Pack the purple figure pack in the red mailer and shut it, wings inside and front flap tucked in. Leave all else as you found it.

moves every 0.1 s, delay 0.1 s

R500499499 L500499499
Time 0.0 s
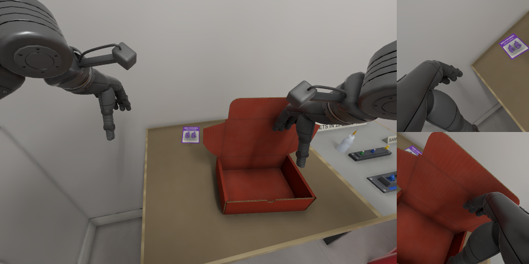C540 R552567321500600500496500600096t515488623i521606624m504606625r487607622l472604602e622550271 L451559333500600500504500400096t515512623i521394624m504394625r487393622l472396602e386542277

B498496498
B492487491
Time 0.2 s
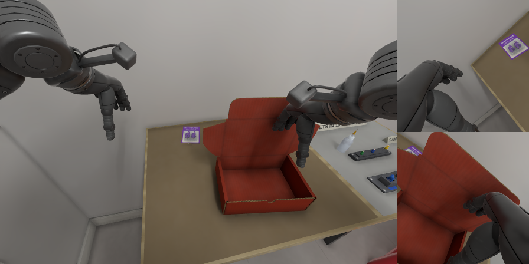C540 R552567321500600500496500600096t515488623i521606624m504606625r487607622l472604602e622550271 L451559333500600500504500400096t515512623i521394624m504394625r487393622l472396602e386542277

B483475482
B474464473
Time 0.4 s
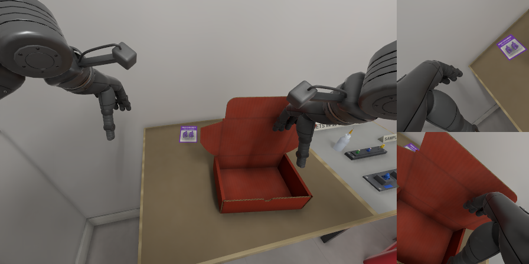C541 R553567320501600499496501600096t515488623i521606624m504606625r487607622l472604602e624549269 L451560332501600499504499400096t515512623i521394624m504394625r487393622l472396602e388541276

B467455467
B464449464
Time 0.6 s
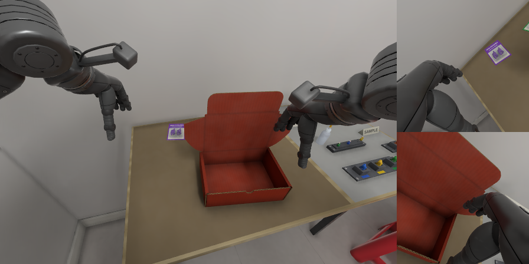C540 R553567320500600500496500600096t515488623i521606624m504606625r487607622l472604602e623549269 L451559332500600500504500400096t515512623i521394624m504394625r487393622l472396602e387541276

B463448463
B465451465
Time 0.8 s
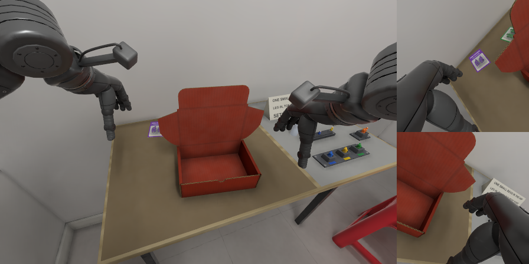C540 R552567320500600500496500600096t515488623i521606624m504606625r487607622l472604602e621550271 L451559333500600500504500400096t515512623i521394624m504394625r487393622l472396602e385542277

B469457468
B476465475
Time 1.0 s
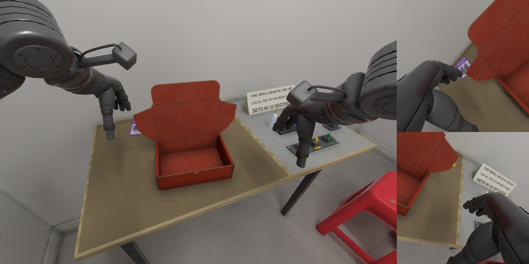C540 R552567321500600500496500600096t515488623i521606624m504606625r487607622l472604602e621550271 L450559333500600500504500400096t515512623i521394624m504394625r487393622l472396602e385542277

B484476483
B493489492
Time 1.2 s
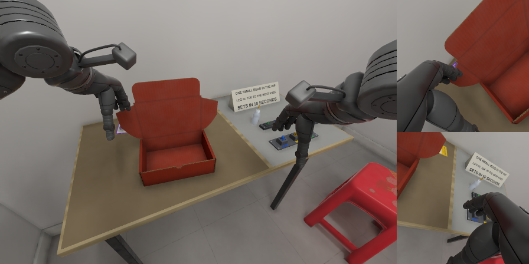C540 R552567321500600500496500600096t515488623i521606624m504606625r487607622l472604602e620550272 L450559333499600500504500400096t515512623i521394624m504394625r487393622l472396602e384542278

hold
hold
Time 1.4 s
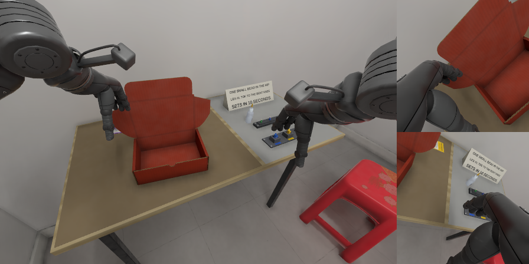C540 R551567321500600500496500600096t515488623i521606624m504606625r487607622l472604602e620550272 L450559333500600500504500400096t515512623i521394624m504394625r487393622l472396602e384542277

hold
hold
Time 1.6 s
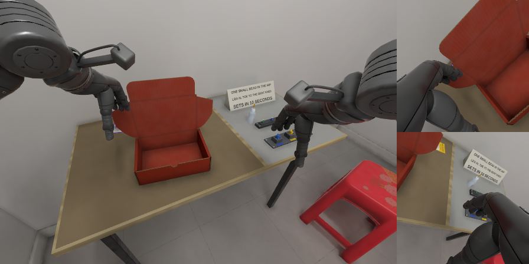C540 R552567321500600500496501600096t515488623i521606624m504606625r487607622l472604602e622549271 L451560333500600499504499400096t515512623i521394624m504394625r487393622l472396602e386542276

hold
hold
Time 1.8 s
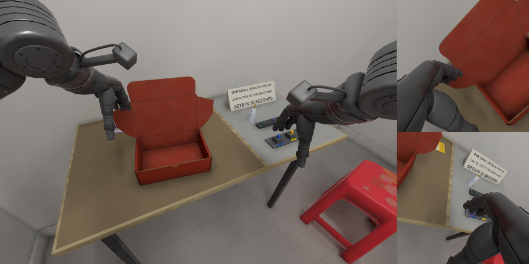C540 R552567321500600500496500600096t515488623i521606624m504606625r487607622l472604602e622550271 L451559333500600500504500400096t515512623i521394624m504394625r487393622l472396602e386542277

hold
hold
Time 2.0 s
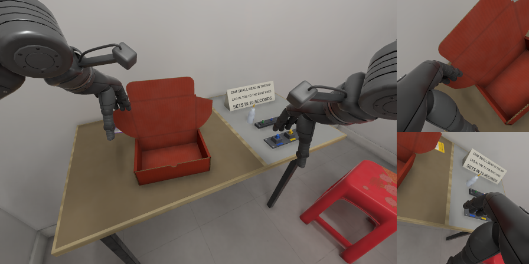C540 R552567321500600500496500600096t515488623i521606624m504606625r487607622l472604602e622550271 L451559333500600500504500400096t515512623i521394624m504394625r487393622l472396602e385542277

L493499506t500495501i500505501m500505500r500505500l500503502
L486499513501499499500t500490501i500510501m500511500r500511500l500508504
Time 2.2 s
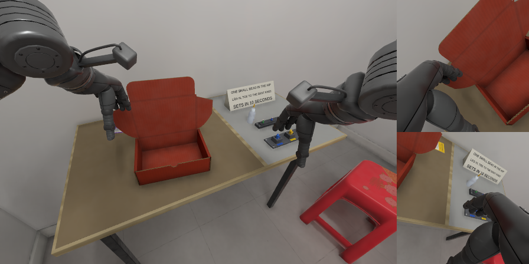C540 R552567321500600500496500600096t515488623i521606624m504606625r487607622l472604602e622550271 L450559334500600500504500400096t515511623i521396625m504395625r488395622l472396603e386542277

L475499524501498499500t500493502i500504501m500504500r500507500l500505503
L468499532501497499500t500482502i500509501m500506500r500505500l500504502
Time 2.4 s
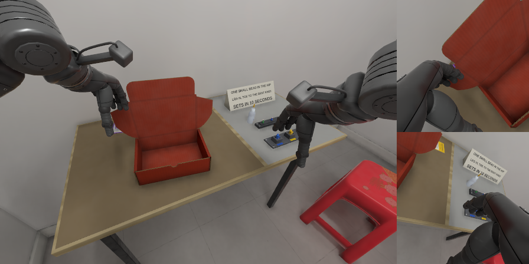C540 R552567321500600500496500600096t515488623i521606624m504606625r487607622l472604602e622550271 L446559338501600500505500400087t515504625i521402626m504402625r488402622l472402606e384543276

L462500538501497499500t500498500i500503500m500503500l501500500
L461502541501497498500t500490501i500506501m500504500l500502501
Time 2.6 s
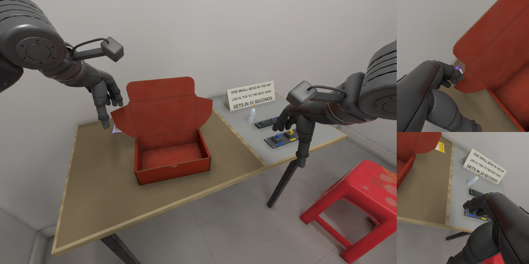C540 R552567321500600500496500600096t515488623i521606624m504606625r487607622l472604602e622550271 L440559345501600500507500400075t515496626i521407626m504404625r488403622l472402606e384544276

L462507542501497498500t500507498i500498499m500501500
L465512543502497498500t500497500i500502500m500502500e502506503
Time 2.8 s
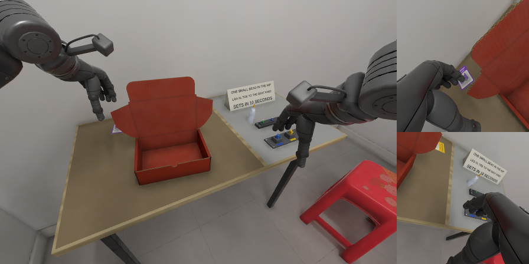C540 R552567321500600500496500600096t515488623i521606624m504606625r487607622l472604602e622550271 L432560353503600500509500400074t515496626i521407626m504405625r488404622l472403606e384545276

L469520542502496498500t500485500i500508500m500506500
L474527542502496498500t500504499i500498499m500499500
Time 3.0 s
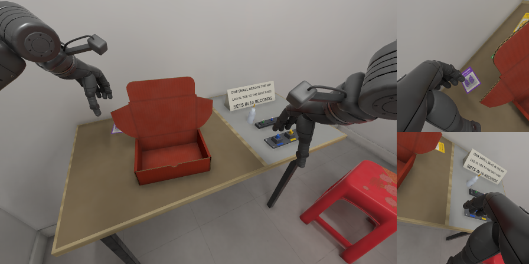C540 R552567321500600500496500600096t515488623i521606624m504606625r487607622l472604602e622550271 L426564361504600502511501401069t515492626i521410626m504407625r488404622l472404607e385546277

L481535539502496499500i500495499
L486541537502497499500
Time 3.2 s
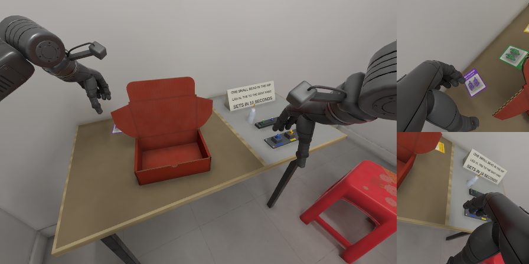C540 R552567321500600500496500600096t515488623i521606624m504606625r487607622l472604602e622550271 L422570369505600502514501401076t515497625i521407625m504406625r488404622l472404607e386549279

L492545534502497499500
L494547532502497498500
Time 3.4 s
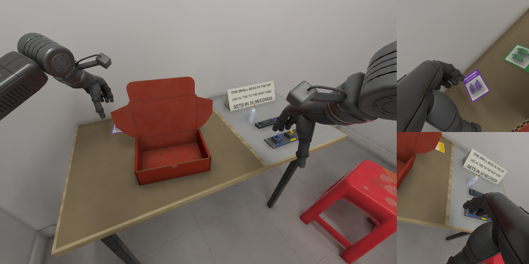C540 R552567321500600500496500600096t515488623i521606624m504606625r487607622l472604602e622550271 L420579376506600503516502401081t515501624i521405625m504405625r488404622l472404607e389553281

L494547532502497498500
L491545533502497499500e521516516
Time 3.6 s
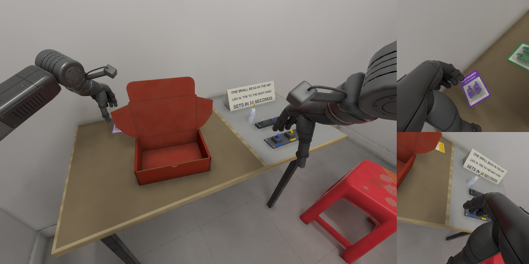C540 R552567321500600500496500600096t515488623i521606624m504606625r487607622l472604602e622550271 L419588382507600504518502402082t515501624i521405625m504405625r488404622l472404607e392557283

L489540534501498499500
L487533532
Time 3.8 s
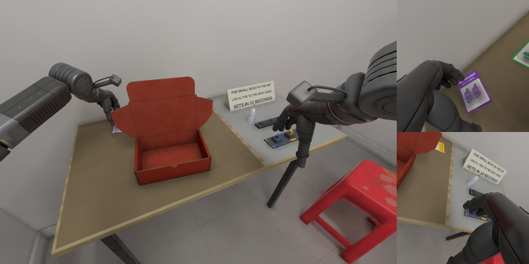C540 R552567321500600500496500600096t515488623i521606624m504606625r487607622l472604602e622550271 L416596389508600504519503402082t515501624i521405625m504405625r488404622l472404607e396559287

L489524525
L491516517
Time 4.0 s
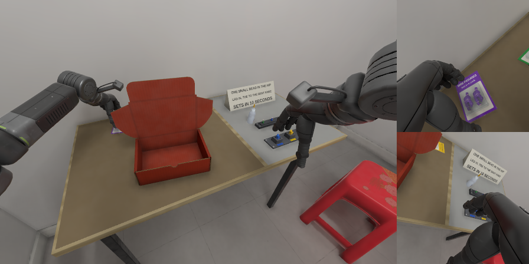C540 R552567321500600500496500600096t515488623i521606624m504606625r487607622l472604602e622550271 L414601394508600504519502402082t515501624i521405625m504405625r488404622l472404607e402561290

L496507509
hold
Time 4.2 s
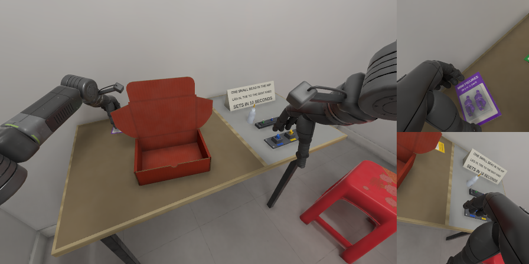C540 R552567320500600500496500600096t515488623i521606624m504606625r487607622l472604602e622550271 L413604396508600504519502402082t515501624i521405625m504405625r488404622l472404607e405561292

hold
L500498499
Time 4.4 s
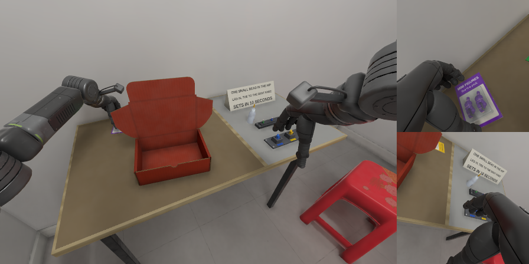C540 R552567320500600500496500600096t515488623i521606624m504606625r487607622l472604602e622550271 L413604397508600505519503402082t515501624i521405625m504405625r488404622l472404607e405561292

R500499499
L500504499t500495500i500506500m500505500r500505500l501504502
L502513500
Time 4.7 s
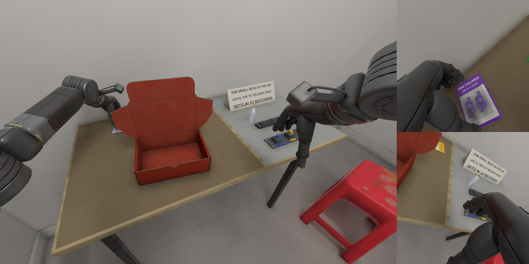C540 R552567321500600500496500600096t515488623i521606624m504606625r487607622l472604602e622550271 L413604397508600505519503402079t515500624i521407625m504406625r488405622l472405607e405562292

L503521500t500495500i500506500m500505500r500505500l500504501
L502522500t500495500i500506500m500505500r500505500l500505501
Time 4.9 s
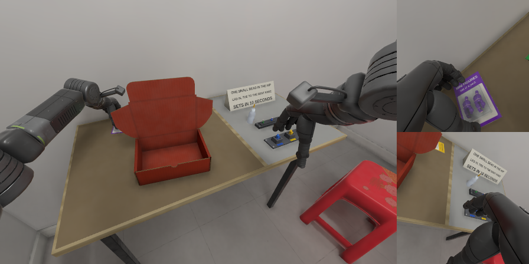C540 R552567321500600500496500600096t515488623i521606624m504606625r487607622l472604602e622550271 L413608397508600505519503402071t515497624i521411625m504409625r488409622l473408608e406563292

L501517499t500495500i500506500m500505500r500505500l500508501
Lt500495500i500506500m500505500r500505500l500507501
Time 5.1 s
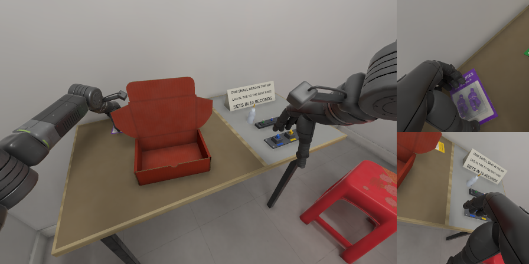C540 R552567320500600500496500600096t515488623i521606624m504606625r487607622l472604602e622550270 L413612397508600505519503402065t515494624i521415625m504413625r488412622l473413609e407565292

Lt500495500i500506500m500505500r500505500l500506500
Lt500495500i500505500m500505500r500505500l500505500
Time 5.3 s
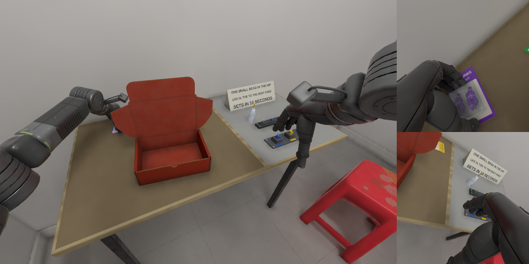C540 R552567320500600500496500600096t515488623i521606624m504606625r487607622l472604602e622550271 L414612397508600505519503402059t515491624i521419625m504416625r488415622l473417609e407566292

L500499499t500495500i500505500m500505500r500505500l500505500
Lt500501500i500499500m500505500r500505500l500505500
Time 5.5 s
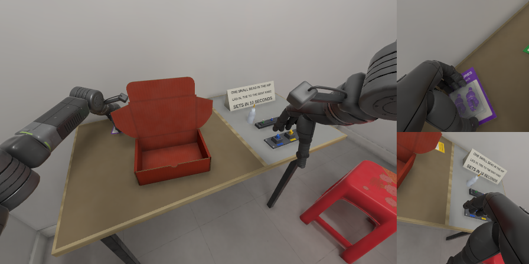C540 R552567320500600500496500600096t515488623i521606624m504606625r487607622l472604602e622550271 L414612397508600505519503402055t515490624i521420625m504419625r488419622l473421609e407566292

L500496499t500501500i500499500m500505500r500505500l500505500
L500490499t500495500i500502500m500500499r500505500l500501500
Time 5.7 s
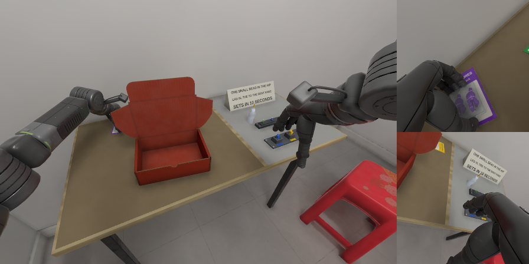C540 R552567320500600500496500600096t515488623i521606624m504606625r487607622l472604602e622550271 L414612397508600505519503402057t515492624i521419625m504421626r488421622l473424609e407566292

L500481499t500489500i500505500m500499500r500503500
L500472499t500484499i500507500m500500499r500501500
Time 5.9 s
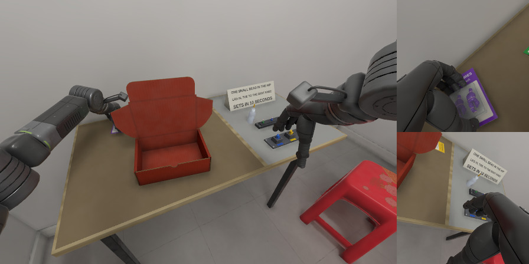C540 R552567320500600500496500600096t515488623i521606624m504606625r487607622l472604602e622550270 L414610397508600505519503402055t516490624i521421625m504420625r487422622l473424609e407564292

L500470498t500486499m500502500
L500474498i500507499m500504499l500501500
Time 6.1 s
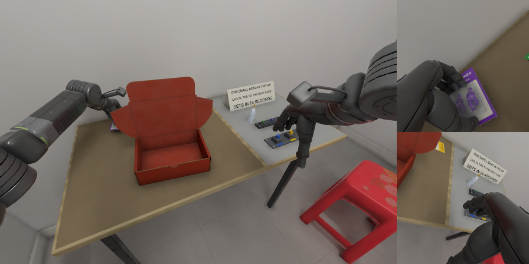C540 R552567320500600500496500600096t515488623i521606624m504606625r487607622l472604602e622550271 L414604397508600505519503402053t516488625i521420626m504420625r487421622l473424609e406562292

L499484498
L499491499t499488499
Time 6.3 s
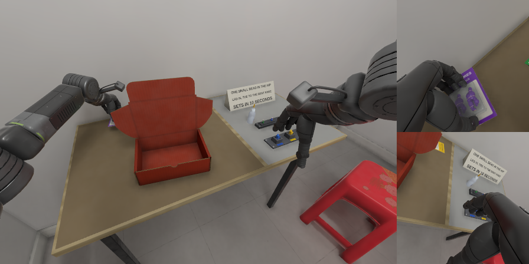C540 R552567320500600500496500600096t515488623i521606624m504606625r487607622l472604602e622550271 L414600397508600505519503402053t516488625i521421625m504421625r487421622l472424609e406560293

Lm500503500
hold
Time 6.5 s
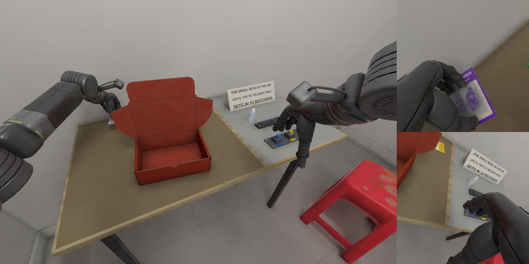C540 R552567320500600500496500600096t515488623i521606624m504606625r487607622l472604602e622550271 L413600397508600505519503402053t515489625i521421625m504420625r487421622l472424609e406560293

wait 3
L500498498
hold
L500498498
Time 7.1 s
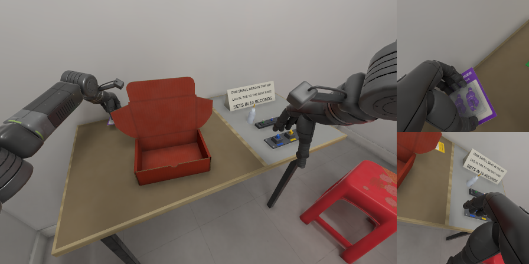C540 R552567320500600500496500600096t515488623i521606624m504606625r487607622l472604602e622550271 L414600397508600505519503402053t515489625i521421625m504421625r487421622l472424609e406560292

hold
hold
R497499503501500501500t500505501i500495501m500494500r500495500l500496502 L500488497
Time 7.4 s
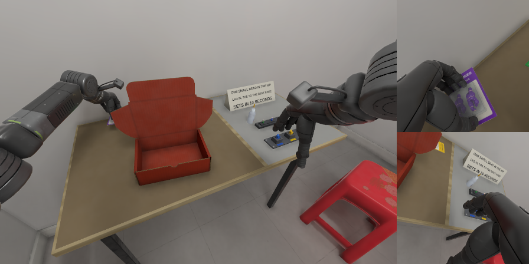C540 R552567320500600500496500600096t515488623i521606624m504606625r487607622l472604602e622550271 L414600397508600505519503402053t515489625i521421625m504421625r487421622l472424609e406560292

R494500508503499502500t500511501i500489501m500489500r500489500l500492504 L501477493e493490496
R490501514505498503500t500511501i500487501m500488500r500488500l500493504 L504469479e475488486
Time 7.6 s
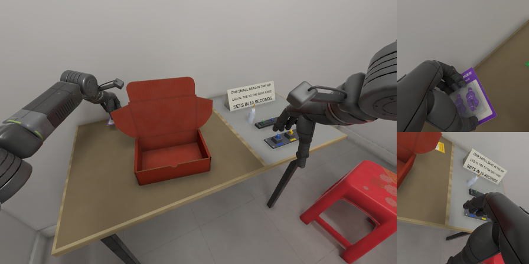C540 R552567321499600500496500600096t515491624i521602625m504603625r488603622l472602604e621550271 L414598396508600505519503402053t515489625i521421625m504421625r487421622l472424609e405558292

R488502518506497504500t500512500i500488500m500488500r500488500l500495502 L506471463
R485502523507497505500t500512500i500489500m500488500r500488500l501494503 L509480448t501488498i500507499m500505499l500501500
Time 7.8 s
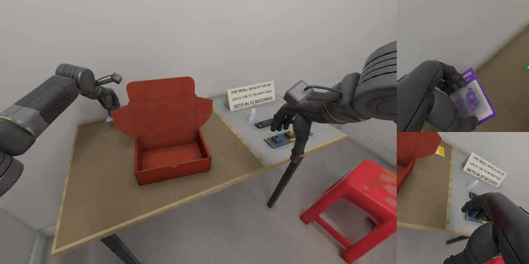C540 R550567324497600504494496600079t515499624i521593626m504594625r488595622l472597606e621551272 L414592392508600505519503402043t515482624i521425625m504422625r488422622l472424609e398556288

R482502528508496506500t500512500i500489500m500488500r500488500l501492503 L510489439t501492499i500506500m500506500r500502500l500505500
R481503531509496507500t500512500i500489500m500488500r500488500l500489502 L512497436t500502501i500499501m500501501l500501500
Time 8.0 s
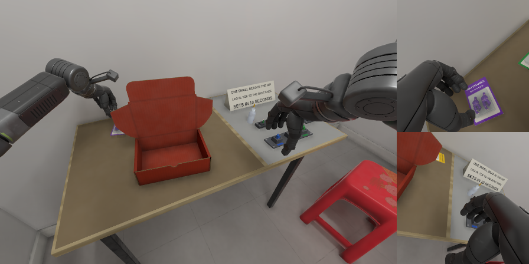C540 R547568329494600508492492599064t515507624i521585626m504586625r488587622l472593608e620552274 L416588383508600505520504402034t515476623i521428624m504425625r488423622l472425609e389557281

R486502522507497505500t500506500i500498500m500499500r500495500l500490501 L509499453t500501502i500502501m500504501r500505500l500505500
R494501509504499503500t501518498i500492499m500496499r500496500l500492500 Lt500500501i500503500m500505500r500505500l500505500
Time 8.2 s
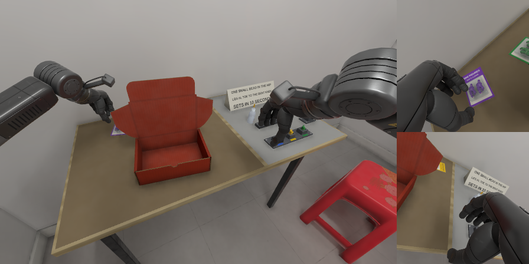C540 R543569336489599513490486598050t515514624i521579626m504579625r488579622l473585610e619554276 L418588371508600506520504402033t515476624i521429625m504426625r488424622l472427609e382558275

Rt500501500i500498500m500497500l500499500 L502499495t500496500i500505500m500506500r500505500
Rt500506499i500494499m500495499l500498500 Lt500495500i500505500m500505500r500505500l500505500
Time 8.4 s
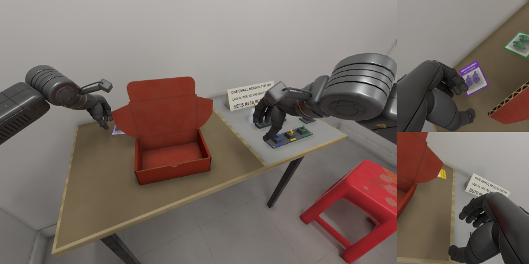C540 R542569337488598515490484598040t516522624i521576625m504579625r488578622l473581609e619555276 L419588368508600505520504402029t515475624i521432625m504431625r488428622l472431609e382558274

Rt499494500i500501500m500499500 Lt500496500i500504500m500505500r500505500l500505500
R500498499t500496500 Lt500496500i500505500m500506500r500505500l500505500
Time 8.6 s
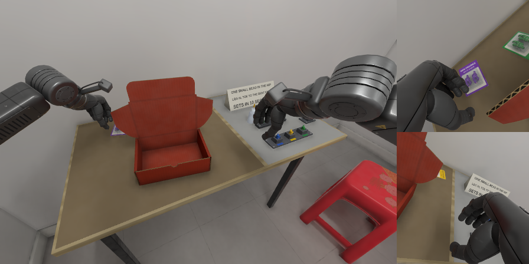C540 R542569337488598515490484598038t515522624i521574625m504576625r488577622l473580609e618555275 L419588368508600505520503402023t515472624i521435625m504434626r488431622l472434609e382558274

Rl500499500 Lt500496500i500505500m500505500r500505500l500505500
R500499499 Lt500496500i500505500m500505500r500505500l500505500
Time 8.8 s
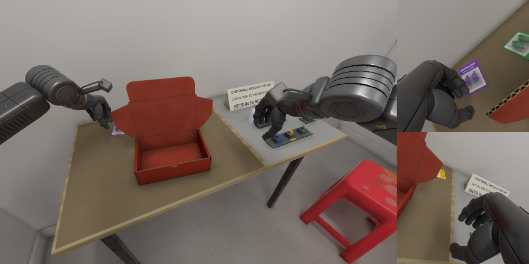C540 R543569337488598515490484598043t515518624i521576625m504577625r488577622l473579609e619555275 L419588368508600505519503402017t515470624i521438625m504437626r488435622l472437609e382558274

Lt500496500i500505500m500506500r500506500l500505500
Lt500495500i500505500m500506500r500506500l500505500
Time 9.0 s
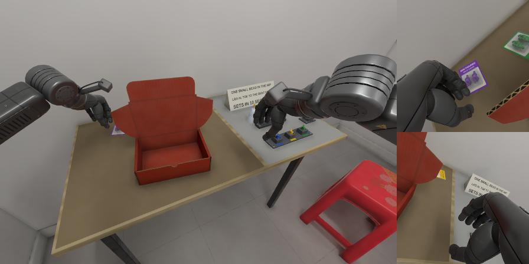C540 R542569337488598515490484598044t515517624i521576625m504577625r488577622l472579609e619555275 L419588368508600505519503402012t515467624i521441625m504440626r488438622l472441609e382558274

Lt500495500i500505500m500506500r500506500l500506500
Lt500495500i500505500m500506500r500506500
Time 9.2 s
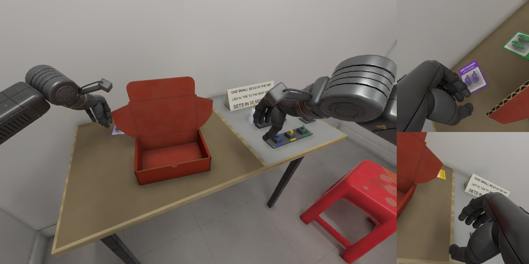C540 R542569337488598515490484598044t515517624i521576625m504577625r488577622l472579609e619555275 L419588368508600505519503402005t515465625i521444626m504444626r488442622l472444609e382558274

Lt499499500i500502500m500499500r500501500l500499500
L500500500t499507500i500491500m500490500r500492500l500490500
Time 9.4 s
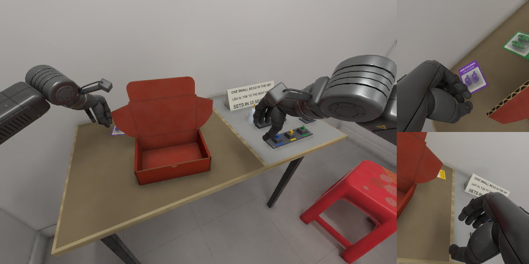C540 R542569337488598515490484598044t515517624i521576625m504577625r488577622l472579609e619555275 L419588368508600505519503402000t516462625i521447626m504448626r488445622l472447609e382558274

L500501502t500513500i500485500m500485500r500489500l500484500
L499502505t500517500i500484500m500483500r500487500l501486500
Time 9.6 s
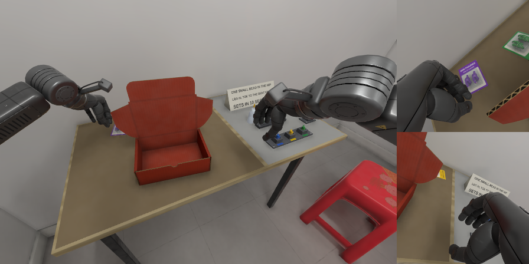C540 R542569337488598515490484598044t515517624i521576625m504577625r488577622l472579609e619555275 L419588369508600505519503402009t515466625i521442626m504441626r488440622l472440609e382559274

L499503507500501500500t500518500i500482500m500486500r500486500l500484500
L499504508t500518500i500482500m500485500r500482500l499481500
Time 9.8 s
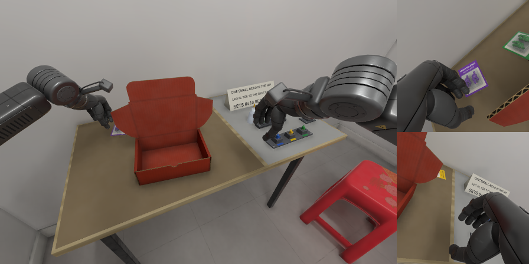C540 R542569337488598515490484598044t515517624i521576625m504577625r488577622l472579609e619555275 L419589370508600505519503402031t515477625i521431626m504430626r488432622l472430610e383559275

L498505510500501500500t500518500i500481500m500483500r500479500l500483499
L498506512501501500500t500516500i500483500m500481500r500481500l501486497
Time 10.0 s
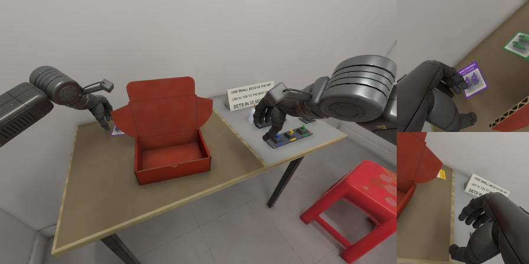C540 R543569337488598515490484598044t515517624i521576625m504577625r488577622l472579609e619555275 L419590371508600504518503402053t515488625i521418626m504421626r487420622l471417610e384559276

L498507514501501500500r500488499
L498508515l501496499
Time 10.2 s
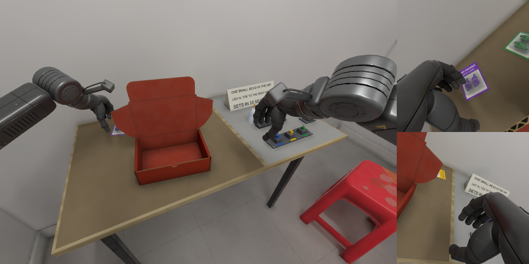C540 R542569337488598515490484598044t515517624i521576625m504577625r488577622l472579609e619555275 L418592374508600505518503402076t515498625i521407626m504408626r487407622l472409608e385560278

L497508517500501500500
L497509518500502500500l500499500
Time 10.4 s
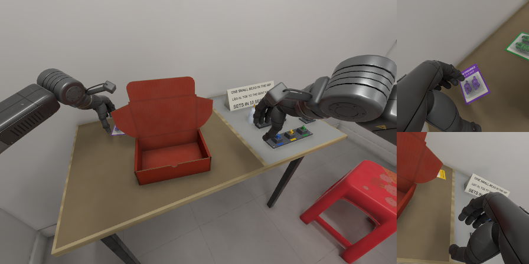C540 R542569337488598515490484598044t515517624i521576625m504577625r488577622l472579609e619555275 L418593377508600505517503402081t515501625i521405626m504405626r487405621l473406607e388561280

L497509518l499498499
L498510517501501501500
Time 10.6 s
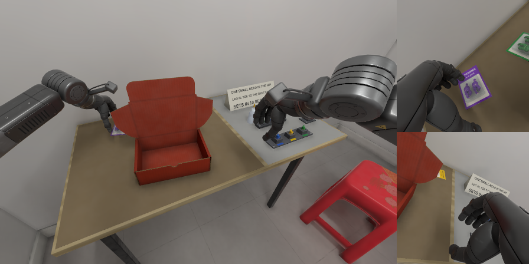C540 R542569337488598515490484598044t515517624i521576625m504577625r488577622l472579609e619555275 L417595381509600504516503401082t515501625i521405626m504405626r487404621l473405607e390561282

L498510516l500498499
L497509515
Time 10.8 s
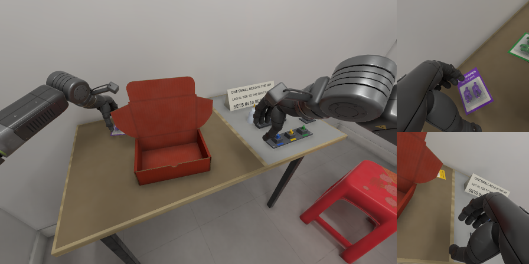C540 R542569337488598515490484598044t515517624i521576625m504577625r488577622l472579609e619555275 L417597384508600505515503401082t515501625i521405626m504405626r487404621l473407608e393562284

L497508514
L498507512
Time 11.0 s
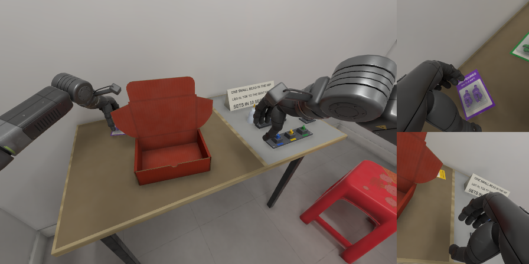C540 R542569337488598515490484598044t515517624i521576625m504577625r488577622l472579609e619555275 L416599387508600505515503401082t515501625i521405626m504405626r487404621l473406607e395562286

L498507510
L499505509
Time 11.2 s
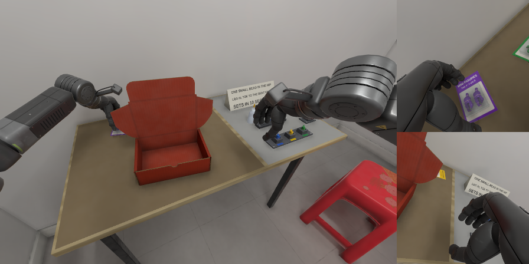C540 R542569337488598515490484598044t515517624i521576625m504577625r488577622l472579609e619555275 L416601390508600505515503401082t515501625i521405626m504405626r487404621l473406607e397563287

L499504507
L500502505
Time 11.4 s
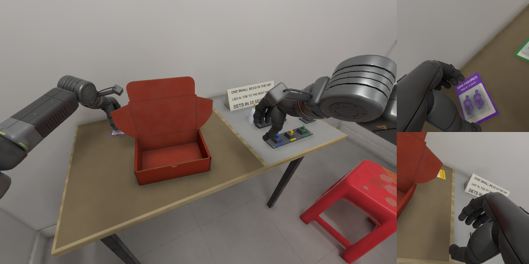C540 R542569337488598515490484598044t515517624i521576625m504577625r488577622l472579609e619555275 L415602391508600505515503401082t515501625i521405626m504405626r487404621l473406607e399563288

L499501504
hold
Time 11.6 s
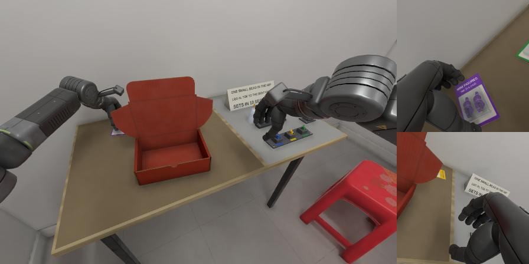C540 R542569337488598515490484598044t515517624i521576625m504577625r488577622l472579609e619555275 L415603393508600505515503401082t515501625i521405626m504405626r487404621l473406607e400563289

hold
L500499499
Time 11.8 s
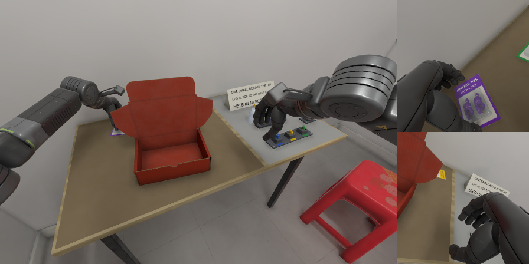C540 R542569337488598515490484598044t515517624i521576625m504577625r488577622l472579609e619555275 L415603393508600505515504401082t515501625i521405626m504405626r487404621l473406607e401563289

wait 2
L499509499t500498500i500502500m500503500r500505500l499505502
L499518499t500497500i500503500m500504500r500506500l500506502
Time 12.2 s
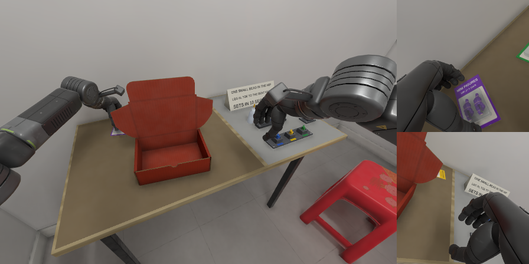C540 R542569337488598515490484598044t515517624i521576625m504577625r488577622l472579609e619555275 L415603393508600505515504401081t515501625i521405626m504405626r487405621l473406607e401563289

L499524498t500497500i500503500m500504500r500506500l500505501
L500520499t500497500i500503500m500504500r500506500l500503500
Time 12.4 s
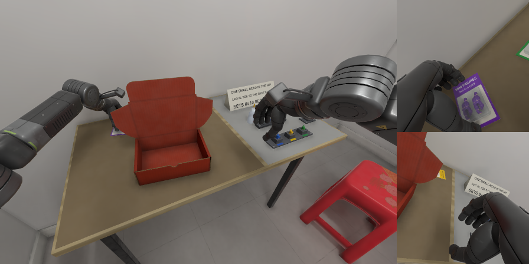C540 R542569337488598515490484598044t515517624i521576625m504577625r488577622l472579609e619555275 L415608393508600505515504401076t515499625i521407626m504408626r487410621l473413610e401566289

L500512499t500497500i500503500m500505500r500506500l499500499
L500504499t500497500i500503500m500505500r500505500l499498499
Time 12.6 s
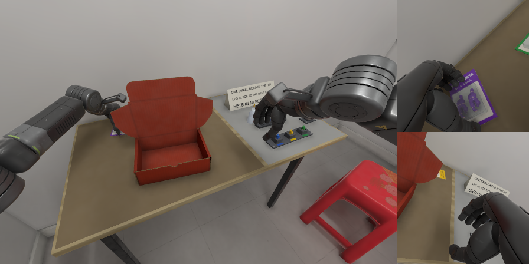C540 R543569337488598515490484598044t515517624i521576625m504577625r488577622l472579609e619555275 L415612393508600505515504401073t515497625i521409626m504410626r488413621l474416611e401567289

Lt500497500i500503500m500505500r500505500l499497498
Lt500497500i500503500m500505500r500505500l499497498
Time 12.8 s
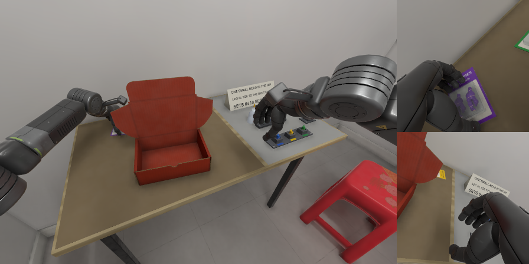C540 R542569337488598515490484598044t515517624i521576625m504577625r488577622l472579609e619555275 L415612393508600505515504401068t515495625i521411626m504414626r488416621l473417611e401567289

Lt500497500i500503500m500505500r500505500l499497498
L500498499t500497500i500503500m500506500r500505500l499492498
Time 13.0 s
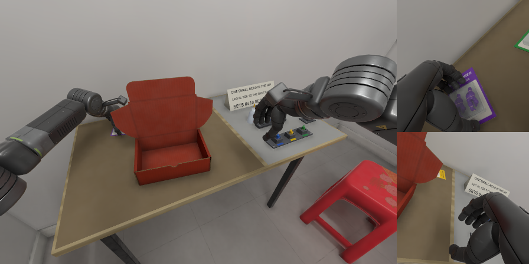C540 R542569337488598515490484598044t515517624i521576625m504577625r488577622l472579609e619555275 L415612393508600505515504401064t515494625i521413626m504417626r488420621l473417611e401567289

L500493499t500497500i500503500m500506500r500505500e500494501
L500486499t500496500i500504500m500506500r500505500
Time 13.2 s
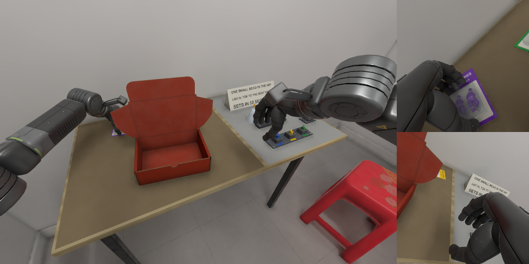C540 R542569337488598515490484598044t515517624i521576625m504577625r488577622l472579609e619555275 L415612393508600505515504401060t515492625i521415626m504420626r488422621l473413610e401567289

L500476499t500501500i500504500m500506500r500499500
L500470498i500504500m500501500
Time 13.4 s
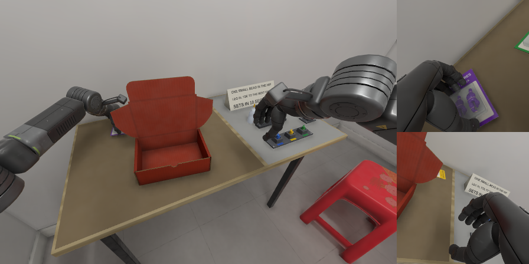C540 R543569337488598515490484598044t515517624i521576625m504577625r488577622l472579609e619554275 L415609393508600505515504401057t516492625i521417626m504423626r487424622l472410609e401565289

L500471498i500504500m500500499
L500478498t500501500i500505500m500499499
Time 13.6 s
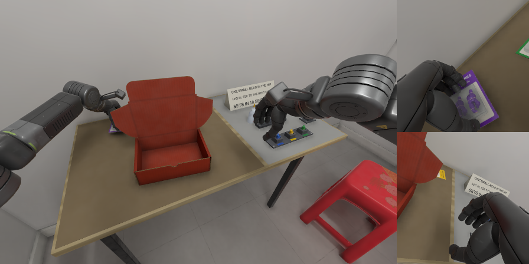C540 R542569337488598515490484598044t515517624i521576625m504577625r488577622l472579609e619554275 L415604393508600505515504401058t515494625i521419626m504423626r487422621l472409609e400562289

L500488499i500505500
Li500506500
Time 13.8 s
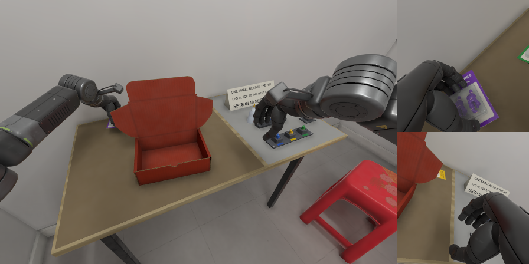C540 R542569337488598515490484598044t515517624i521576625m504577625r488577622l472579609e619554275 L415600393508600505515504401057t515495625i521422626m504423625r487422621l472409609e400561289

Li500501500
Lt500494500i500502499m500501500
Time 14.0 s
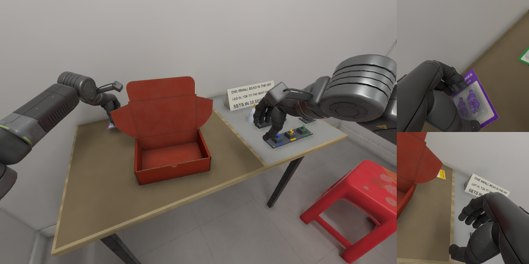C540 R542569337488598515490484598044t515517624i521576625m504577625r488577622l472579609e619554275 L415600393508600505515504401057t515496625i521425626m504423625r487422621l472409609e401561289

L500498499t500489500i500503499m500503500r500501500
R499499500 L500493498t500487500i500506499m500503499
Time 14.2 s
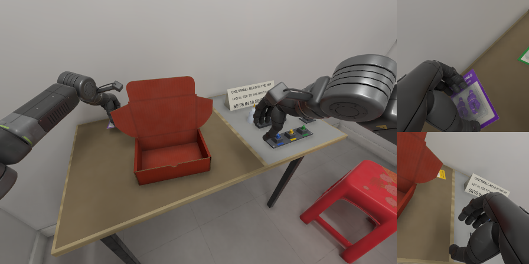C540 R542569337488598515490484598044t515517624i521576625m504577625r488577622l472579609e619554275 L415600393508600505515504401055t515494625i521424625m504423625r487422621l472409609e401561289

R498499503501499501500 L501483497i500507499
R496500507502499502500 L502474488i500508499m500504499r500501500
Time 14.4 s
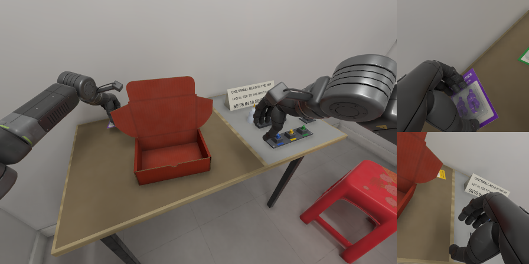C540 R542569337488598515490484598044t515517624i521576625m504577625r488577622l472579609e618555275 L415599393508600505515504401054t515493625i521424625m504424625r487423621l472409609e400560289

R494500510504499503500 L505469472
R492501513505499503500 L507474456t501489499r500501500e463494473
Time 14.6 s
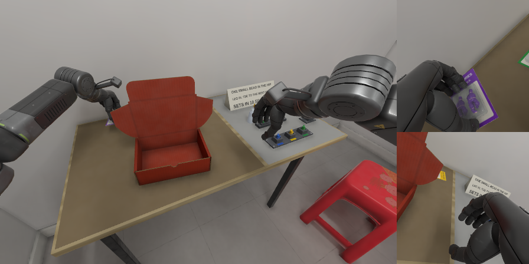C540 R541569339486598516489482598044t515517624i521576625m504577625r488577622l472579609e618555276 L416593391508600505515504401053t515492625i521424625m504424625r487423621l472409609e396559287

R489501515505498503500 L509484445r500501500e459497466
R487502518506497504500 L511494439
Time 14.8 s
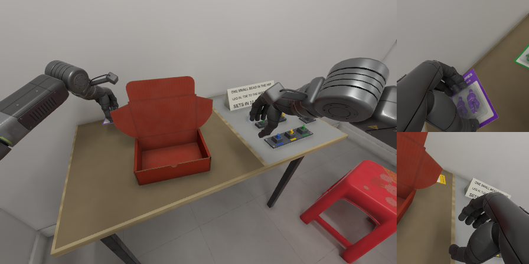C540 R540569342484597519489479597044t515517624i521576625m504577625r488577622l472579609e617556277 L417589382507600506516504401053t515492625i521425625m504424625r488424621l472409609e388558280

R486502521507497505500 L513499437
R487503523507497505500 L514500437
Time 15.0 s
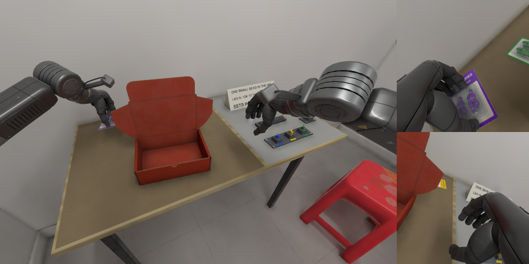C540 R537570346481596523487475596044t515517624i521576625m504577625r488577622l472579609e616558278 L419588371507600506516505401053t515492624i521425625m504424625r488424621l472409609e382559274

R486503524507497505500 L515500437
R486502524507497505500 L516500439499501499500
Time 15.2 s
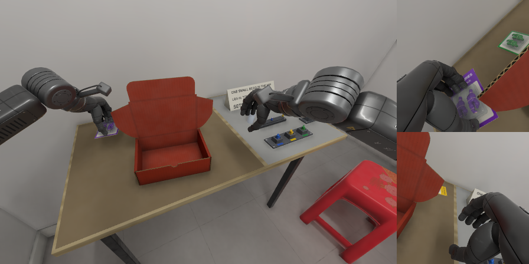C540 R534571350478594526486470595044t515517624i521576625m504577625r488577622l472579609e615560280 L422588359507600506516505401053t515492624i521425625m504424625r488424621l472409609e376559267

R486503524508497506500 L518500439499502499500e481497470
R486502523508497506500 L522500444499506500500
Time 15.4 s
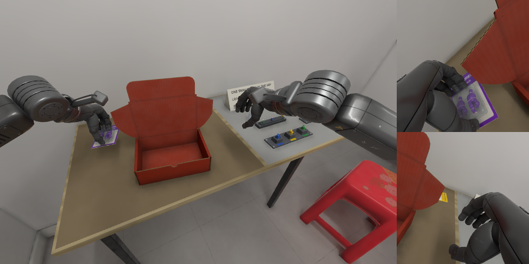C540 R532571355474592530486466593044t515517624i521576625m504577625r488577622l472579609e613562281 L425588348508600506515505401053t515492624i521425625m504424625r488424621l472409609e373559261

R486503523507497506500 L529499453499512500500
R487502522507497505500 L533500466499518500500
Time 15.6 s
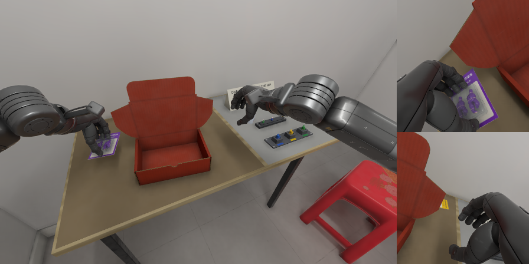C540 R529572360470589534485461591044t515517624i521576625m504577625r488577622l472579609e611564283 L429588338508600506511505401053t515492624i521425625m504424625r488424621l472409609e370558257

R489503520506497505500 L534500481499521499500
R490502517506498504500 L531500493499522500500
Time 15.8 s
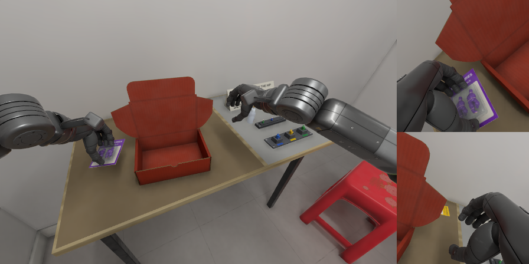C540 R526572365466587537484456589044t515517624i521576625m504577625r488577622l472579609e609566284 L435588332508600504499504400053t515492624i521425625m504424625r488424621l472409609e370559257

R492501514505499503500 L530498500499522500500
R494500510504499503500 L528498504500521500500
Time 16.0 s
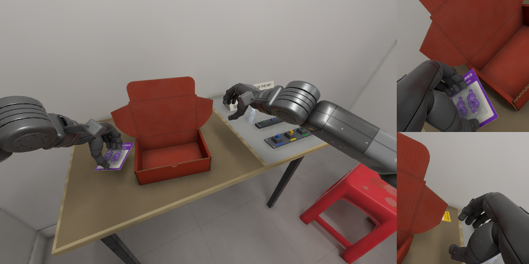C540 R524573368464585539484453587044t515517624i521576625m504577625r488577622l472579609e608568285 L441589331509600503485504401053t515492624i521425625m504424625r488424621l472409609e372559260

R496500507 L526498507500521499500
R498500504 L526499509500521499500
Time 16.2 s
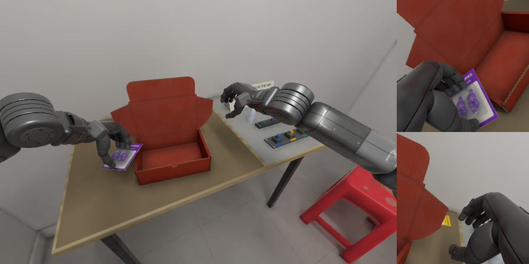C540 R523573370462583541485451586044t515517624i521576625m504577625r488577622l472579609e607568286 L446588332509600501471504404053t515492624i521425625m504424625r488424621l472409609e374560263

R499499501501500500500 L526499511500521500500e513500520
L526500511500521500500
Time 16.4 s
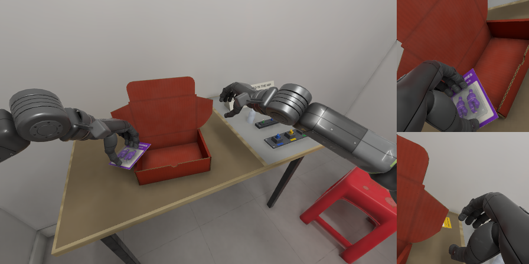C540 R522573371461583541485451586044t515517624i521576625m504577625r488577622l472579609e607569286 L451588334510600499458504409053t515492624i521425625m504424625r488424621l472409609e376560266

L525499512500522500500t502489500i499508499r500501500
L525499511500521500500
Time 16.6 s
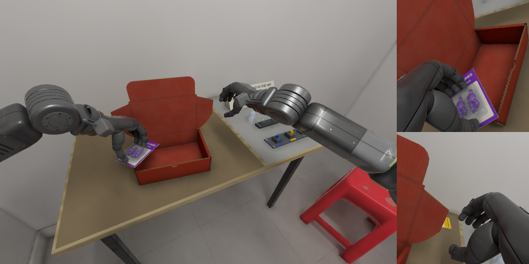C540 R522573371462583541485450585044t515517624i521576625m504577625r488577622l472579609e607569286 L455588336509600498446503416053t515492624i521425625m504424625r488424621l472409609e379560270

L525499512501521500500
L526501512501521500500
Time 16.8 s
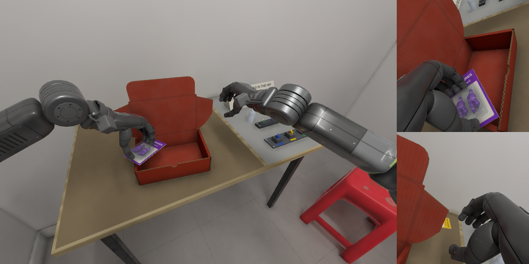C540 R522573371462582541485450585044t515517624i521576625m504577625r488577622l472579609e607569286 L460588339509600497435503424053t516493624i521425625m504425625r488425621l472409609e383561275

L526505512500521500500
L523518510500518500500
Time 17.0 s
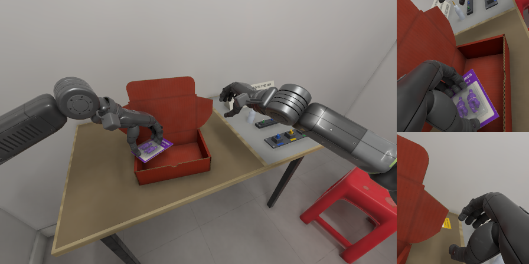C540 R522573371462582541485450585044t515517624i521576625m504577625r488577622l472579609e607569286 L465589341508600496425503434053t516493624i521425625m504425625r488425621l472409609e387562279

L516536507500513500500
L508546503501507500500e507521502
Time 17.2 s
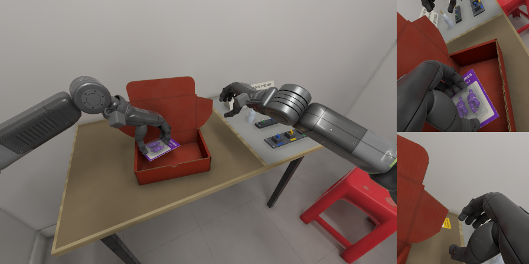C540 R522573371462582541485450585044t515517624i521576625m504577625r488577622l472579609e606569286 L469593343507600495418503443053t516493624i521425625m504425625r488425621l472409609e391565282

L502544500e502519497
R499498499 L500533499t499489500r500501500e500514496
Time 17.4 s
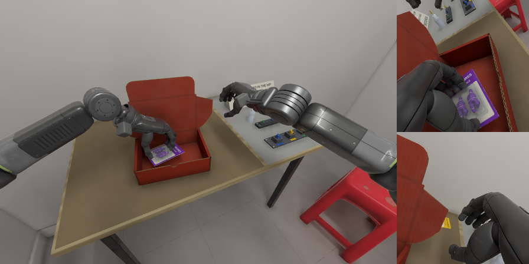C540 R522573371462582541485450585044t515517624i521576625m504577625r488577622l472579609e606569286 L471602344507600494415503447053t516493624i521425625m504425625r488425621l472409609e391569281

L500525499e501512498
L500515499
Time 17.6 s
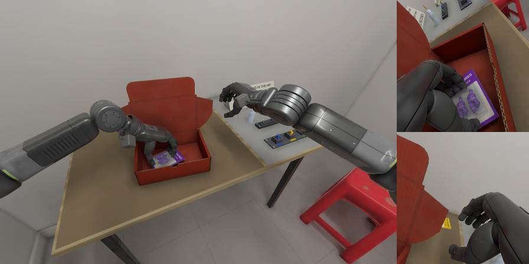C540 R522573371462582541485450585044t515517624i521576625m504577625r488577622l472579609e607569286 L471609344507600495415503447053t516493625i521425625m504425625r488425622l472409609e391572281

hold
hold
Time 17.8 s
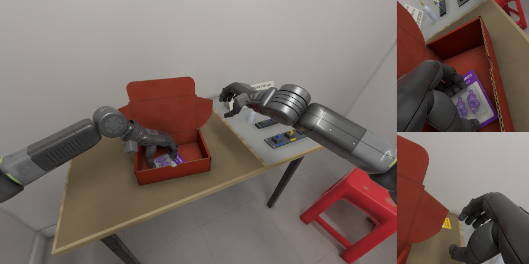C540 R522573371462583541485450585044t515517624i521576625m504577625r488577622l472579609e606569286 L471611344507600495416504447053t515493625i521425625m504425625r488425622l472409609e391572280

hold
hold
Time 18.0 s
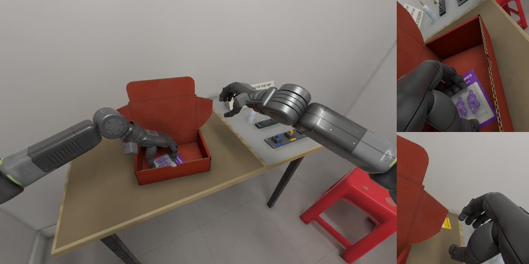C540 R522573371461582541485450585044t515517624i521576625m504577625r488577622l472579609e606569286 L471611344508600495416504447053t515493625i521425625m504425625r488425622l472409609e391572280

L500500499499500500500
hold
hold
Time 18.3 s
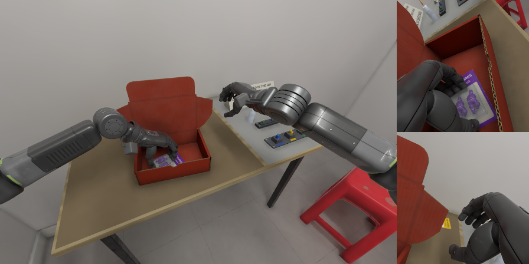C540 R522573371461582541485450585044t515517624i521576625m504577625r488577622l472579609e606569286 L471611344508600495416504447053t515493625i521425625m504425625r488425622l472409609e391572280

R500498498
hold
hold
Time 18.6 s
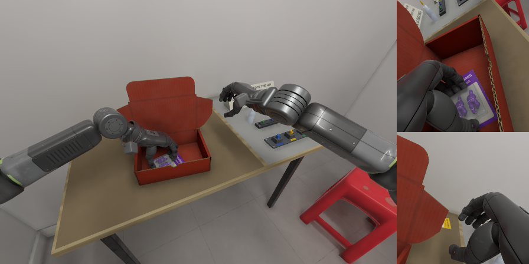C540 R522573371461582541485450585044t515517624i521576625m504577625r488577622l472579609e607569286 L471611344508600495416504447053t515493625i521425625m504425625r488425622l472409609e391572280

hold
L500499499t501491500i500505499m500501500r500501500
L500497499t500497500i500502500
L500494499t500501500i500499500m500499500r500499500
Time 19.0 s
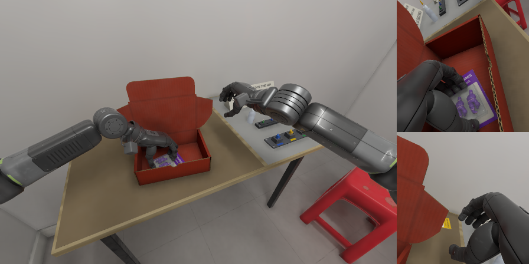C540 R522573371461582541485450585044t515517624i521576625m504577625r488577622l472579609e607569286 L471611344508600495416504447053t515493625i521425625m504425625r488425622l472409609e391572280

L500490499t500501500i500499500m500499500r500498500l500499499
L500483499t500501500i500498500m500498500r500497500l500498499
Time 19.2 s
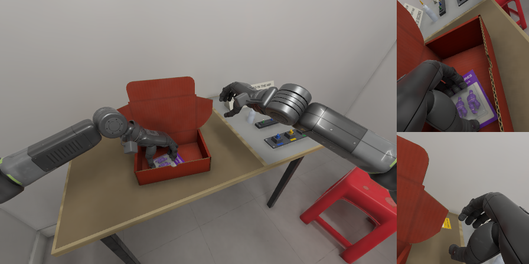C540 R522573371461582541485450585044t515517624i521576625m504577625r488577622l472579609e607568286 L471610344508600494416503447056t515495625i521424626m504424625r487425622l472409609e391572281

L500475499t500502500i500498500m500497500r500497500l500496499
L499462499501499500500t500504500i500494500m500494500r500494500l499494498
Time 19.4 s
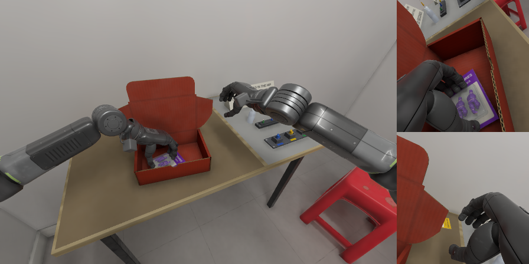C540 R522573371461582541485450585044t515517624i521576625m504577625r488577622l472579609e607568286 L471607344507600494416503447057t515495625i521423626m504423625r488423622l473411609e391570281

L497453498501498499500t500503500i500491500m500491500r500490500l499496498
L491454496503492497500t501500500i500492500l500499500e489480494
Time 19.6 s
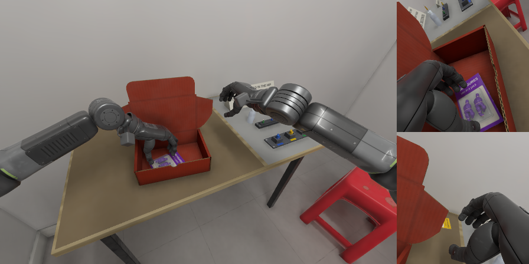C540 R522573371461582541485450585044t515517624i521576625m504577625r488577622l472579609e607568286 L470600344508600495416504446063t515498625i521419626m504419625r487419622l472406607e391567281

L485464494505486495500t500497500l500502501
L481477492506482494500t500496500l501504502
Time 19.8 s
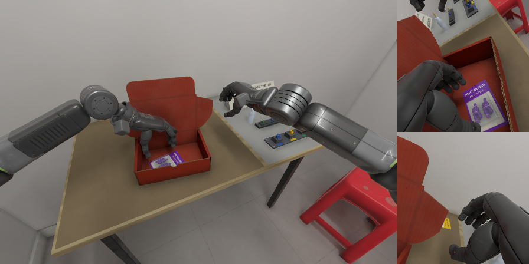C540 R522573371461582541485450585044t515517624i521576625m504577625r488577622l472579609e606568286 L469592343510599497419507441069t515498625i521414626m504414625r487413622l472406607e387563279

L480485492506481494500t500496500
L481492492506481494500l500503501
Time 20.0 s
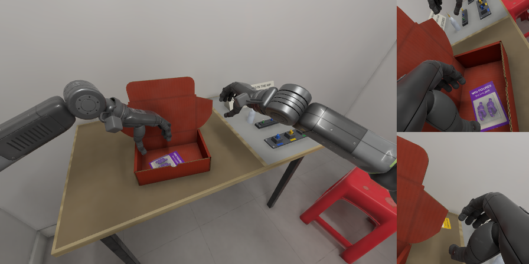C540 R522573371461582541485450585044t515517624i521576625m504577625r488577622l472579609e607569286 L465588342514599503427512432067t515495625i521413626m504414625r487413622l473409608e383563274

L481494492506481494500
L482495492506481494500
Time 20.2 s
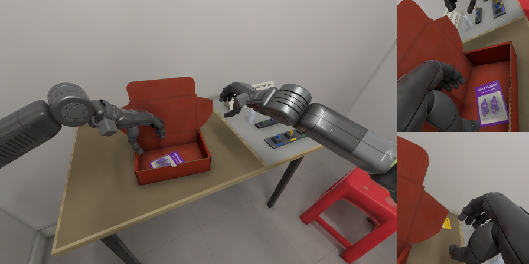C540 R522573371462582541485450585044t515517624i521576625m504577625r488577622l472579609e607569286 L462587341517598509437518424065t515494625i521413626m504414625r487413622l473410609e378563269

L482495492506481494500
L483496492507481494500
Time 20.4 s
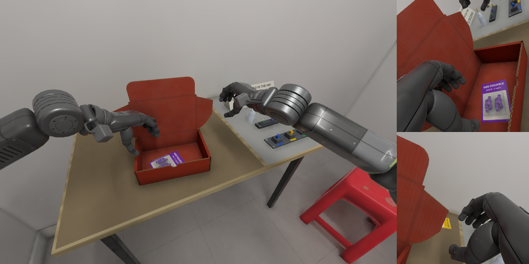C540 R522573371461582541485450585044t515517624i521576625m504577625r488577622l472579609e607569286 L458586340519597515448523418065t515493625i521413626m504414625r487413622l472411609e375563265

L483496492507481494500
L483495493506481494500
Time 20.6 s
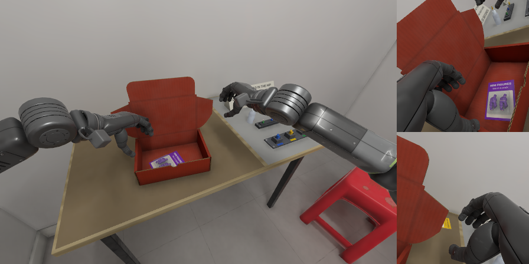C540 R522573371461582541485450585044t515517624i521576625m504577625r488577622l472579609e607569286 L455585339521595522459529413065t515493625i521413626m504414625r487413622l472411609e373564260

L482495493506481494500
L481495494506481493500
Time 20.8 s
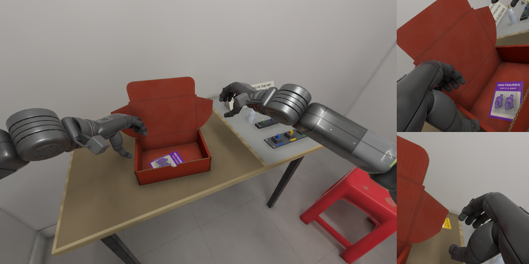C540 R522573371462582541485450585044t515517624i521576625m504577625r488577622l472579609e607569286 L452584338521593529472534410065t515493625i521413626m504414625r487413622l472411609e371565257

L481494495506481493500
L480493496506481494500e495500488
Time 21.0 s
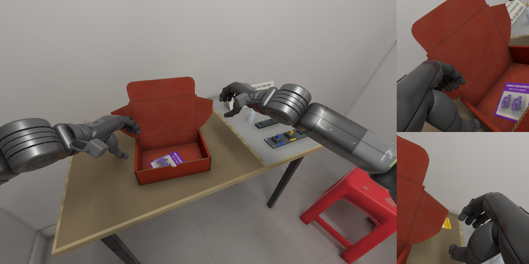C540 R522573371462582541485450585044t515517624i521576625m504577625r488577622l472579609e607569286 L448583338522591535484539409065t515493625i521413626m504414625r487413622l472411609e369566253

L479492498507481494500e495499489
L476490501507481494500
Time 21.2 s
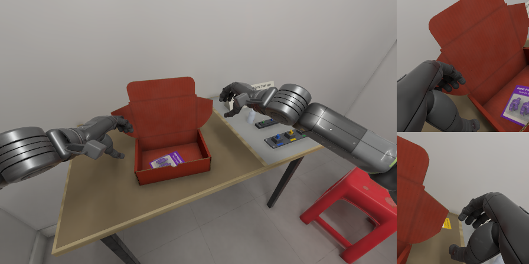C540 R522573371462582541485450585044t515517624i521576625m504577625r488577622l472579609e607569286 L444582337521589541497543410065t515493625i521413626m504414625r487413622l472411609e368565251

R500499499 L474488505506481494500
L470484512505483495500
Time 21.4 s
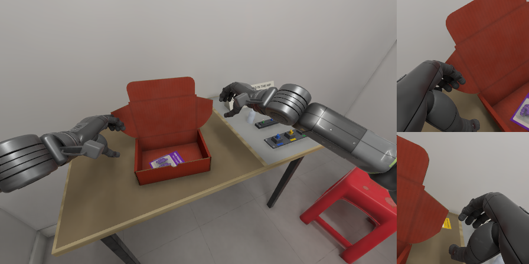C540 R522573371462583541485450585044t515517624i521576625m504577625r488577622l472579609e607569286 L439580338519586548510547412065t515493625i521413626m504414625r487413622l472411609e368565250

L468482518504486496500
L473484520503491497500
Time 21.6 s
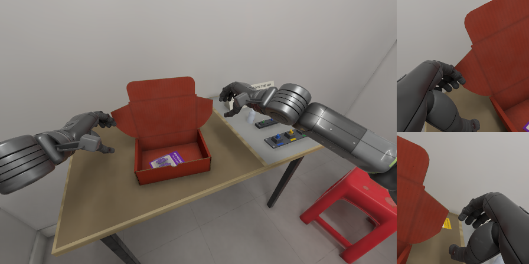C540 R522573371462582541485450585044t515517624i521576625m504577625r488577622l472579609e607569286 L434577341516584552521549415065t515493625i521413626m504414625r487413622l472411609e367565249

L482487517
L491492510
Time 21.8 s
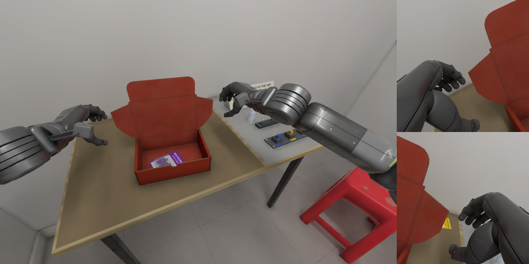C540 R522573371462582541485450585044t515517624i521576625m504577625r488577622l472579609e607569286 L428574345515582555527550418065t515493625i521413626m504414625r487413622l472411609e367565249

hold
hold
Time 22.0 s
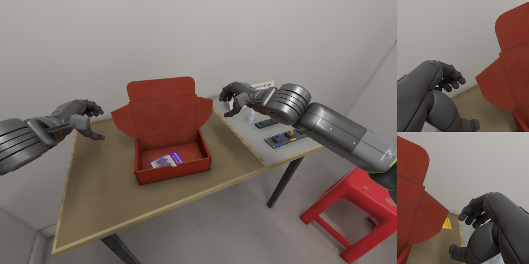C540 R522573371462583541485450585044t515517624i521576625m504577625r488577622l472579609e607569286 L427573347515582555527550418065t515493625i521413626m504414625r487413622l472411609e367564249

hold
R495496515 L497496515t500498500i500502500m500503501r500503500l500502500
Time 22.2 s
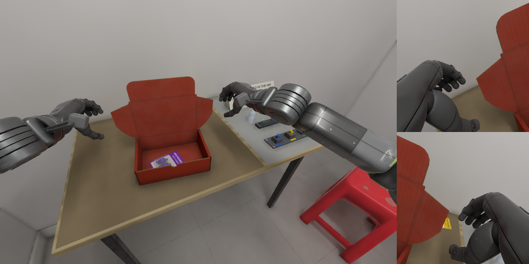C540 R522573371462582541485450585044t515517624i521576625m504577625r488577622l472579609e607569286 L427573347515582555527550418065t515493625i521413626m504414625r487413622l472411609e367564250

R490493531 L494493531t500492500i500508500m500508501r500508500l500508500
R485492540500499500500 L493492541t500490500i500510500m500505500r500505500l500505500
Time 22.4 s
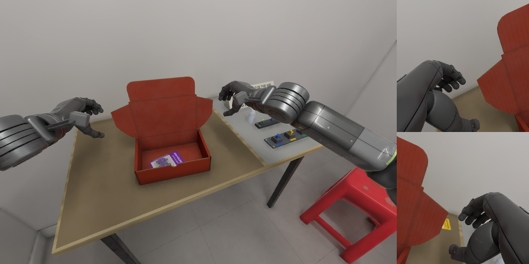C540 R520572376461582541485450585044t515517624i521576625m504577625r488577622l472579609e603568290 L426572352515582555527550418059t515491625i521416626m504417626r488416622l473415609e369565253

R484493536 L496494538500499500500t500496500i500504500m500505500r500505500l500504500e513500526
R484494524 L502494528t500497500i500503500m500504500r500505500l500504500
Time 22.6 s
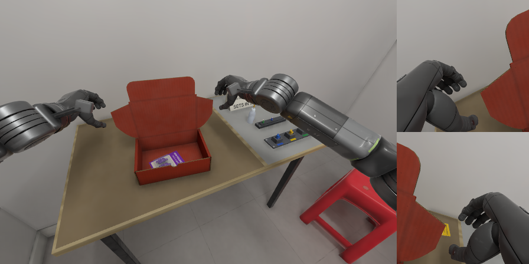C540 R518571383461583541484451585044t515517624i521576625m504577625r488577622l472579609e598566293 L425571359515583554527549417049t515485625i521422626m504420625r488419622l472417609e371565257

R484495512 L509495518t500498500i500503500m500501500r500504500
R486498501 L513497509t501485498i500509499m500504499
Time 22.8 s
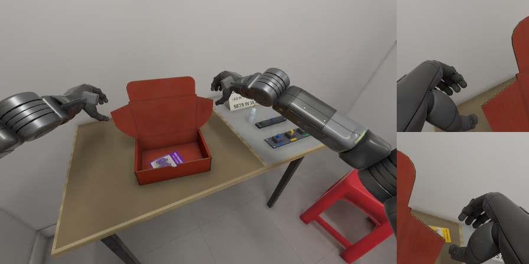C540 R514570386461583541484450585044t515517624i521576625m504577625r488577622l472579609e594565295 L426570364514583555528550418047t515484625i521423626m504423625r488423622l472421609e373565261

R488499495 L514500503t500499500i500501500m500501500
R495501489 L511501494t499502500
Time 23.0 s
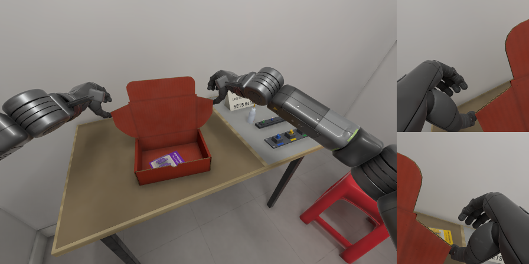C540 R512570386461583541484450585044t515517624i521576625m504577625r488577622l472579609e592566296 L428570365514582555528550418036t516477624i521427625m504424625r488423622l472421609e375566263

R500502484 L509502485
R503503478 L509502479t500503500
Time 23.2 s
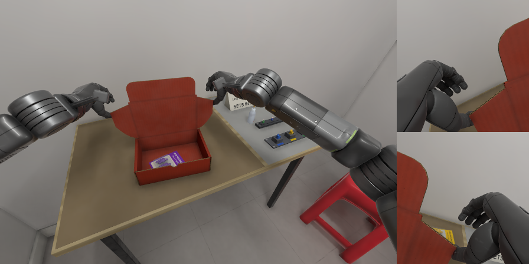C540 R512570384461583541484450585044t514518624i521576625m504577625r488577622l472579609e593566295 L430571363514582555528550418042t514481624i521424626m504424625r488423622l472421609e375566263

R502504475 L511504476500501500500t501503500
R499506473499497501500t502499501 L514505478500503499500t502503500
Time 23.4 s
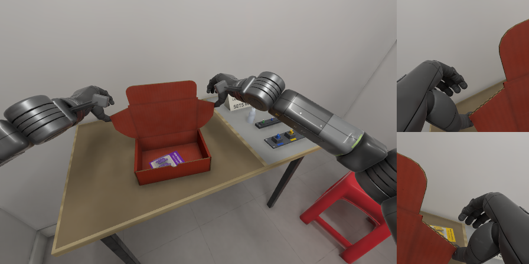C540 R512571380461582541484450585043t513518624i521576625m504577625r488577622l472579609e596567294 L431571359514582555527550418042t512481624i521424626m504424625r488423622l472421609e374566261

R495506473498494502500t503499501 L517506479499506498500
R489506474497491503500t505498501 L522506483499509497500t504503501
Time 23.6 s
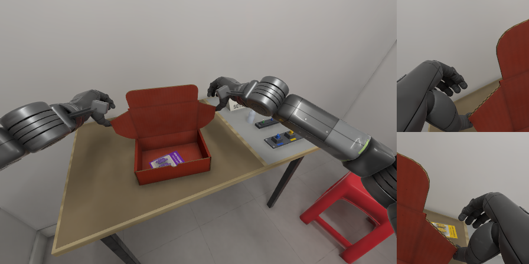C540 R512572375460583539482451585043t511519624i521576625m504577625r488577622l472579609e599568292 L434573355517582554525550417043t511482624i521424626m504424625r488423622l472421609e373567260

R484506475497489504500t507498501 L526506486499511496500t506502501
R482507478497487504500t508498501 L526507489499513495500t506502501
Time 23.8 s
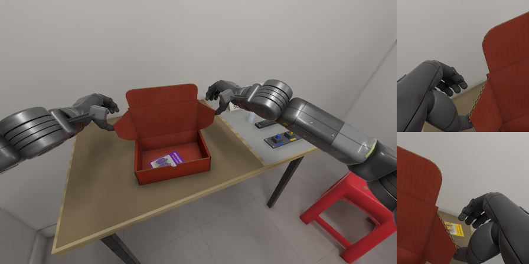C540 R509573370455582535477452584044t512517624i521576625m504577625r488577622l472579609e600569291 L438573352522582552520549415045t514484624i521424626m504424625r488423622l472421609e372567259

R482509480496487504500 L525508491498513495500e498500497
R482508483496488503500t505500500 L523508493499512496500t503501500
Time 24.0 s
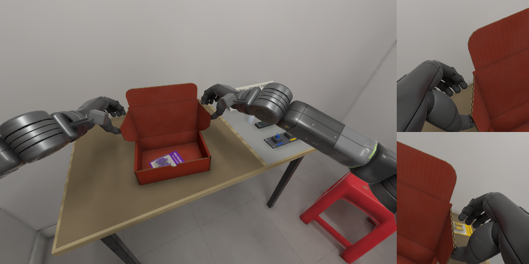C540 R506575366451582529471453583045t515516625i521576625m504577625r488577622l472579609e601569291 L443575350530582549515547413044t515483625i521424626m504424625r488423622l472421609e372568258

R483507484497489503500t504500500 L523507495500511497500t503501500
R484509484500492503500 L522509494501508497500
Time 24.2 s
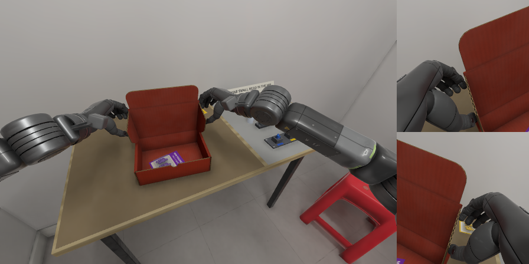C540 R502576363447582523465455582044t517518625i521576625m504577625r488577622l472579609e600569291 L448577349535582546509546412044t516483624i521424626m504424625r488423622l472421609e372568258

R486511484502495503500t502499500 L521511493503505498500
R487514483504497502500 L520513492504503500500t502502500
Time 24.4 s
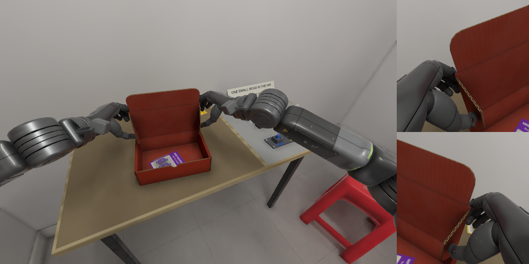C540 R500579360445581522463453580043t517518625i521576625m504577625r488577622l472579609e600571290 L451579348538580546506547412043t516482624i521424626m504424625r488423622l472421609e373570258

R489515485505497503500 L518515492506503500500
R494518486506497503500t501498500 L512518491506503500500
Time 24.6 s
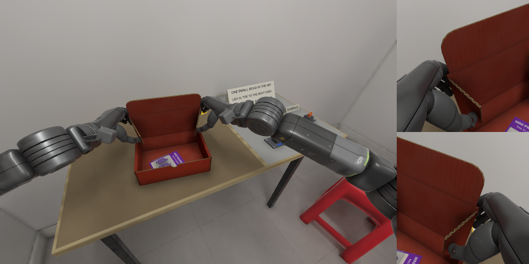C540 R497581358444579523462450578044t517518624i521577625m504577625r488577622l472579609e600574289 L455581347538579548504550414044t516483624i521424626m504424625r488423622l472421609e373572259

R502520488505497503500 L504520488506503500500
R512520492505497502500 L493520487506502500500t501501500
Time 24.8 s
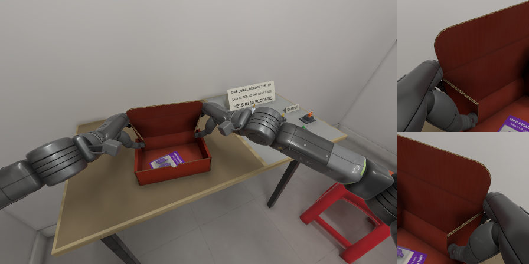C540 R497585355441577525461447575045t516517624i521577625m504577625r488577622l472579609e602578287 L456585345539577550503554416045t516484624i521423626m504424625r488423622l472421609e373575257

R519519496504498502500t500499500 L486518487504502500500t501500500
R518514497499497498500 L487514489498503501500i500502499
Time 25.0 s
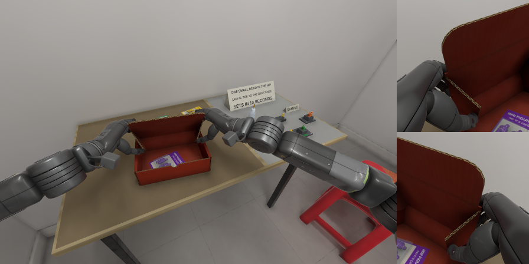C540 R500589355440576526461444573048t517515624i521578625m504577625r488577622l472579609e605580284 L454589343540575552501556417048t516485624i521421626m504422626r488423622l472421609e371576252

R512508496494497494500t499505500m500499500r500495500l500496500 L491509491492504503500t500498500r500502500l500502500
R507504496489495490500t500513498i499493499m500496499l500495500 L495505493486504504500t500491499i500506499m500504499r500505500l500505500
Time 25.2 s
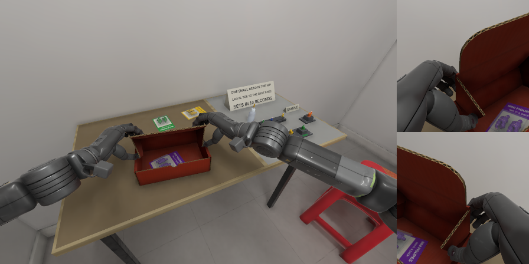C540 R502590354442578522458447573048t515516624i521579625m504578625r488576622l472578609e607577284 L452591341541578548498553415049t516485624i521421625m504421626r488423622l472422609e369574250

R504504496486495488500t501520496i499489498m500494499 L497505495481505504500t500483497i499510499m500507498
R504503497484494486500 L498503496479505505500t501481496i499511498m500508498
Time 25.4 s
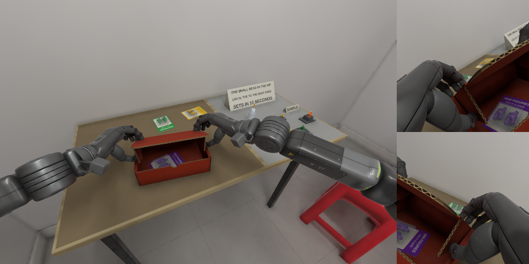C540 R503592353447584514452457576036t515525623i521575625m504577625r488572622l472574609e606571286 L452592340540583538494544410040t515478624i521424625m505422625r488427622l472425609e369571251

R502503496484494486500t501506499i500494499r500499500l500499500 L498503496479506505500t501492499i499506500m499505499
R502503497485494486500t501497502i500500501r500497500l500497500 L499503496479506505500t501504501i500499500m499503500
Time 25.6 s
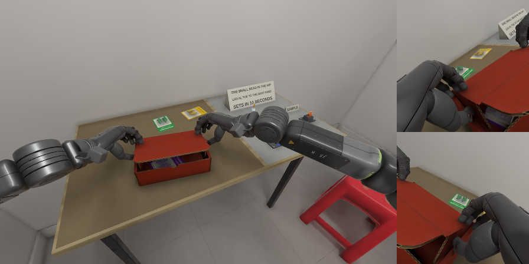C540 R504592352454589503445469578027t514531622i521570624m505577625r488572622l472574609e604567288 L452593339538589525489532406030t514470622i521429624m505422625r488428622l472426609e370568254

R501503497486495488500 L500503497481505504500e506487517
R500500498491496492500t500493501i500504501m500499500r500506500l500506500 L500501498488503503500t501503501i500499500r500495500l500495500
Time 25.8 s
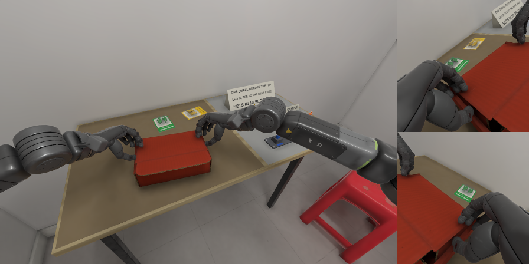C540 R505594351462592493440481578030t515528624i521571625m504574624r488570622l472572609e601564291 L452593338537592512485519403035t515475623i521427625m504422625r488428622l472426609e371565257

Rt500491501m500500501r500505500l500505500 Lt500508501i500497501m500502500
Rt500491500i500504500m500503501r500506500l500505500 L500500498
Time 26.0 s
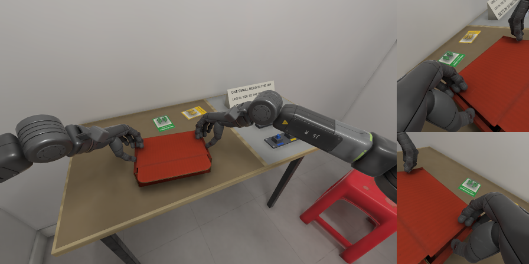C540 R505594351465593489438486577035t515523624i521573625m504574625r488575622l472577609e600563292 L452593337536593508483515402038t515477624i521426625m504422625r488424622l472422609e371564258

Rl500502500 L500500498499500500500m500503500r500499500
R500499499t500497500m500503501
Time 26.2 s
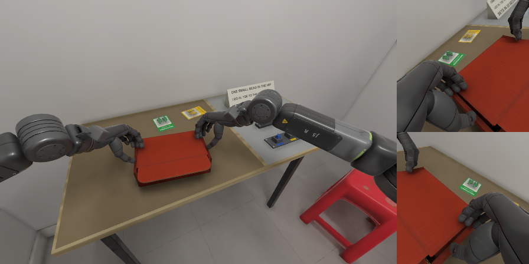C540 R505593351465593489438486577042t515518624i521575625m504576625r488577622l472578609e600563292 L452593337536593508483515402044t515482624i521424626m504421626r488423622l472421609e371564258

Rm500501500 Lm500504500
Lm500505499
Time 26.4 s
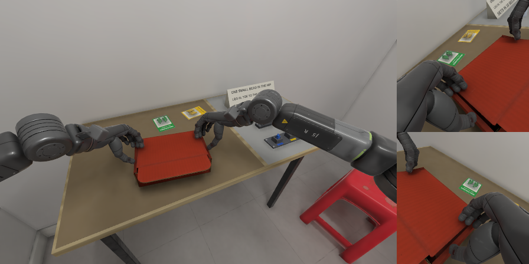C540 R505593351465593489438486577044t515517624i521576625m504577625r488577622l472579609e600563292 L452593337536593507483514402044t515482624i521424626m504422625r488423622l472421609e371564258

hold
Lm500506499
R501499499
hold
R501499499
hold
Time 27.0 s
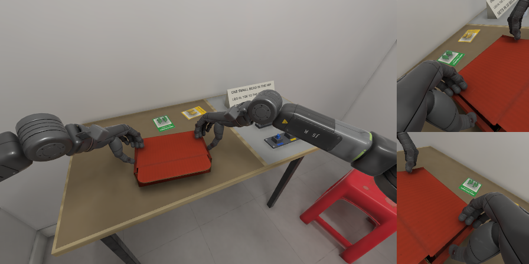C540 R505594351465593489438486577044t515517624i521576625m504577625r488577622l472579609e600563292 L451593337536593507483514402043t515482624i521424626m504425625r488423622l472421609e371564258

hold
R502499499t500494500i500506500m500505500r500506500l500506500 L497485505499497495500t500506500i500494500m499497500r500495500l500495500
R502499498t500489500i500512500m500511500r500511500l500512499 L494471510498494490500t500511500i500489500m499489501r500489500l500489500
R503500497t500484500i500516500m500515500r500515500l501512498 L498463514498491485500t500516500i500485499m500482500r500485500l500486498
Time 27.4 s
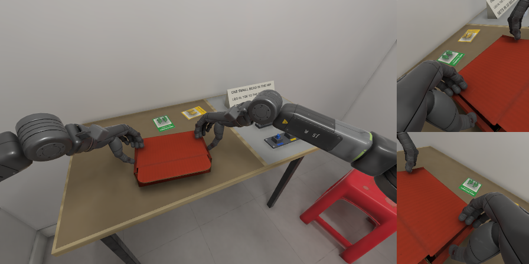C540 R505593351465593489438486577050t515514624i521580625m504579625r488581622l472583610e600563292 L451591338539592507486513402048t515486624i521421626m504423625r488420622l472418610e371563258

R503501497t500483500i500517500m500520500r500516500l501511497 L507469512498490483500t500513500i500487500m500485500r500487500l500490497
R503501497t500483499i500513500m500524498r500517500l500511495 L521482514498489482500r500493500
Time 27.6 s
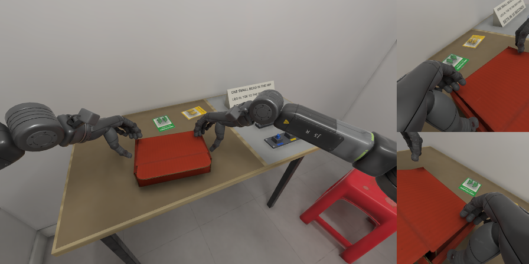C540 R505593350465593489438485577072t515504624i521591625m504590625r488591622l473591608e601563291 L451584341547588508493513401070t515496624i521411625m504411625r487410622l472408608e372563259

R503500497t500487498i500509499m499523497r500510500l499511495 L532494516498489482500m500497500
R503500496t500493499i500506499m499517497r500507499l499507496 L540504521498489482500l500497499
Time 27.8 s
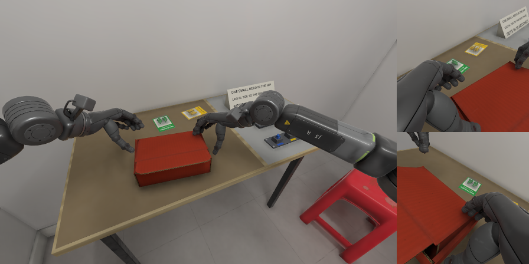C540 R506594350465593489438486577096t515492624i521600625m504606624r487602622l473598606e602563291 L456581344557582510501512401079t515500624i521405626m504406625r487406622l473407608e374565262

R503500496i500504499m500502500 L540510524498489482500
R502500495i500504499m500493503 L532516522496489483500e520520521
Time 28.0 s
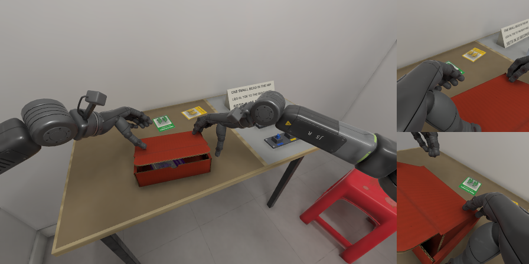C540 R506594349465593489438486577096t515488623i521604625m504617622r487605622l472602604e602563291 L463582348565575513510509401080t515501624i521405626m504406625r487405622l473406607e378569267

R502497495500501500500i500503499m500491503r500501500 L521522517494490484500
R501484495501504499500 L508527510492491486500
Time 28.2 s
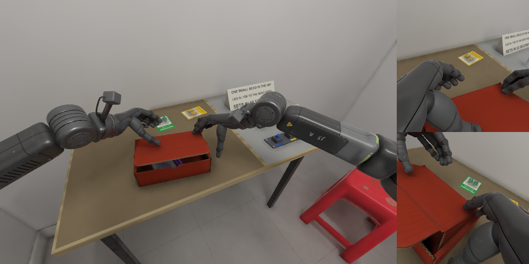C540 R507594349465593489438486577096t515488623i521607624m504611624r487606621l472601604e602563290 L469585353572568516517505402080t515501624i521405626m504406625r487405622l472404607e381572270

R499469494503507498500i500499500m500495501 L501531504492493488500
R492461489506512496500m500498500 L499525499498496493500
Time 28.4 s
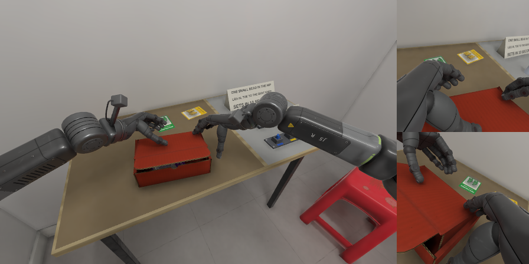C540 R507591348465593491441485579096t515488623i521607624m504608625r487607621l472601604e603561290 L471590355577562516523498403081t516501624i521405626m504406625r487405622l472404607e382576270

R484466482508515495500 L500515497505498499500
R469478474509517495500 L500507497
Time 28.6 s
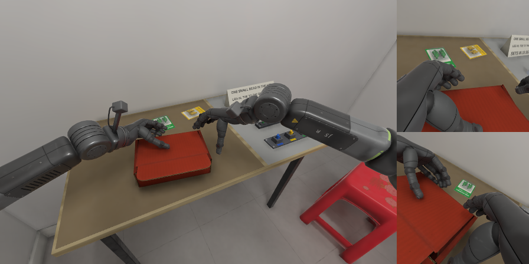C540 R505584346467594498447484583096t515488623i521606624m504606625r487607621l472601604e602556291 L471594355579558518525496403082t517502624i521405626m504406625r487405622l474404606e382579268

R456490470508517496500 L500506498503500501500t497498500l497501501
R448500468508516497500
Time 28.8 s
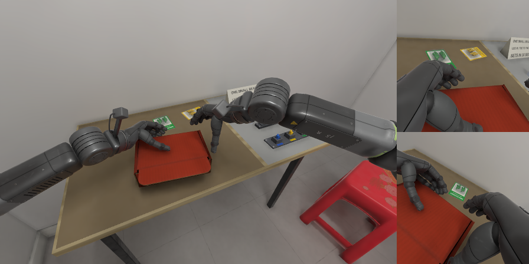C540 R500581342471595507455480587096t515488623i521606624m504606625r487607621l472601604e597553295 L471595355578559520525500403081t517502624i521405626m504406625r488405622l475403606e381579268

R447507470508515497500 L500504499t496498501l496502501
R455518477508516496500
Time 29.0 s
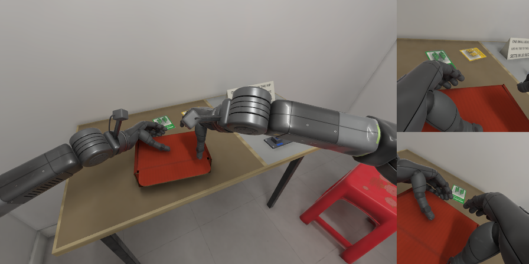C540 R490581337474595514464476590096t515488623i521606624m504606625r487607621l472601604e587552300 L471595355578559521525501403082t517502624i521405626m504406625r488405622l475404606e382579268

R466526483509517496500 Lt495497500l495502501
R483528490511516497500 Lt497498500m500501500l496501501
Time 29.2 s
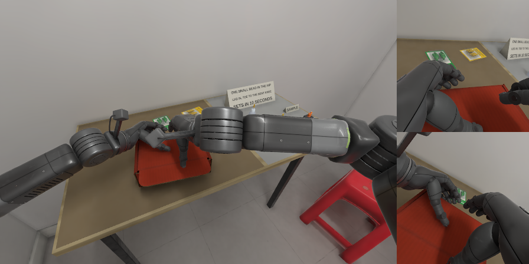C540 R482585333478595522473473592096t515488623i521606624m504606625r487607621l472601604e576553304 L471595355578559521525501403081t517502625i521405626m504406625r488405622l475404607e382579268

R495526494514515497500e467508507 Lt498490501i500504501m500503500l497500500
R503523497515514497500e472501505 Lt500481501i500509501m501505500l498500500
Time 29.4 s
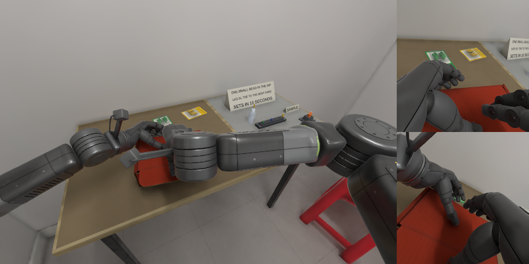C540 R479590331483593531482466592096t514488623i521606624m504606625r487607621l472601604e569555305 L471595355578559521525501403079t515500625i521405626m504406625r488405622l474404606e382579268

R504522497516513497500e470496504 Lt501483500i500509500l498502501
R504523496515513496500t502501500e467495503 Lt500509499i500496499m500497500l496500500
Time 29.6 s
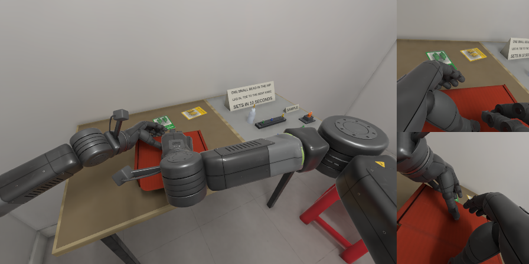C540 R479594331488590542490457590096t514487623i521606624m504606625r487607621l472601604e564554306 L471595355578559521525501403062t515488626i521412627m504409625r488405622l476404606e382580268

R505522495513513496500e465495502
R505517492509511496500t502496499e469496501 Ll495501501
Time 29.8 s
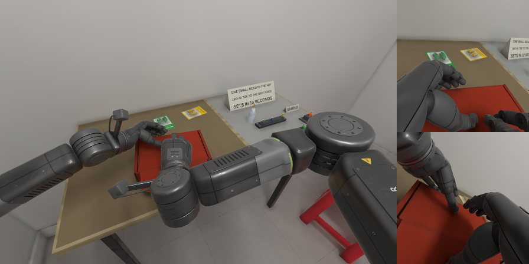C540 R480597331493586551496449586096t514493624i521606624m504606625r487607621l472601604e557553307 L471595355578559521525501403068t515492626i521410626m504408625r488405622l475404606e382579268

R507513489503508496500t502492498e478496500 L502502499498500499500l494501501
R508505485496505497500t502489497e491490500 L502501500497500499500t500502499
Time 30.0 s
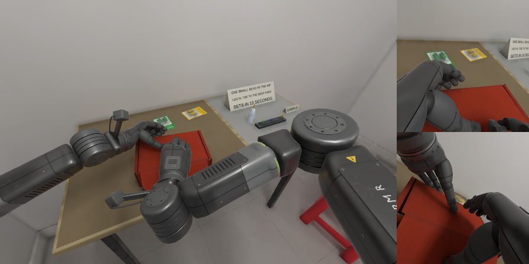C540 R481598330498583555501445583095t515496625i521606624m504606625r487607621l472601604e553551307 L471595355578559521525501403079t515500625i521406626m504406625r488405622l475404606e382579269

R510499481490502499500t502488496e501483499 L501500500495499499500l494501501
R507494485492500500500t503492497e504484499
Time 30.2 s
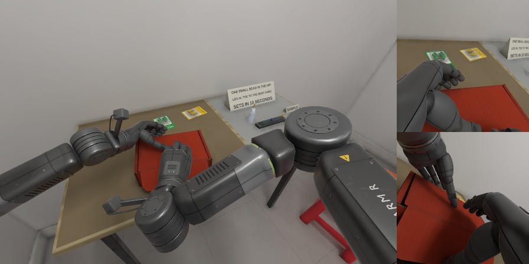C540 R483599326501585552502448585096t516488623i521606624m504606625r487607621l472601604e552549306 L471595355578559520525500403080t515501624i521406626m504406625r488405622l473404607e382579269

Rt499500500
R501498497499500500500t498503501 L501502498499500499500l495502501
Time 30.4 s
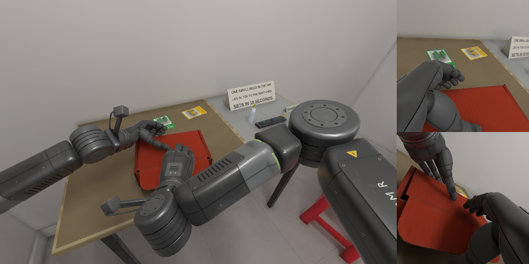C540 R484598323501588548502452588096t518484621i521606624m504606625r487607621l472601604e553547306 L471594355578559519525498403080t515501624i521406626m504406625r488405622l472403606e382578269

Rt498504502
Ll496502501
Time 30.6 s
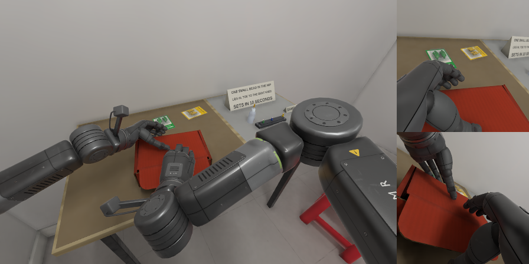C540 R483598323501588547502453588096t516486622i521606624m504606625r487607621l472601604e553547306 L471594355579559519525498403080t516501624i521406626m504406625r488405622l472403607e382578269

Lt499499501
Ll496502501
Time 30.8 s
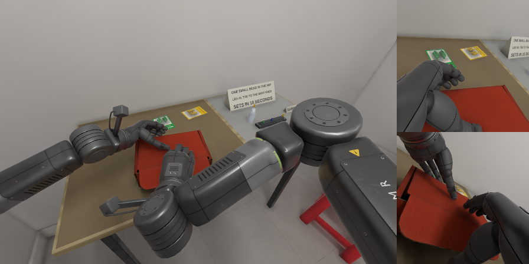C540 R483598323501588547502453588096t515488623i521606624m504606625r487607621l472601604e553547306 L471594355579559519525498403080t516501624i521406626m504406625r488405622l471404607e382578269

R500495505499500500500e501491499
R498489512e503480498 Ll496503501
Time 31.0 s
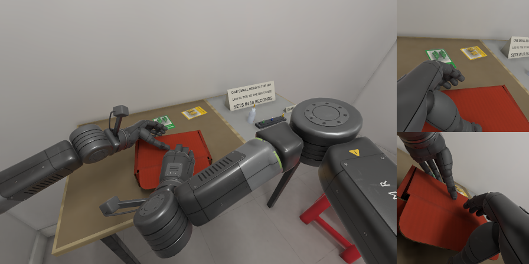C540 R483598323501588547502453588096t515488623i521606624m504606625r487607621l472601604e553546306 L471594355579559519525498403080t516501625i521406626m504406625r488405622l471404607e382578269

R497491518498500500500e502480497 L500501499496500499500
R497499518498500500500 L500499500492500498500t498500499
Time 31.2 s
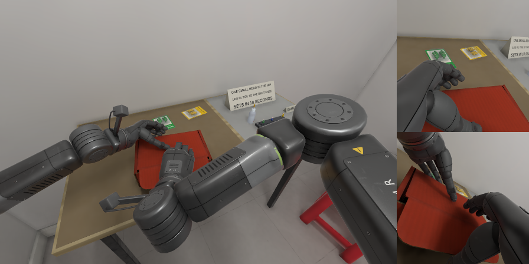C540 R483596326501589546502454589096t515487623i521606624m504606625r487607621l472601604e553541305 L471594355579559518525497403079t516500625i521406626m504406625r488405622l471405607e382578269

R497498517497500500500 L499497502486499496500
R497488516t502505502 L500495503482499495500l496501500
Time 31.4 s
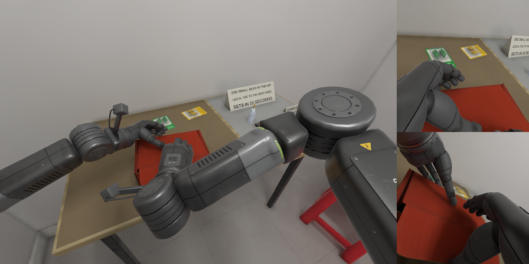C540 R482597329501590544502456590096t513483621i521606624m504606625r487607621l472601604e554541306 L471594356579559515525492403079t515500625i521406626m504406625r488405622l470404607e383577271

R497475515498501501500t503507503 L499492505479500495500l497501500
R497469514498501501500t504508503 L500491504479500494500t500501500l497500500
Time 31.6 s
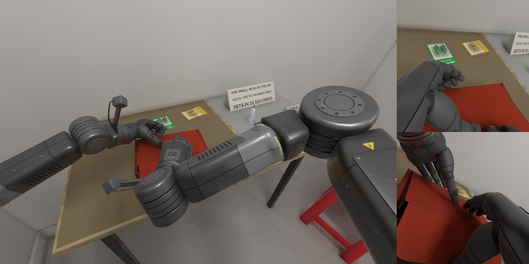C540 R482595332501590543501457590096t512482621i521606624m504606625r487607621l472601604e555539305 L470593357581558509525480405079t514500624i521406626m504406625r488405622l470403606e384574273

R497473517498501501500t505510504 L500491503480500494500l498505502
R496483521497500500500t506511504 L502492502483500495500t500501500
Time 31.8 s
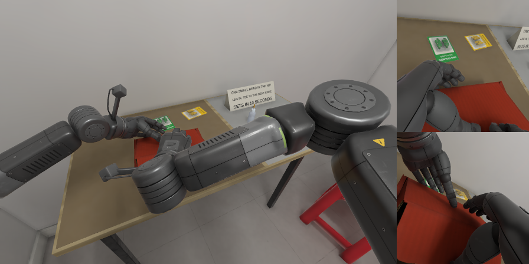C540 R481589334501591541502459591096t512482621i521606624m504606625r487607621l472601604e556536304 L470591358583555501524467409079t515500624i521406626m504406625r487404622l469401605e386573275

R495495525496501500500t507512504 L503495500489500497500l499507503
R494504527495501501500t508513505 L504497498495500499500r500502500l499507502
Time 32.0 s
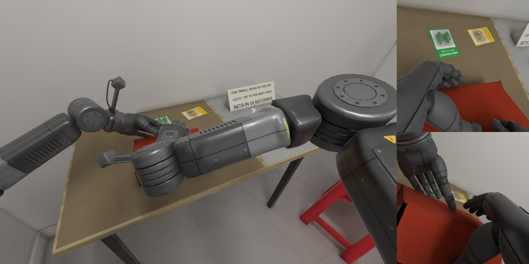C540 R480587338501592539501461592096t512483621i521606624m504606625r487607621l472601604e557535304 L469590358585552496522456413079t517500624i521406626m504406625r487404622l468403606e388572277

R495507522495501501500t508513504 L504500495502500502500l500506502
R497505515496501501500t508512504 L505502493508500503500t493501500l503505501e494499495
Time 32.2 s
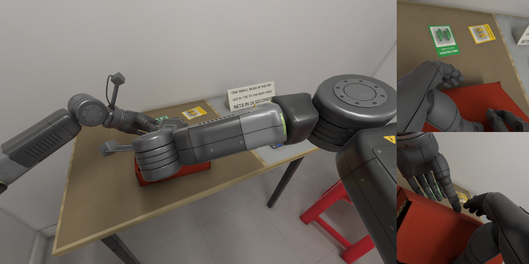C540 R479588342501594535502465594096t513486622i521606624m504606625r487607621l472601604e556537304 L469589359586551494522454414080t520501624i521406626m504406625r487405622l467406607e388572277

R498501507497500501500 L505505490515500505500t492500500l501504501
R499498503498500501500t505509503 L505508488519500506500t490500500l502501500
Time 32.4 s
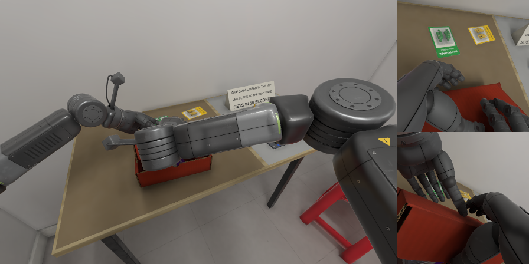C540 R479590344501594533502467594096t516489623i521606624m504606625r487607621l472601604e556538304 L470589358585553498523459412081t522501624i521406626m504406625r487405622l469409608e386571275

R501497498 L505508489521500507500t488499500l502504501
R502497496499501501500t503506502 L505510489521501508500t486499500l504504501
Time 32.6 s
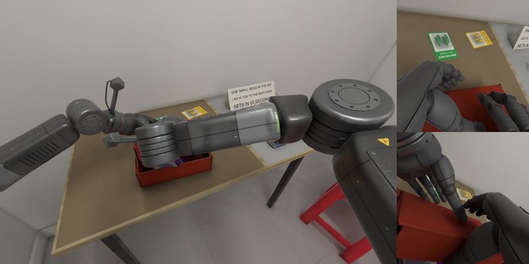C540 R478590345501595532501468595096t517490624i521606624m504606625r487607621l472601604e556538305 L470589357584555505524471407080t524501625i521406626m504406625r487405622l469409608e384573273

R504496492t502506502 L507514489522501508500t483501499l503497500
R506495488500501500500t502506502 L507516490522501508500t481501499l501494499
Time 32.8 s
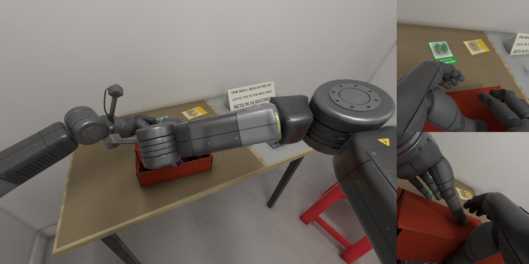C540 R479590344501595532501468595096t517489624i521606624m504606625r487607621l472602604e557538305 L470590356581557512525484404079t525500625i521406626m504406625r487405622l472411608e382575271

R511492482502501500500t501506502 L506516490522500508500t480501498l501496499
R516489476502501500500 L504512492523500508500t480502498l500498499
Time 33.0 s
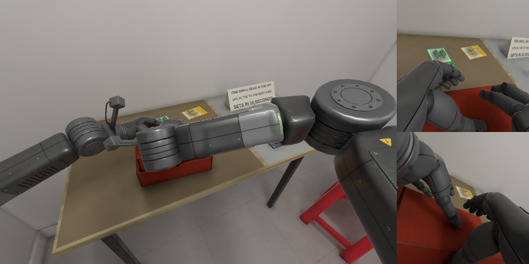C540 R480590341501595532502468595096t518490624i521606624m504606625r487607621l472602604e558537305 L471593355579558519525498403079t519499625i521406626m504406625r487405622l473405607e382578268

R522485477502501500500t499502500 L502506493519500506500t486501498
R527482484t497495498 L501500496514500504500
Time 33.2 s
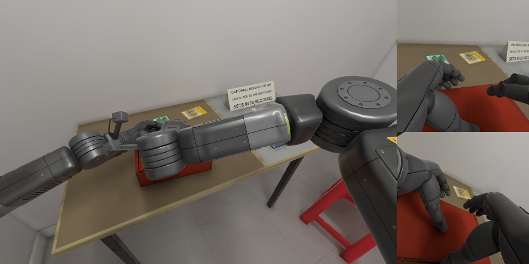C540 R483588336501594534502466594096t519495625i521606624m504606625r487607621l472602604e561535304 L471594354577558528525513404080t510501624i521406626m504406625r487405622l474405607e381582265

R535479494502500500500t497493498 L500491497508500503500t493501498
R542477501 L498478498t493502498e495489500
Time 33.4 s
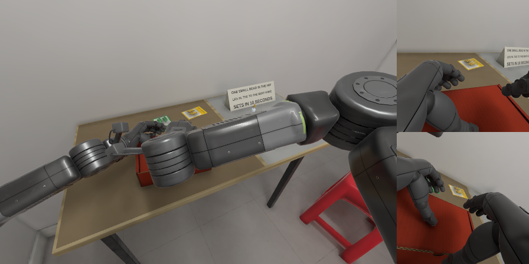C540 R488584334501594535503465594096t517492624i521606624m504606625r487607621l472602604e567533303 L471593354576557532525520405079t511500624i521406626m504406625r487405622l473407608e381583265

R546477504502500500500 L489463493t495502498
R546477505 L480452484t505501501
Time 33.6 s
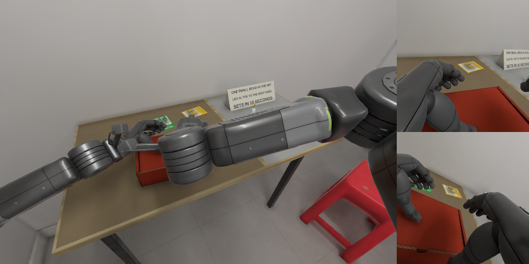C540 R496580334501593536502464593096t515488623i521606624m504606625r487607621l472602604e576530300 L470589353575557533525522406080t504501623i521406626m504406625r487405622l473407608e379579264

R542480504 L473453478t509500502
R536482505 L472457477t509499502
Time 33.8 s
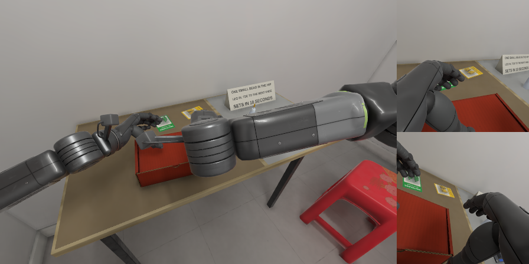C540 R504576335501593537503463593096t515488623i521606624m504606625r487607621l472602604e584529296 L466580350575557533525522406081t508502623i521406626m504406625r487405622l473407608e375573260

R524488504 L480472484
R512495502 L490486492
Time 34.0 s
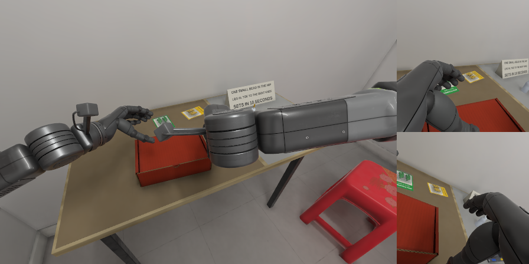C540 R511573337501593537503463593096t515488623i521606624m504606625r487607621l472602604e590529294 L460573346575557533525523406080t514501625i521406626m504406625r487405622l473407608e371569256

R503499500 Lt501500500
R501500500501500500500
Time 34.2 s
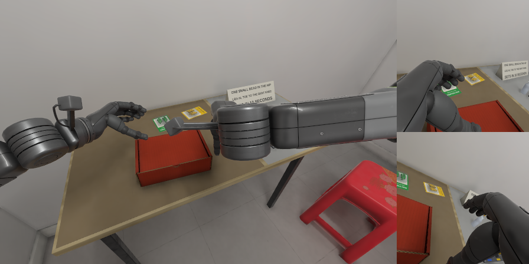C540 R512572337501593537502463593096t515488623i521606624m504606625r487607621l472602604e591529294 L459571345575557533524522406080t515501625i521406626m504406625r487405622l473407608e371569256

hold
hold
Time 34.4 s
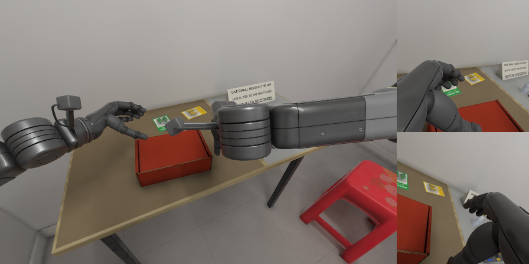C540 R512572337501593537502463593096t515488623i521606624m504606625r487607621l472602604e591529293 L459571345575557533524522406080t515501625i521406626m504406625r487405622l473406608e371569256

hold
hold
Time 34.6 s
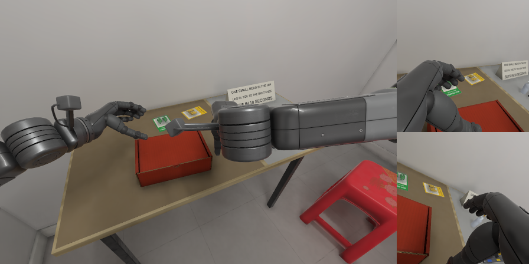C540 R512572337501593538502462593096t515488623i521606624m504606625r487607621l472602604e591529293 L459571345575557533524523406080t515501625i521406626m504406625r487405622l473406608e371569256

hold
L501499500
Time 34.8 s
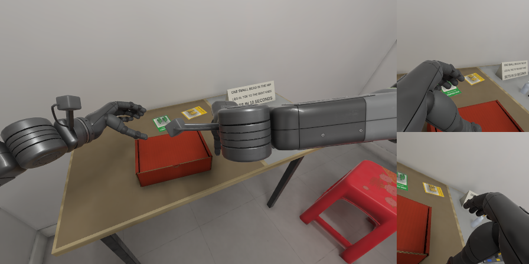C540 R512572337501593538502462593096t515488623i521606624m504606625r487607621l472602604e591529293 L459571345575557533524523406080t515501625i521406626m504406625r487405622l473406608e371569256

hold
hold
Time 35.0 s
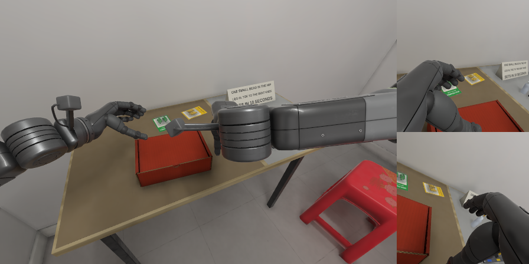C540 R512572337501593538502462593096t515488623i521606624m504606625r487607621l472602604e591529293 L459571345575557533524523406080t515501625i521406626m504406625r487405622l473406608e371569256

L501499499
hold
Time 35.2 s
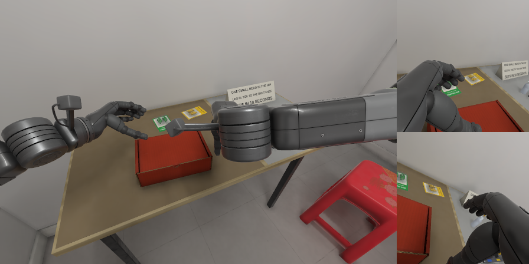C540 R512572337501593538502462593096t515488623i521606624m504606625r487607621l472602604e591529293 L459571345575557533524523406080t515501625i521406626m504406625r487405622l473406608e371569256

hold
hold
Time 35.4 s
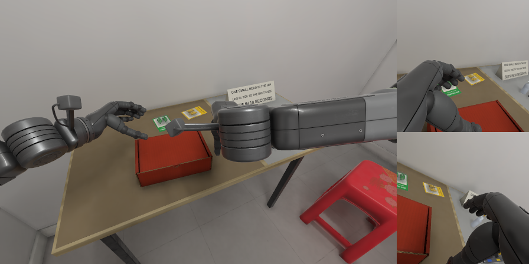C540 R512572337501593538502462593096t515488623i521606624m504606625r487607621l472602604e591529293 L459571345575557533524523406080t515501625i521406626m504406625r487405622l473406608e371569256

done
